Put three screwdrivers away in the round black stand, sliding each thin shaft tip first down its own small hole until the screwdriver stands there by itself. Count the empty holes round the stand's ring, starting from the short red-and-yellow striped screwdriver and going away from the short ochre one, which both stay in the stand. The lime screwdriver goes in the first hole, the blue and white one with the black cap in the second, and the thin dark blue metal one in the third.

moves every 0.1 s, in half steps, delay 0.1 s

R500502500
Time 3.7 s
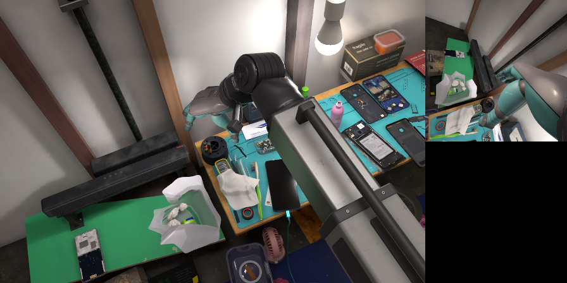C554 R483665380500600501409500541093t515490622i521603619m504605623r487605619l472601598e520620349

Rm500499500
Ri498500500m500485501r500493502l500498501
Ri496500500m500461494r500464501l501481507
Ri495500500m501442477r501442485l504457503
Rm502447465r503438464l509439482
Rm502468470r504459461l509450468
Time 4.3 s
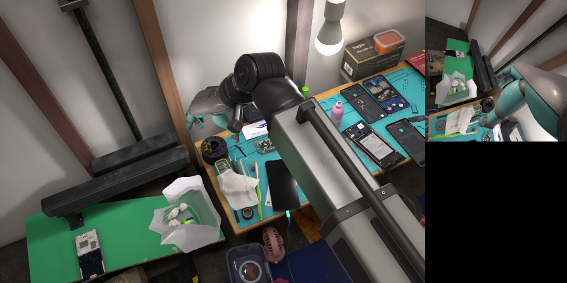C554 R483665380500600501409500541075t515490622i517603619m505557612r487560616l473572605e520620349

Ri499500500m501488483r503482471l507472470
Rm501497493l503492483
hold
R504506501500498500500t500504500i500497501r500500497l501500497
R511510503500494500500t500508500i500494502r500500498
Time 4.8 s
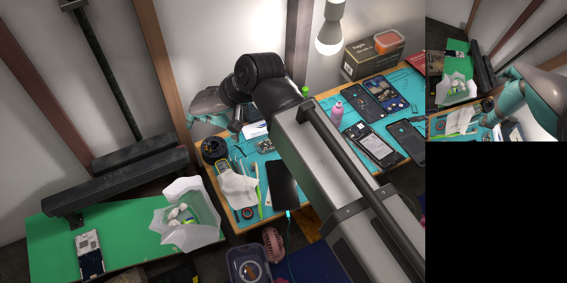C554 R483665380500600501409500541065t515490622i516603619m506537587r491531580l481533572e520620350

R525520509503490500500t500510500i499491503l501500499
R544530516503486500500t500511500i499490503
R560542522503482500500t500510496i499489497
R572552525503482500500t500512489i500489491
R577556526503482500500t500510487i501489485
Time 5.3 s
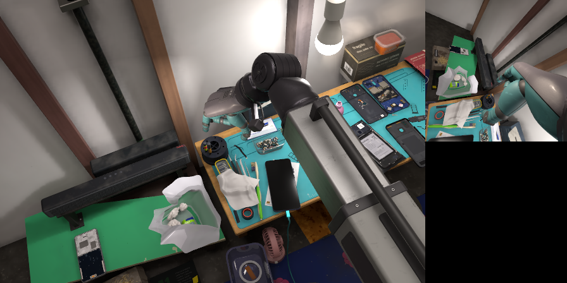C554 R494672384500600503404499530042t515505620i515589621m506537587r491532579l481533571e532627356

R580560526503482500500t501509488i502490486
R580562526506482500500t501508492i502490491
R580562523506482500500t501509495i501490497
R579562521504482499500t501510496
R577564523504482499500t501510498i500495500
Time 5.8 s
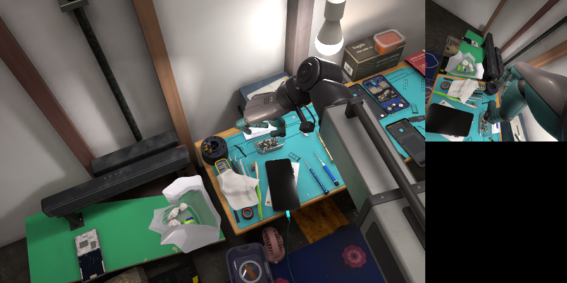C554 R515688391498600507401497513019t517520605i517573605m506536587r491532579l481533571e550641364

R579564524504480499500t501504499i501495499
R579562524504478499500t500502500
R579560527504478499500i500497500
R580558528503480497500t500502500i500499500
R580556531501480499500t500501499i500497499r500500499l501500499
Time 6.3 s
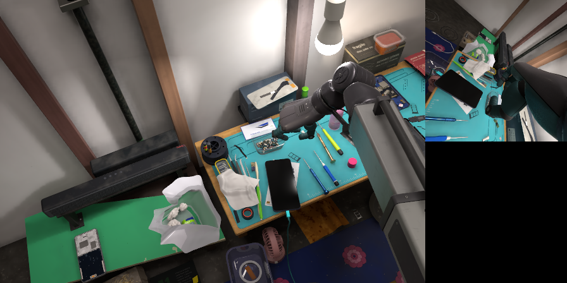C554 R536704398497599510400497494010t517527604i518567605m506536587r491532579l481533571e568654375

R579556533501480499500t501506497i502492496m500498496r500499496l501499497
R579556535503480497500t500501500i500499500m499500500r500500499l501500500
R579556535503482497500t500500501i499503501m500500501
R573556535500482497500i499505502
R564558532500482497500
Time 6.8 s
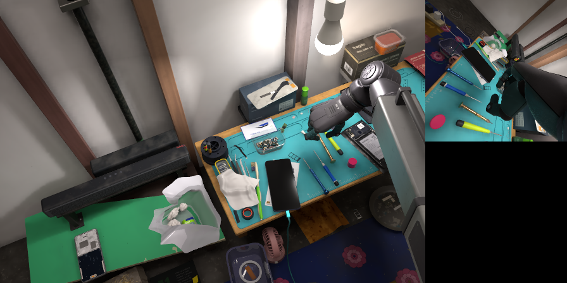C554 R557718407496599511403499476006t517530604i518565604m506536586r491531578l482532570e585667388

R552554525501484499500t500499500l500500501
R536546518501486499500
R524534510501490499500
R511522506501494499500
hold
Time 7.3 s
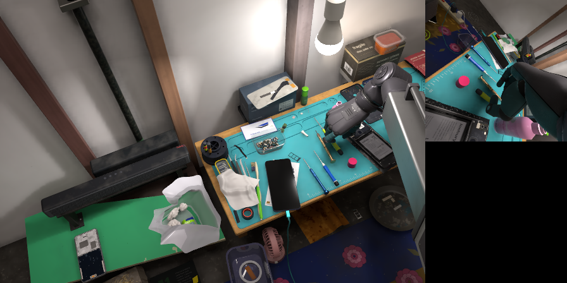C554 R568730412495599511407499464008t517529604i518567605m507536587r491532578l481532571e592676396

hold
R499502499
hold
hold
R499504499
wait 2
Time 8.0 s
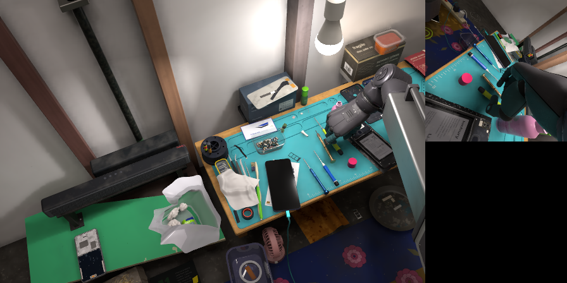C554 R568731412495599511407500463008t517529604i518567605m507536587r491532578l481532571e592677396

hold
R499504501
R499508501
R499512499
R499512499
R499512499
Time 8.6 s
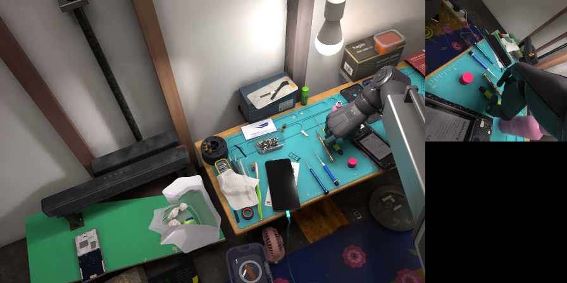C554 R568733412495599511407500463008t517529604i518567605m507536587r491532578l481532571e592678396

R500512500
R500512500
R499512499
R497514500
R497514500
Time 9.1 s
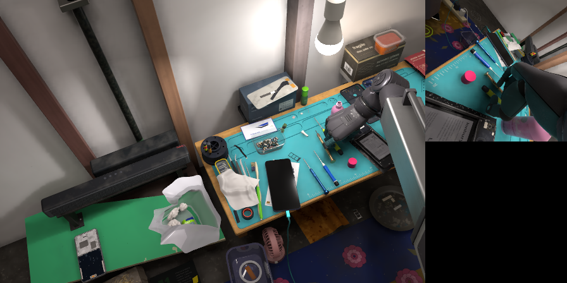C554 R568736412495599511407500463008t517529604i518567605m507536587r491532578l481532571e592681396

R500512500
R500512500
R500514500
R499514499499500499500
R499512499
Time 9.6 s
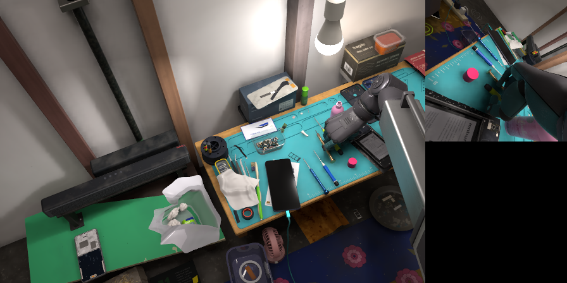C554 R568739412496599511407500463008t517529604i518567605m507536587r491532578l481532571e592683396

R500510500
R500510500
R500508500
R500508500
R500508500
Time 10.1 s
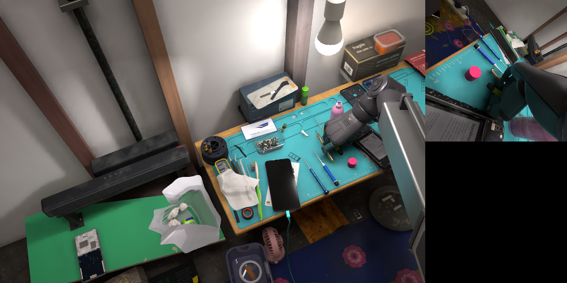C554 R568741412496599511407500463007t517529604i518566605m507536587r491532578l481532571e592685396

R500502500
hold
hold
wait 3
Rt500501500i500499500
Rt500504501i500496500
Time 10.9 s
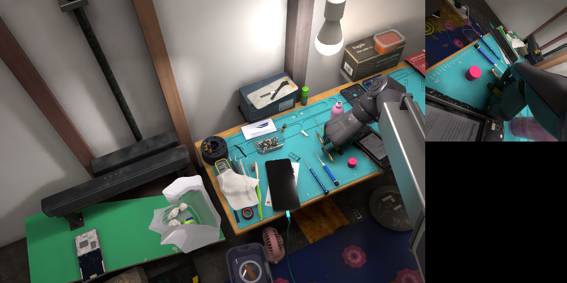C554 R568741412496599511407500463007t517529604i518567605m507536587r491532578l481532571e592685396

hold
Rt500504500i500496500
Ri501495499
Rt500502500i501495499
Rt500502500i501495499
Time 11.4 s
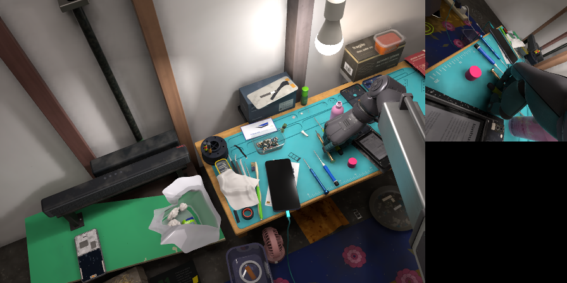C554 R568741412496599511407500463000t517534604i519561604m507536587r491532578l481532571e592685396

Rt500503500i500495499
Rt500501500i500499500
Rt500501498i500498498m500500499l501500499
Rt501504497i501496497m500499496r500499496l501500497
Rt501506496i501494496m500498496l502499496
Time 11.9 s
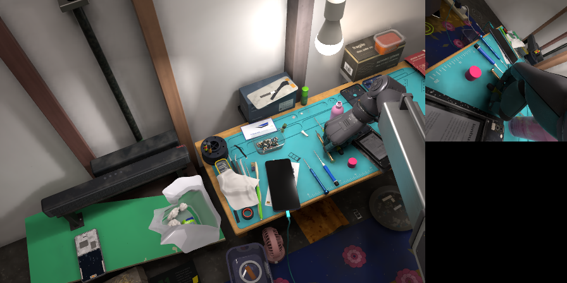C554 R568741412496599511407500463000t517535604i519558604m507536586r491532578l482532570e592685396

Rt501505497m500498496r500499496
Rt500506497i501493496m500498496r500499496l502500496
Rm500498496r500499496l502500496
Rm500499496r500499496
Rm500499496r500499496l501499496
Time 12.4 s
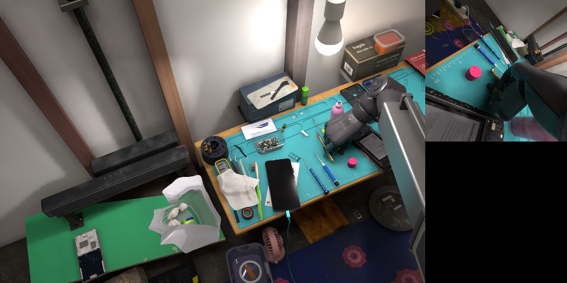C554 R568741412496599511407500463000t518537604i519557603m507533580r492530572l483531564e592685396

Ri501493497m500499496r500499496l500499496
R499498499t500504497i501494497m500499496r500499496
R499494499m500499496r500499496l500500497
R500488500m500499496r500500496
R497478500500502500500r500500496
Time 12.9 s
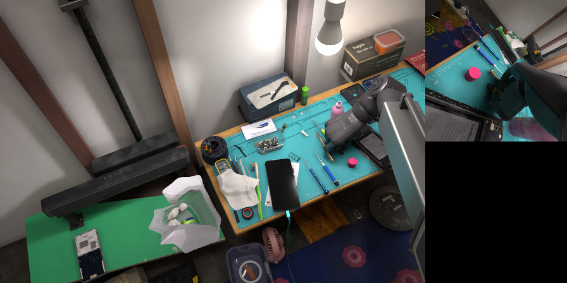C554 R568739412496599511407500463000t517537604i519557604m507532574r492528567l483530558e592684396

R492464497499506501500m500500497l501501499
R482454495496510504500i501495497r500500497
R463446491491518508500m500501498
R445444486487526512500
R430450482486532517500
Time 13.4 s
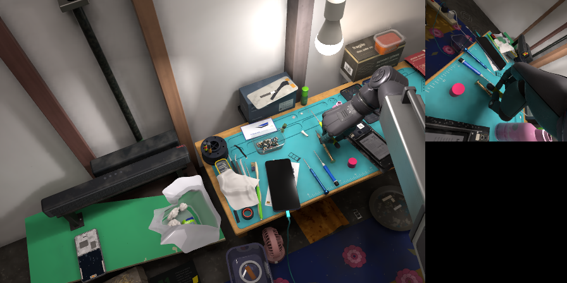C554 R561726410492599506403493476000t517537604i519557604m507532570r492529564l483531556e588674393

R417456480484536518500
R410462481480538519500
R410466484477538519500
R413470487473536521500
R417472491470534521500
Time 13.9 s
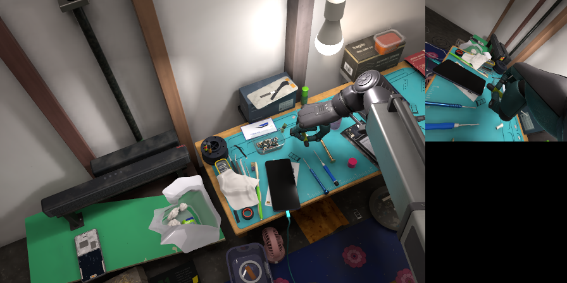C554 R537715405475596492404476513000t517537604i519557604m507532570r492529564l483531556e576670384

R422474497468530522500
R428474503466528522500t500503498
R431472509463524522500
R433472511461522523500
R435472516461520523500
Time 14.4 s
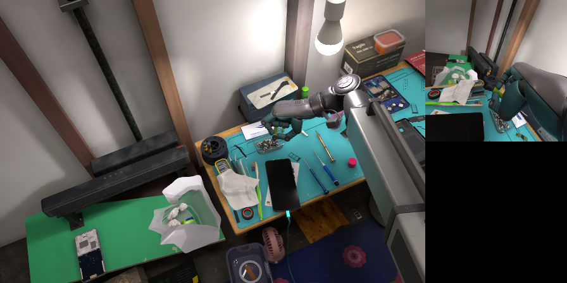C554 R517707405453583471416468545000t517537604i519557604m507532570r492529564l483531556e566672386

R435470519460518522500
R433468520460518522500
R427468520460518522500
R423470518460520522500
R422470517460520522500
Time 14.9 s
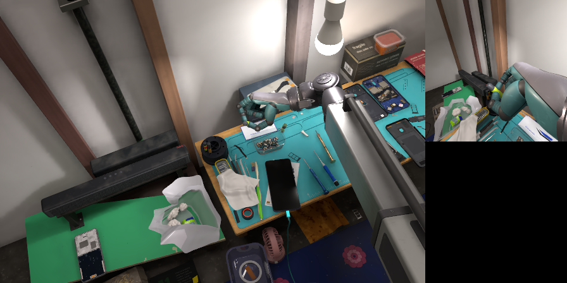C554 R497697409432557454432475569000t517537604i519557604m507532570r492529564l483531556e554674391

R420472515460522522500
R419474511461524520500
R422482508463526519500
R429490504463528516500
R443500502466526513500
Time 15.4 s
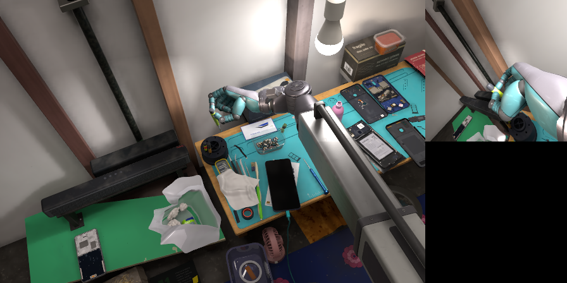C554 R476690412415527456452492587000t517537604i519557604m507532570r492529564l483531556e538677387

R459506501473524512500
R475510500480518508500
R490510498486512505500
R496508499
hold
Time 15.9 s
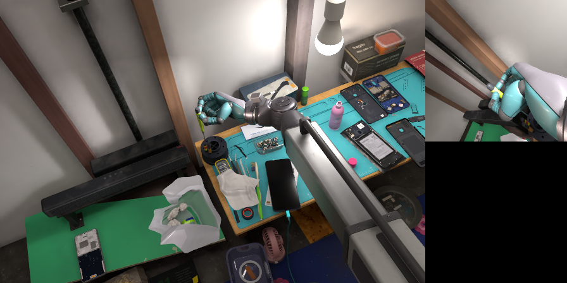C554 R470690413408514464465505593000t517537604i519557604m507532570r492529564l483531556e533681381

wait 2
R499504499i501495498l500500501
R496506499t501502498i501496498m500500501l500500502
R494510497m500500502r499501500l500500503
R494514497m500500503l501500503
R493516498t500501498m500501503r500501501l501500503
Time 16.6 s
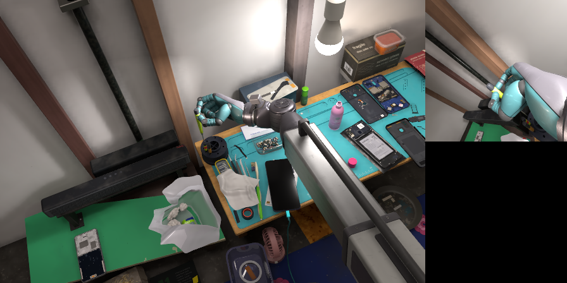C554 R469692412408514464465505593000t518537604i519558604m507532571r492529565l483531557e532682380

R493516498m500501503r500500501l501500503
R494514497r500500501l501500503
R497510497m500500502
hold
Rm500500502l500500502
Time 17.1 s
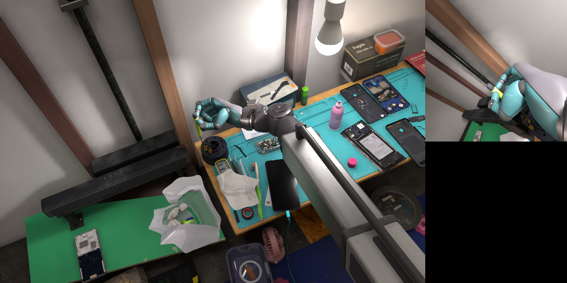C554 R468694412408514464465505593000t518536604i519557604m507533575r492529568l483531560e531684380

Rr499500500
Rt500501499
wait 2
R500504503
R500504506
R500506506
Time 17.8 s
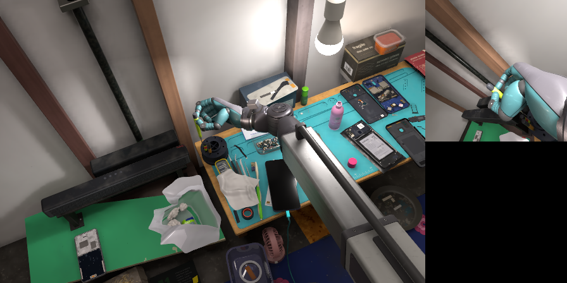C554 R468695412408514464465505593000t518536604i519557604m507533576r491529569l482531561e531684381

R500508503
R500510500
R500510500
R500510500
R500510500
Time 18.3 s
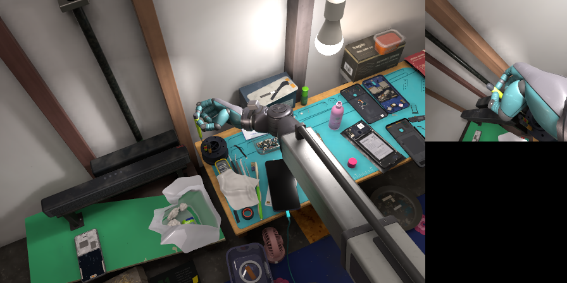C554 R468697413408514464465505593000t518536604i519557604m507533576r491529569l482531561e531686381

R499510499
R499512499
R500512500
R500512500
R500512500
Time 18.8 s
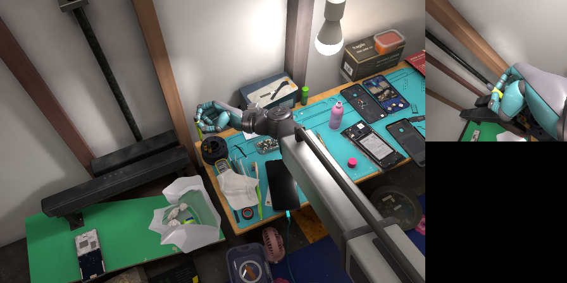C554 R468699412408514464465505593000t518536604i519557604m507533576r491529569l482531561e531688381

R499514501
R499514501
R500514500
R500512500
R500514500
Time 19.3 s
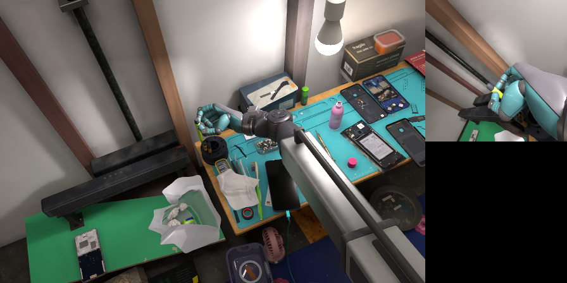C554 R468702413408514464465505593000t518536604i519557604m507533576r491529569l482531561e531691381

R499514499
R499514499
R500512500
R500512500
R500512500
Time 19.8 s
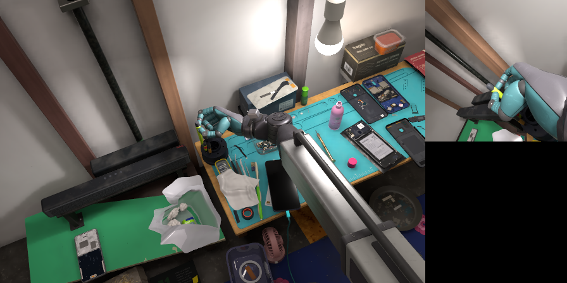C554 R468705412408514464465505593000t518536604i519557604m507533576r491529569l482531561e531693381

R500512500
R500510500
hold
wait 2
Rt500501499i500498499
Rt501500500i500501500r500500499l499500500
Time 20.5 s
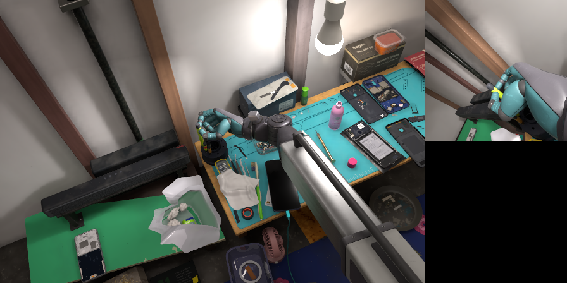C554 R468707412408514464465505593000t518536604i519557604m507533576r491529569l482531561e531695381

Rt500499500r500500499l500500499
Rr500500501l501500500
Rt500498500i500501500r500500501l501500500
Rt500498500
Rt499494500i499505501l500500501
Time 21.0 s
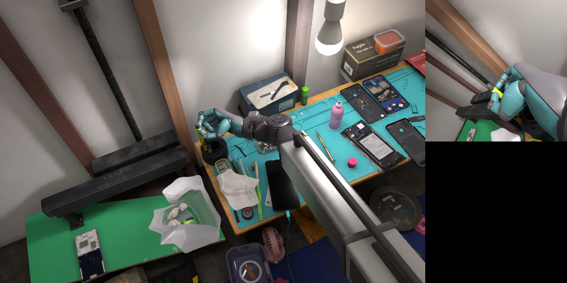C554 R468706412408514464465505593000t518534604i519559604m507533576r492529569l482531561e531695381

Rt500493500i499508501m500501505r500501503l500500502
Rt500495500m499502508
Ri499504500m499502508r500501503l501500505
Rm499502506r500501506l500502507
Rr500500505l500502507
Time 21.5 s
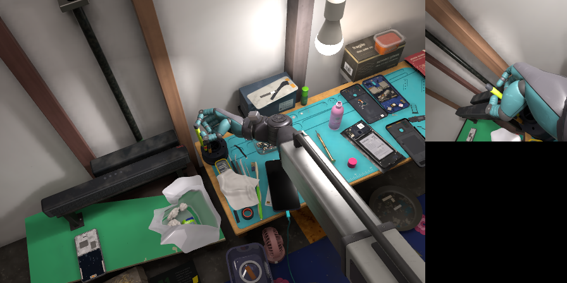C554 R468706412408514464465505593008t518528604i518567605m506535585r492530574l482531565e531695381

Rm500501502r500501503
Rr500501501
hold
Rl500500501
hold
R501502501
R504502501503498500500
R514500503509494497500
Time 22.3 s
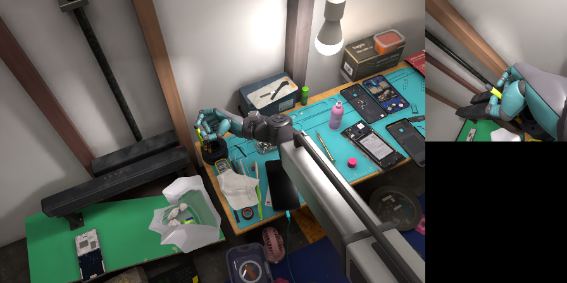C554 R468706413408514464464504593009t518528604i518567605m506536586r492532578l482532570e531695382

R525500503514490495500
R538502502520484492500
R552506500526480489500
R562510496531476486500
R568514487534474484500
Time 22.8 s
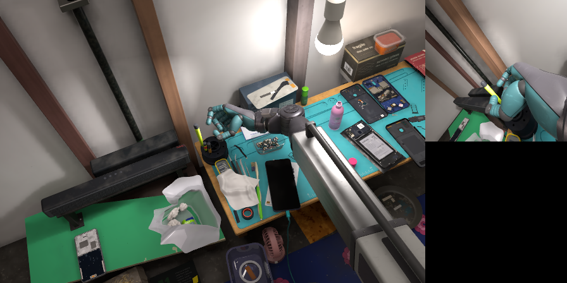C554 R480708412416530455450490586009t518528604i518567605m506536586r492532578l482532570e541692388

R570520480536474482500
R568522476537474481500
R563520473539476480500
R560518473539478480500
R556516471539480480500
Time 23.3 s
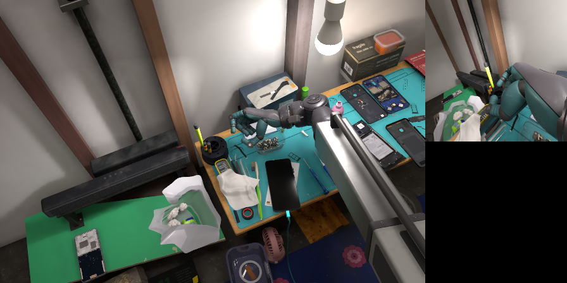C554 R498713406434559454430474567009t518528604i518567605m506536586r492532578l482532570e554688389

R554514473540480478500
R553512474540480478500
R554512476540480478500
R556510477539478480500
R558508477537476478500
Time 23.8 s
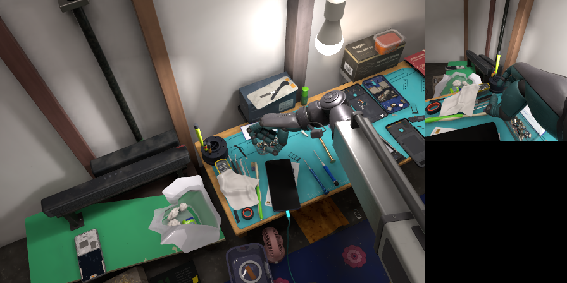C554 R514717400454584471415468541009t518528604i518567605m506536586r492532578l482532570e563680382

R563508479536476479500
R570512477534474481500
R575516477531470481500
R580520476530466479500
R585524476526464481500
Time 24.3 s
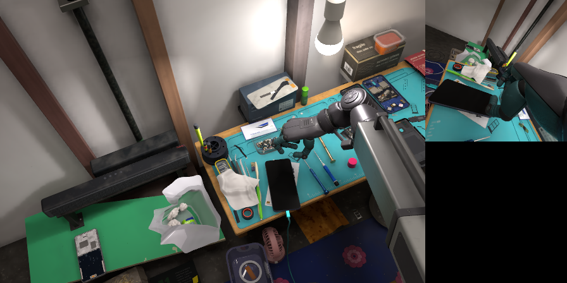C554 R534721395476597491403476508009t518528604i518567605m506536586r492532578l482532570e573674376

R588530476522462482500
R584540478519462482500
R577548479519462482500
R563548481516466485500
R547546485513472485500
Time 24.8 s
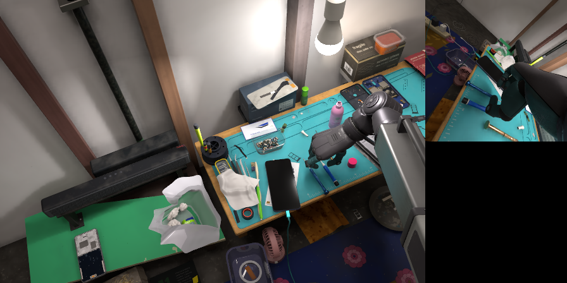C554 R555731389491600504404493473009t518528604i518567605m506536586r492532578l482532570e583677374

R530538491509480489500
R513524496507490493500
R504514499504496496500
R499506499501498499500
hold
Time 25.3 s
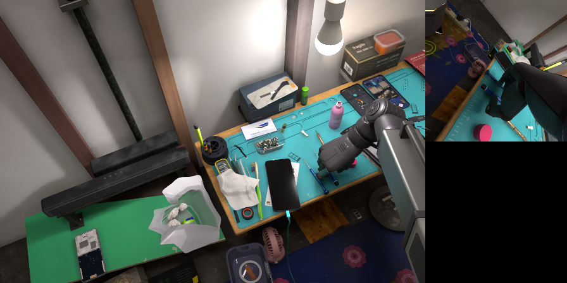C554 R560736388496600509407500463009t518528604i518567605m506536586r492532578l482532570e584680373

hold
R500502500
R501504499
R501506496
R500508494500502500500
R500508492
R502510490500502500500
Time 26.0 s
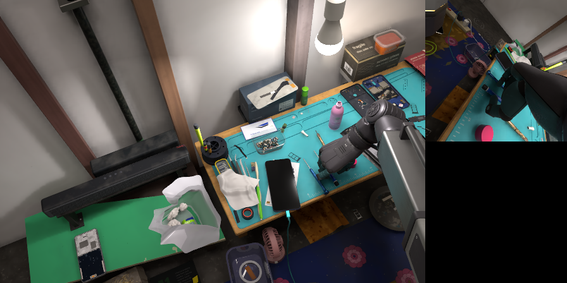C554 R560737387496600509407500463009t518528604i518567605m506536586r492532578l482532570e584681372

R503510492
R502510493500502500500
R500508494
R501510496
R501512499
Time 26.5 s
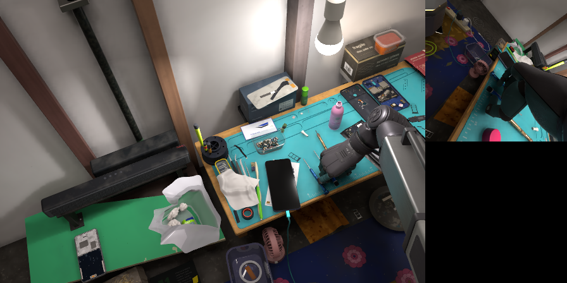C554 R561739385496600509406500465009t518528604i518567605m506536586r492532578l482532570e585683370

R500512500
R497508500
R497506500
R500504500
hold
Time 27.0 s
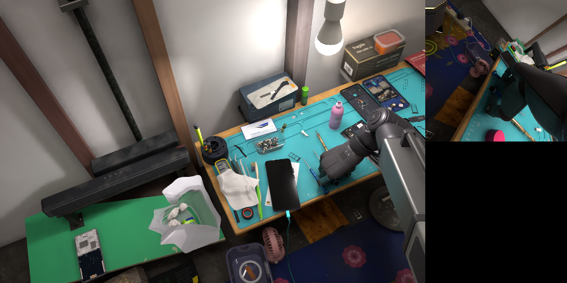C554 R561741385496600509406500465009t518528604i518567605m506536586r492532578l482532570e585684370

Ri500499500
hold
Rt499504500i500497500
Rt500505500i501495500
hold
Ri500495499
Rt500502500i500495499
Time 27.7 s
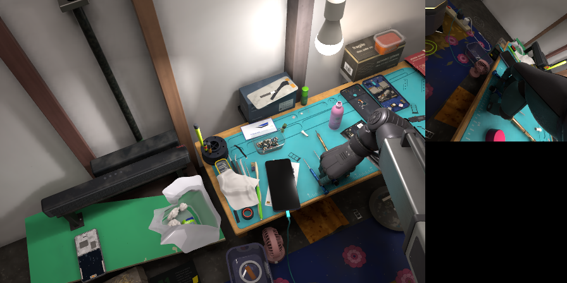C554 R561741385496600509406500465001t518533604i518563605m506536587r492532578l482532570e585684370

Ri501495499
Rt500502500i501495499
Rt500503500i501495499
Rt500504500i501495499
Rt500500499i500499499
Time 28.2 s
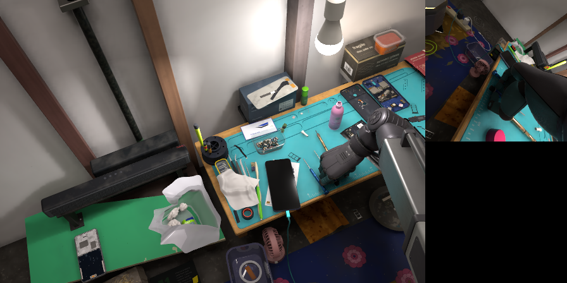C554 R561741385496600509406500465000t518535605i520556604m506536587r492532578l482532570e585684370

Rt500502498i500497498m500500498r500499498l501500499
Rt501505496i501495496m500498496r500499496l501499496
Rt501506496m500498496l502499496
Rt500507497i501493496m500498496r500499496l502499496
Rt500506497m500498496r500499496l502500496
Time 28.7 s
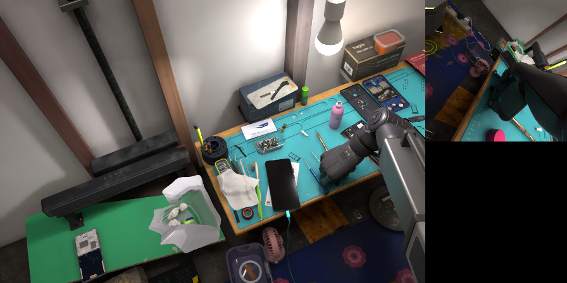C554 R561741385496600509406500465000t518537603i520555603m506534583r492531575l483531566e585684370

Rm501499496r500499496l501499496
Rm501499496r500499496l501499496
Ri501494497m500499496r500499496l500499496
R500500500t501504497i501495497m500499496r500499496
R499492501m500499496r500499496l500500498
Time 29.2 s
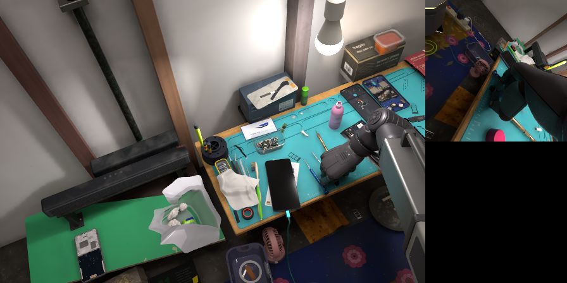C554 R561741385496600509406500465000t518538604i519556603m507532577r492529569l483530560e585684370

R499482501t500503498i501495498m500499496r500499496l500501498
R496470501497504500500i501496498m500500497r500500496
R489458503493508504500
R473448509490516510500m500501499l501500501
R456446518486526514500r499501498
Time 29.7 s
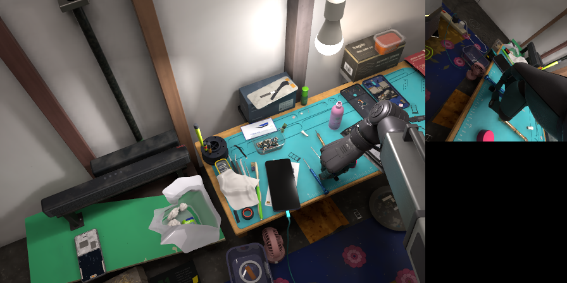C554 R558731386493600505404495471000t517538604i520556604m507532572r492529565l483531557e584677371

R437448524483534517500r499501499l501500502
R423454530480538519500
R416462531478538521500t501502498m500500501
R413468534477538522500r500500499l500500502
R416474534474538522500
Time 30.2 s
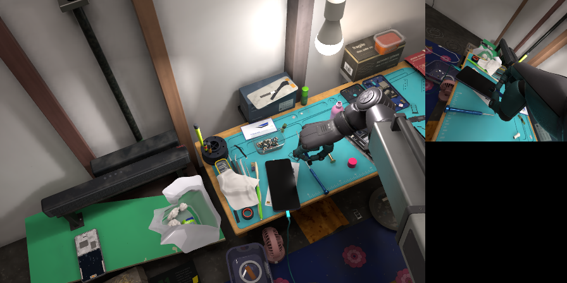C554 R537719393476597491403477506000t518537604i520556604m507533573r492529566l483531558e576673375

R420478535471534522500m500500501
R427480534468532522500
R433480531467528523500
R440482530464526523500
R444482531461522523500
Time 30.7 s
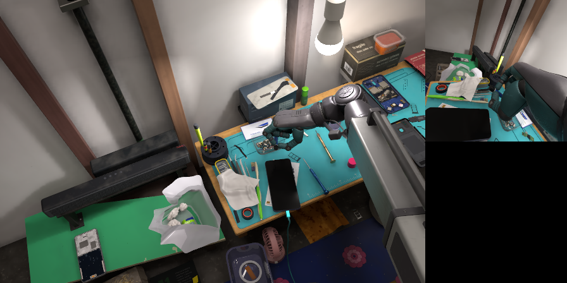C554 R518712401453584473415466540000t518537604i520556604m507532573r492529566l482531559e566676382

R444480531460520522500
R444478531460520522500
R444476531460520522500
R441476531461520523500
R437474530461520523500
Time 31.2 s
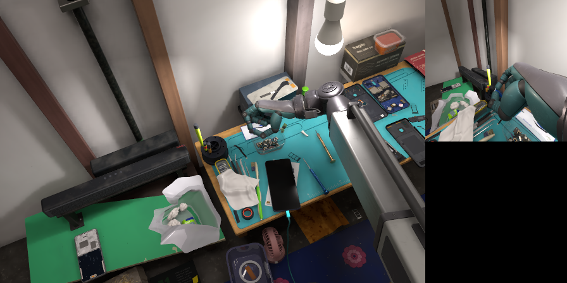C554 R502704409432559456431471566000t518537604i520556604m507533573r492529566l482531559e558681390

R433474531460522522500
R429476533460524522500
R429478533461526520500
R429482530463526519500
R433490526463528519500
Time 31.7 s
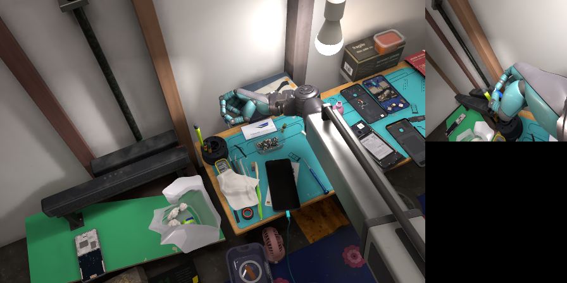C554 R483696417414528457452488587000t518537604i520556604m507533573r492529566l482531559e544684392

R443498522466528516500
R457504513470526515500
R472508508477522511500
R484510504484516507500
R493508501490510504500
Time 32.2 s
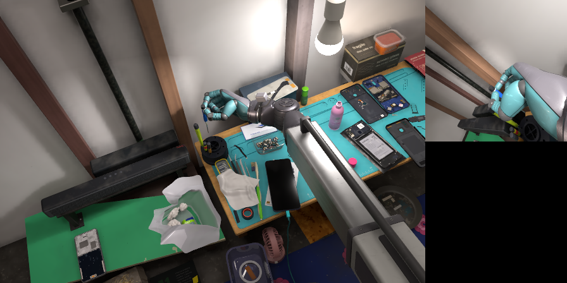C554 R472696421405508471471506596000t518537604i520556604m507533574r492529566l482531559e534688386

hold
hold
hold
R500504497501500499500
R499506496m500500501r499500500l501500502
R497508491503500497500i500497498
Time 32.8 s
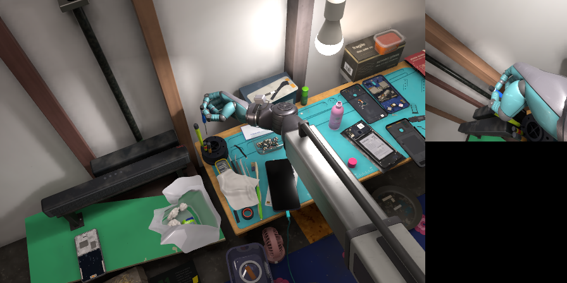C554 R472697421404507473473507596000t518537604i520556604m507532574r492529566l483531559e533689384

R497510489m500501502r500500501l501501503
R497512486504500499500
R499512487t500501498
R497512491501500499500m500500501
R499510496
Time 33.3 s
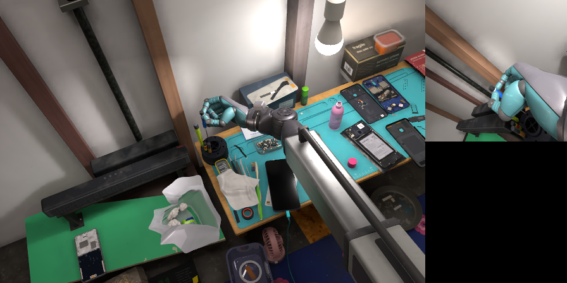C554 R471699418404509473473505596000t518537604i519556603m507533575r492529568l483531561e533690382

hold
hold
R499502499
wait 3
R499502501
R496504504
R494504506
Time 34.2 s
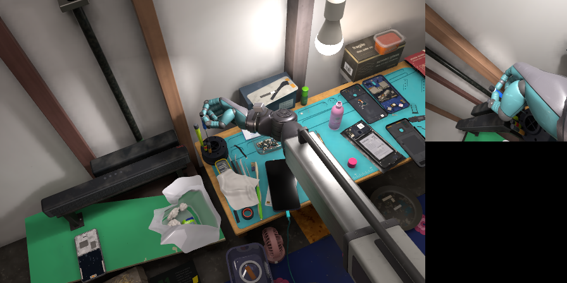C554 R471699418404509473473505596000t518537604i519556603m507533576r492529568l483531561e533691382

R494504506
R494504506
R496506504
R499510501501500499500
R500510500
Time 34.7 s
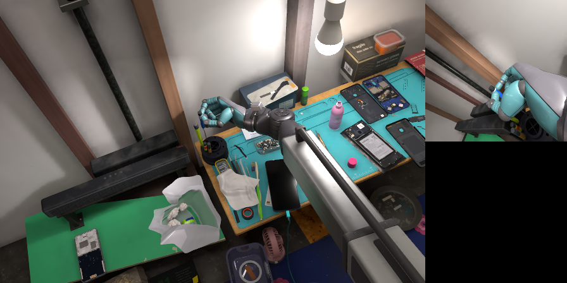C554 R470700419404509473473505596000t518537604i519556603m507533576r492529568l483531561e532691383

R500510500
R500510500
R500512500
R500512500
R500512500
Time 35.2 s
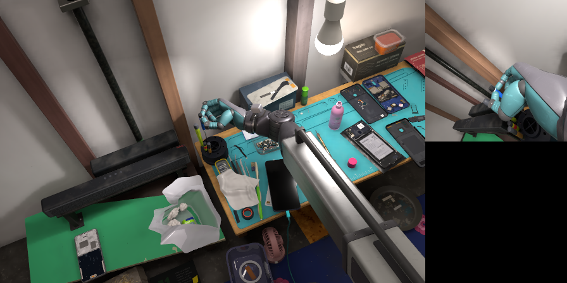C554 R470703419404510473473505596000t518537604i519556603m507533576r492529568l483531561e532693383

R500512500
R500512500
R501512499501500501500
R500512497
R500514497503500503500
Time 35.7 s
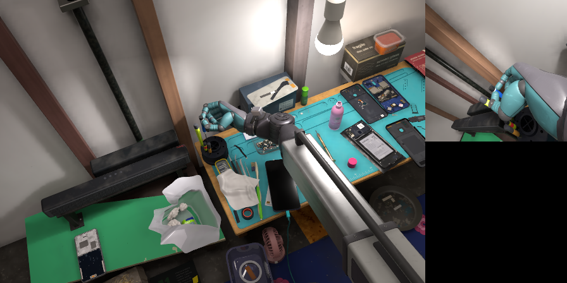C554 R470705419404509473473504596000t518537604i519556603m507533576r492529568l483531561e532696383

R500514497
R503514497503500503500
R501512499
R501514499
R500514500t499501499i501496498m500500501l501500502
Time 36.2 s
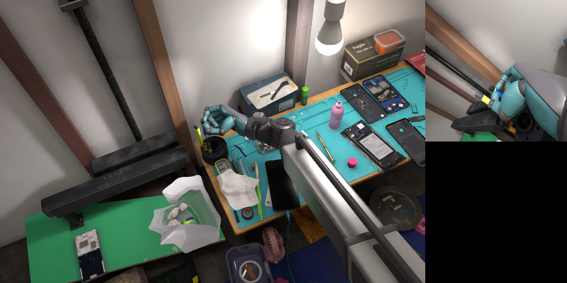C554 R470708419404508473473502596000t518537604i519556603m507533576r492529568l483531561e532700382

R500514500
R500512500
R500512500
R500510500
hold
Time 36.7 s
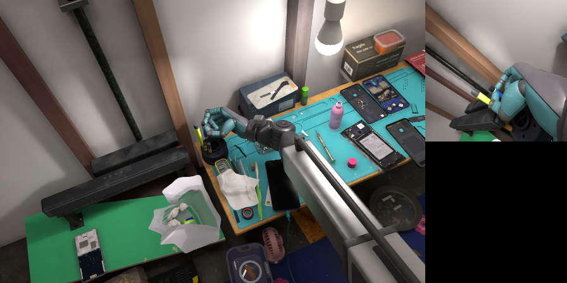C554 R471711419404508473473502596000t517537604i520556603m507533577r492529569l483531562e532702383

hold
hold
Rt500501499i500498499r500500499l500500501
Rt501500500i500501500r500500499l500500499
Rt500499500r500500499l501500500
Rr499500500l501500500
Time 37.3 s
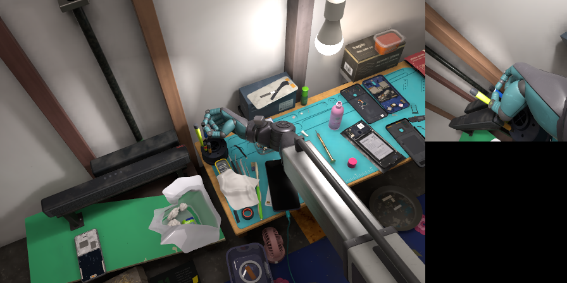C554 R471711419404508473473502596000t518537604i519557604m507533577r492529569l483531561e532702383

Rt500498500i500501500r500500501l500500501
Rt500498500r500500501
Rt500494500i499505501
Rt500492500i499509502m500501505r500501503l500500504
Rt500494500i499508501m499502507r499501506l500501506
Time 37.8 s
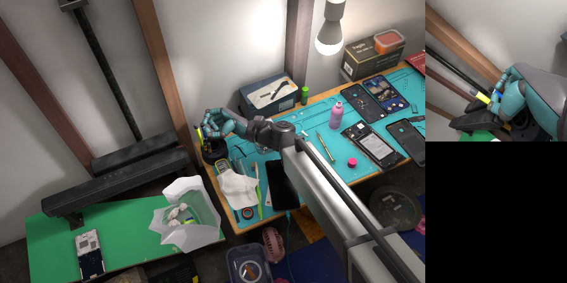C554 R471711419404508473473502596002t518531604i519562605m507533578r492529570l482531562e532702383

Rt500498500m499503508r499501506l500501506
Ri499502500r499501503l500501506
Rr500501503l500501503
Rm500501502l500501502
Rl500501502
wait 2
R503502500504498499500
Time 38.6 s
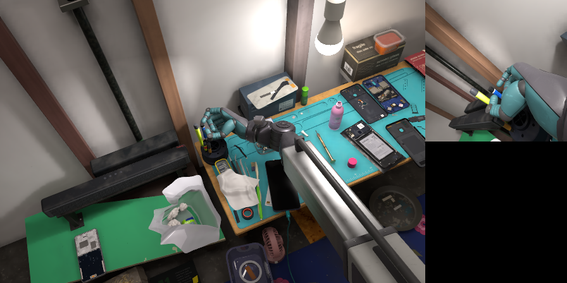C554 R471711419404508473473502596008t518528604i518567605m506536586r491531578l482532570e532702383

R508500500506496497500
R520500500510492496500
R530500496517486492500
R543500490524480488500
R550502480529476484500
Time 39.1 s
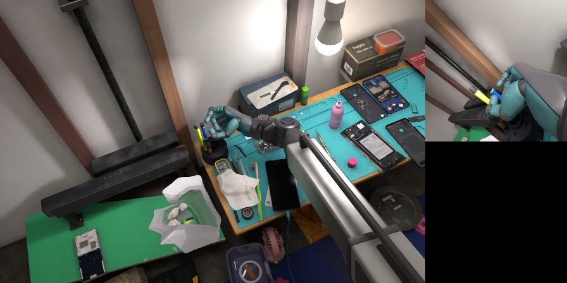C554 R476711418407516467465493594008t518528604i518567605m506536586r491531578l482532570e539701386

R554506470533474482500
R553508463536474482500
R550510457536476479500
R549512456539476477500
R548512457539478477500
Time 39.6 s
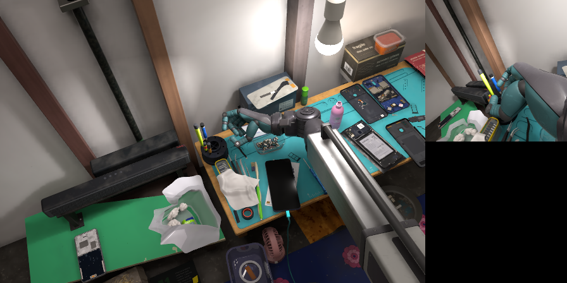C554 R490714408421543457444474578008t518528604i518567605m506536586r491531578l482532570e550694386

R545510460539478477500
R543508464537478475500
R544506468537480475500
R547504471539478477500
R549504475539478477500
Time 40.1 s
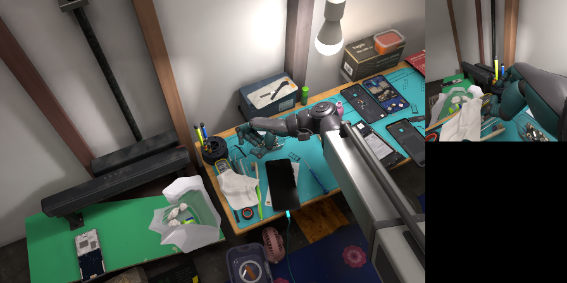C554 R503716399441572464424465555008t518528604i518567605m506536586r491531578l482532570e558685380

R553504477537476475500
R558506477536476477500
R564508477533474477500
R567512477532470478500
R573516475529468478500
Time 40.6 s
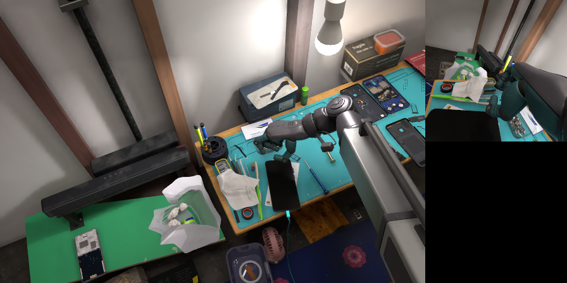C554 R520718393465592481408469524008t518528604i518567605m506536586r491531578l482532570e566676375

R578522472527466479500
R581528469524464479500
R581536466523462481500
R574544465522462479500
R566550467519464479500
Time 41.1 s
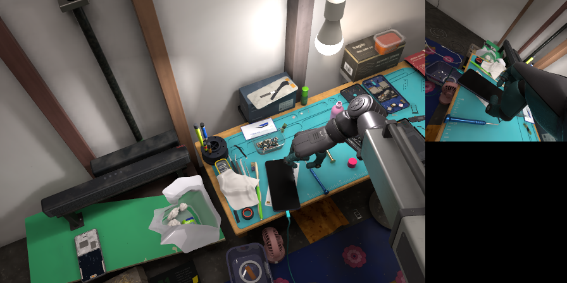C554 R542725386485599497402485487008t518528604i518567605m506536586r491531578l482532570e576675369

R550548474514468483500
R534542481513476488500
R517532489510484490500
R507522493506492494500
hold
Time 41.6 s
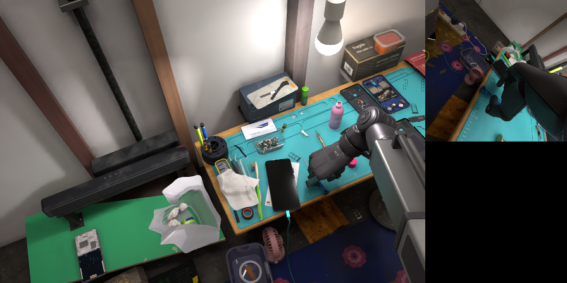C554 R552735381497600508407500464008t518528604i518567605m506536586r491531578l482532570e577680366

hold
hold
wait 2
R500504497500498500500
R500506494
R502508493
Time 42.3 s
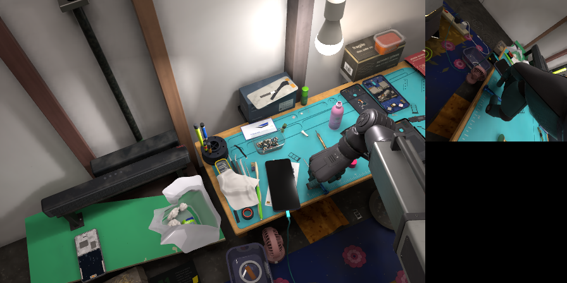C554 R552736380497600508407500463008t518528604i518567605m506536586r491531578l482532570e577680366

R502508493
R502508493500498500500
R502508490
R502508490
R502508493500498500500
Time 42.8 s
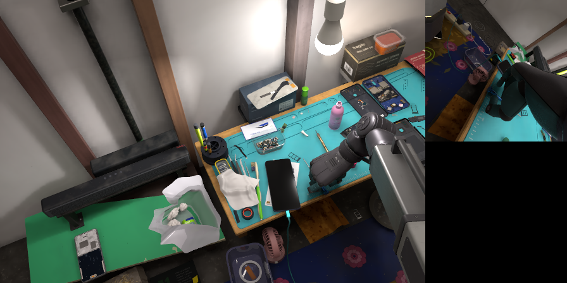C554 R553738378497600508407500462008t518528604i518567605m506536586r491531578l482532570e578681364

R501510496
R501510496
R500510497
R500512497
R500510500
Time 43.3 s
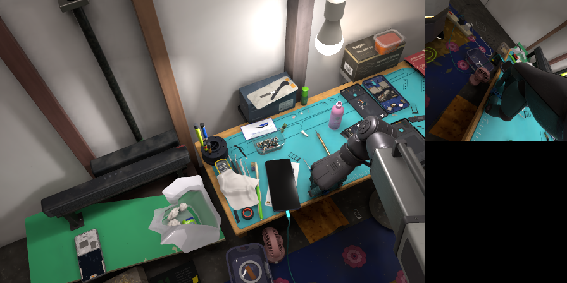C554 R553740377496600508408500461008t518528604i518567605m506536586r491531578l482532570e578683363

R500508500
hold
hold
Rt500502500i500498500
Rt500505500i501495499
hold
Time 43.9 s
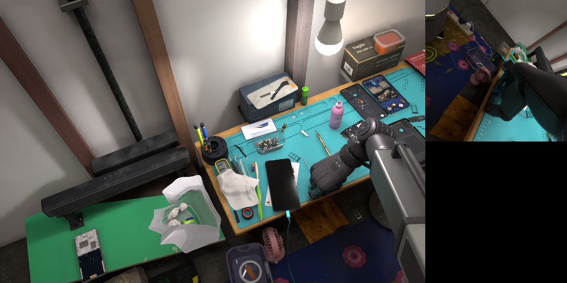C554 R553741377496600508408500461006t518530604i518565605m506536586r491531578l482532570e578684363

Ri501495499
Rt500502500i501495500
Ri500496500
Rt500498499i500499499
Rt500501498i500498498m500499498r500499498l501500499
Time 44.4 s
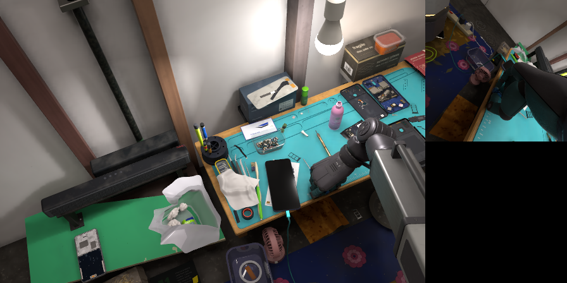C554 R553741377496600508408500461001t518533604i519560605m506536587r491531578l482532570e578684363

Rt501504497i501495497m500498496r500499496l502499496
Rt501506497i501495497
Rt500507498i501493497m500498496r500499496l502499496
Rm500498496r500499496l501499496
Rm500498496r500499496l501499496
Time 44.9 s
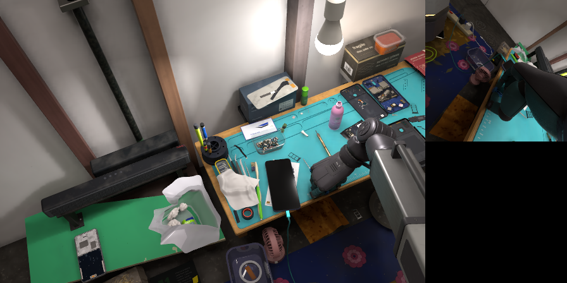C554 R553741377496600508408500461000t518534604i519559604m506534581r492530574l483531565e578684363

Rm500499496r500499496l501499496
Rm500499496r500499496l501500496
Rm500499496r500499496
R500500500m500499496r500499496l500500498
R500496500m501499496r500499496l500500498
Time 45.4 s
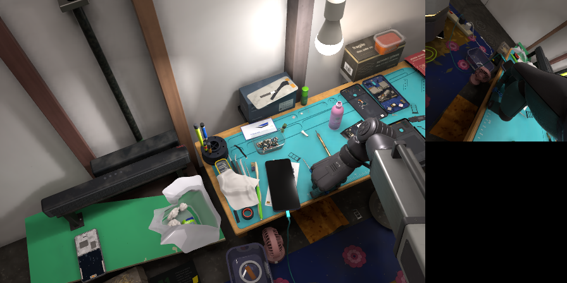C554 R553741377496600508408500461000t518535604i519559604m506532576r492529569l484530559e578684363

R499488501m500500496r500500496
R497478500l500501499
R491466503499504499500t500504497m500500497r500500497l500501499
R484454507496510499500m500500498r500500497
R470446512493520498500
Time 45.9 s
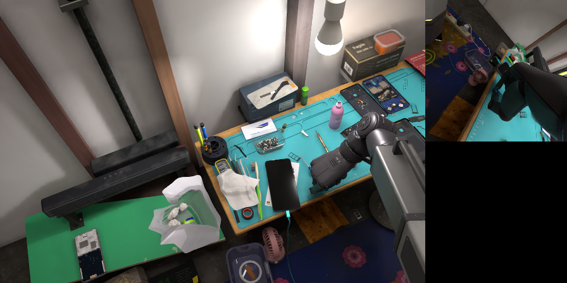C554 R552733378497600507406500465000t518535604i519559604m507532571r492528565l483531557e577677363

R454446516490528498500
R442452520486536497500
R437460524483542497500
R437466524480544497500
R442470523479546498500
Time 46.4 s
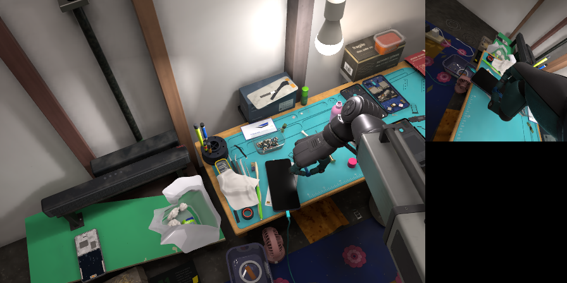C554 R537720382501600493400500497000t518535604i519559604m507532570r492528564l483531556e566667366

R446474522479544501500
R450478520476542504500
R454478519473540507500
R459478518472540508500
R460478519472540511500
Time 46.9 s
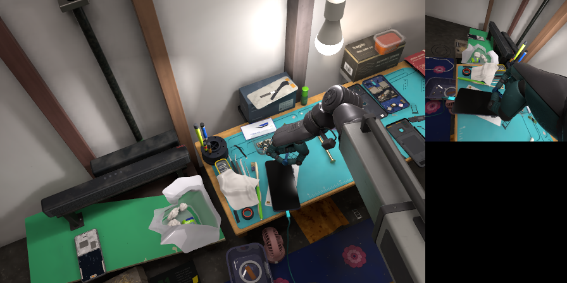C554 R524713387491595472406501535000t518535604i519559604m507532570r492528564l483531556e558663370

R464478521473538512500
R467478521471536516500
R467478521471534519500
R468478522471534522500
R468476525473534524500
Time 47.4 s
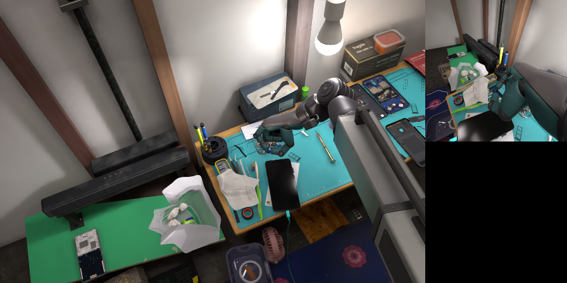C554 R514706392465582455423502563000t518535604i519559604m507532570r492528564l483531556e557663375

R468476528474532525500
R467478529474532528500
R464478532475532529500
R461478537478532532500
R455478540480530534500
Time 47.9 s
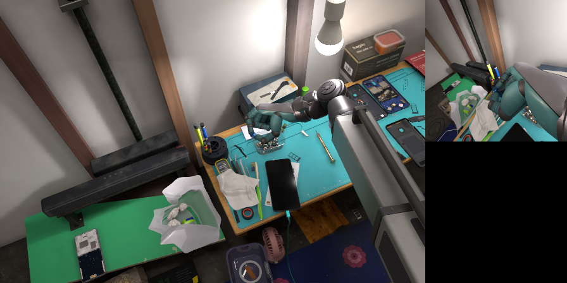C554 R503698400433558453444502583000t518535604i519559604m507532570r492528564l483531556e557668377

R451480544481530535500
R445482550484532535500
R442486553485532534500
R440492553487530532500
R441498551490528530500
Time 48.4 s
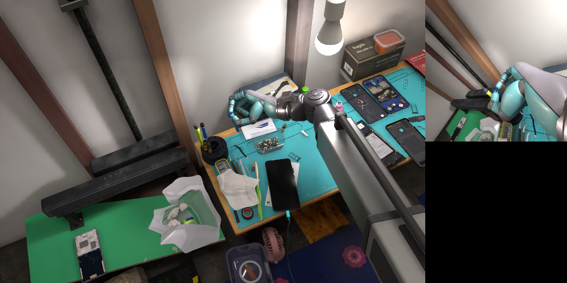C554 R488692414409526468467502595000t518535604i519559604m507532570r492528564l483531556e548677380

R448506541492524524500
R461512532494518517500
R474512519496512510500
R487510510499508504500
hold
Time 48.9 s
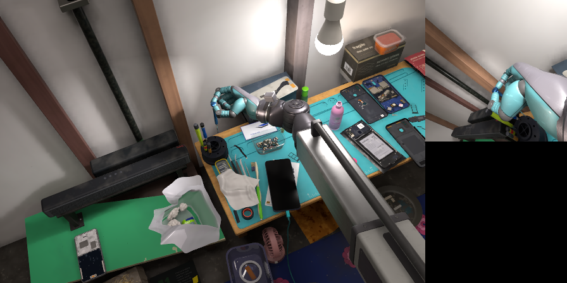C554 R479693422403511480481504598000t518535604i519559604m507532570r492528564l483531556e539684381

hold
hold
R497504500t500503498i501494497
R496506499t500502498i501495497r500501499l501500501
R493510498503500500500m500501501l501500502
R492512497504500499500m500501502l501500503
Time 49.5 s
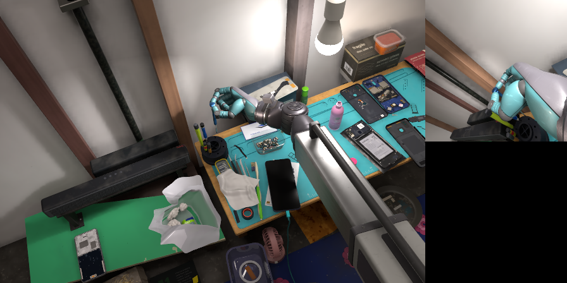C554 R478694422402512481481503598000t518535604i519559604m507532570r492529564l483531556e538685380

R492514497504500499500i501496498m500501503r499501500
R492512497504500499500t500501499m500500503r499501501l500500503
R494510500m500500503r499500501l500500503
R497508500r500500501l501500503
Rm500500502l501500503
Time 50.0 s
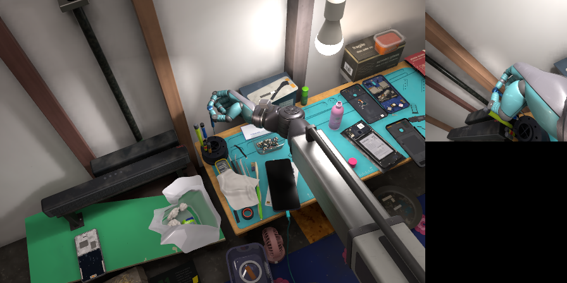C554 R477696421403513482481500598000t518535604i519560604m507533574r492529567l483531559e536687380

hold
hold
Rm500501501r499500500
hold
Rl500500502
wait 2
R499504499
R499506499
R500510497
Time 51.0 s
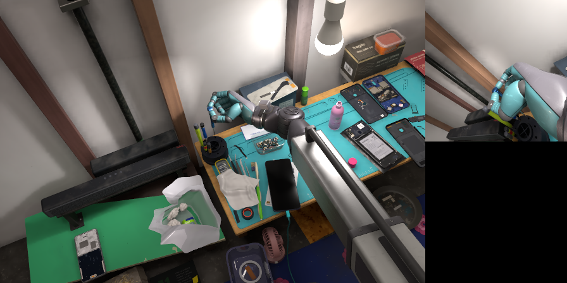C554 R476697421403513482481500598000t518535604i519560604m507534576r491529569l482531561e536688380

R501510499
R500510500
R499512501
R499512499
R499512499
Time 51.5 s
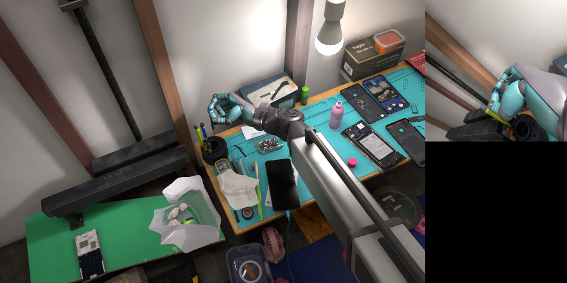C554 R477699421403513482481500598000t518535604i519560604m507534576r491529569l482531561e536690380

R500512500
R500512500
R500514500
R500514500
R500512500
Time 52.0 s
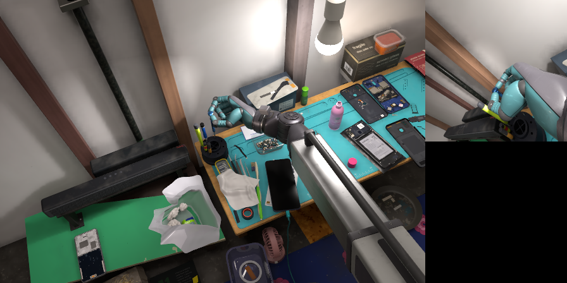C554 R477702421403513481481500598000t518535604i519560604m507534576r491529569l482531561e536692380

R500512500
R499514501
R499514501
R500514500
R500514500
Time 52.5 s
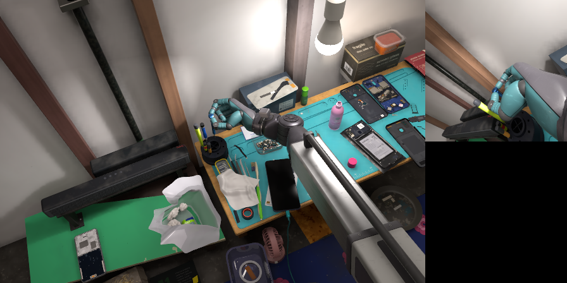C554 R476705421403513481481500598000t518535604i519560604m507534576r491529569l482531561e536695380

R500514500
R500514500
R500512500
R500512500
R500510500
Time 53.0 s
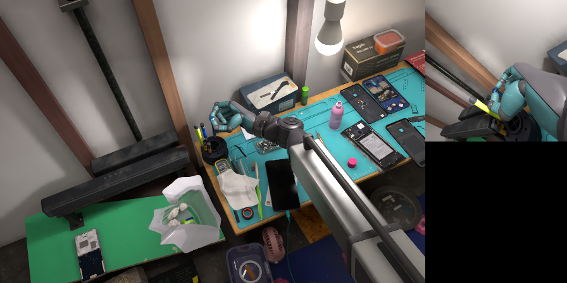C554 R477708421403513481481500598000t518535604i519560604m507534576r491529569l482531561e536697380

hold
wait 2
Rt500501499i500498499r500500499
Rt499500500i500500499r500501500l501500500
Rt500499500i500501500r500500499l500500499
Rr500500499l499500500
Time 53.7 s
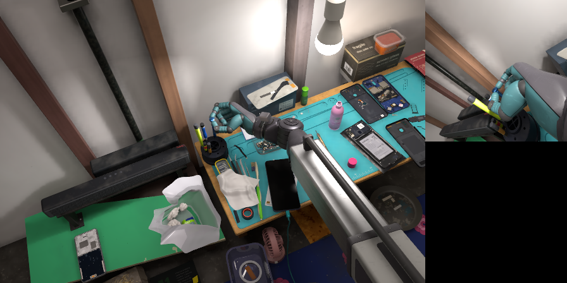C554 R477708421403513481481500598000t517534605i519561604m507534576r492530569l483531561e536698380

Rt500498499i500501500r500499500l500500501
Rt500498500l500500501
Rt500494501i499505501r500500501
Rt500495501i499505501m500501503r500501503l500501502
Rt500497500m500502505l500502504
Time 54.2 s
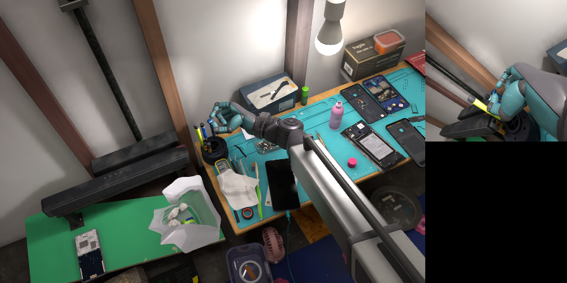C554 R477708421403513481481500598005t518529605i518565605m507534577r492529570l482531562e536698380

Rr500501506l500501507
Rt500500499r500501505l500501507
Rm499501503r500501503
Rr500501502
Rm500501503
Rl501500501
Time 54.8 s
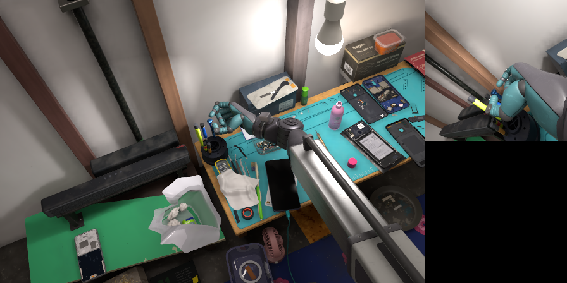C554 R477708421403513481481500598008t518528604i518567605m507536584r492531578l482532570e536698380

Rm500500502
R503500500m500500502
R513496502l500500501
R520490503m500500502
R527480505
R534468506
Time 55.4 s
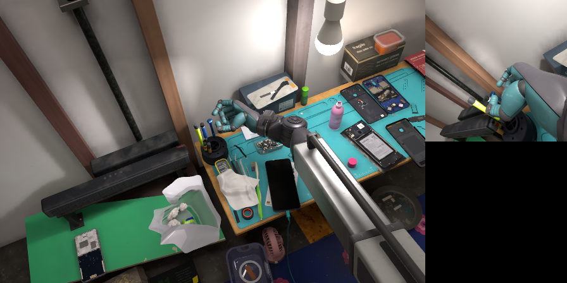C554 R480705422403513482481500598008t518528604i518567605m507536586r492531578l482532570e540695381

R539460506
R542456506
R541456508
R538462508
R527468505
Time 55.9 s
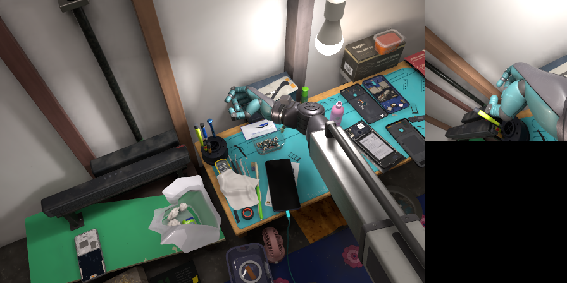C554 R491694424403513482481500598008t518528604i518567605m507536587r492531578l482532571e549685382

R517478503
R510490502
R504498501
hold
hold
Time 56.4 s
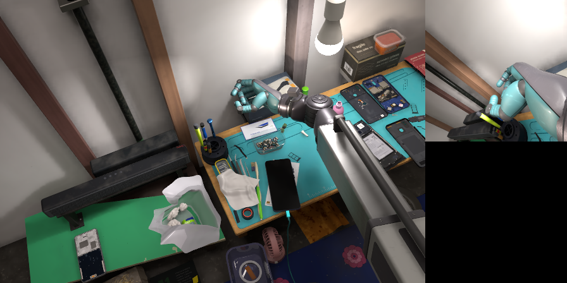C554 R494691424403513482481500598008t518528604i518567605m507536587r492531578l482532571e551682382

hold
hold
hold
hold
hold
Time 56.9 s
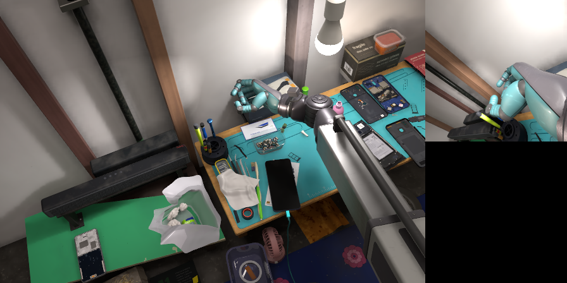C554 R494691424403513482481500598008t518528604i518567605m507536587r492531578l482532571e551682382

hold
hold
hold
hold
hold
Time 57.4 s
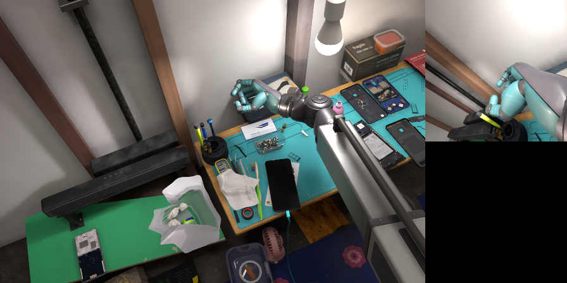C554 R494691424403513482481500598008t518528604i518567605m507536587r492531578l482532571e551682382

done
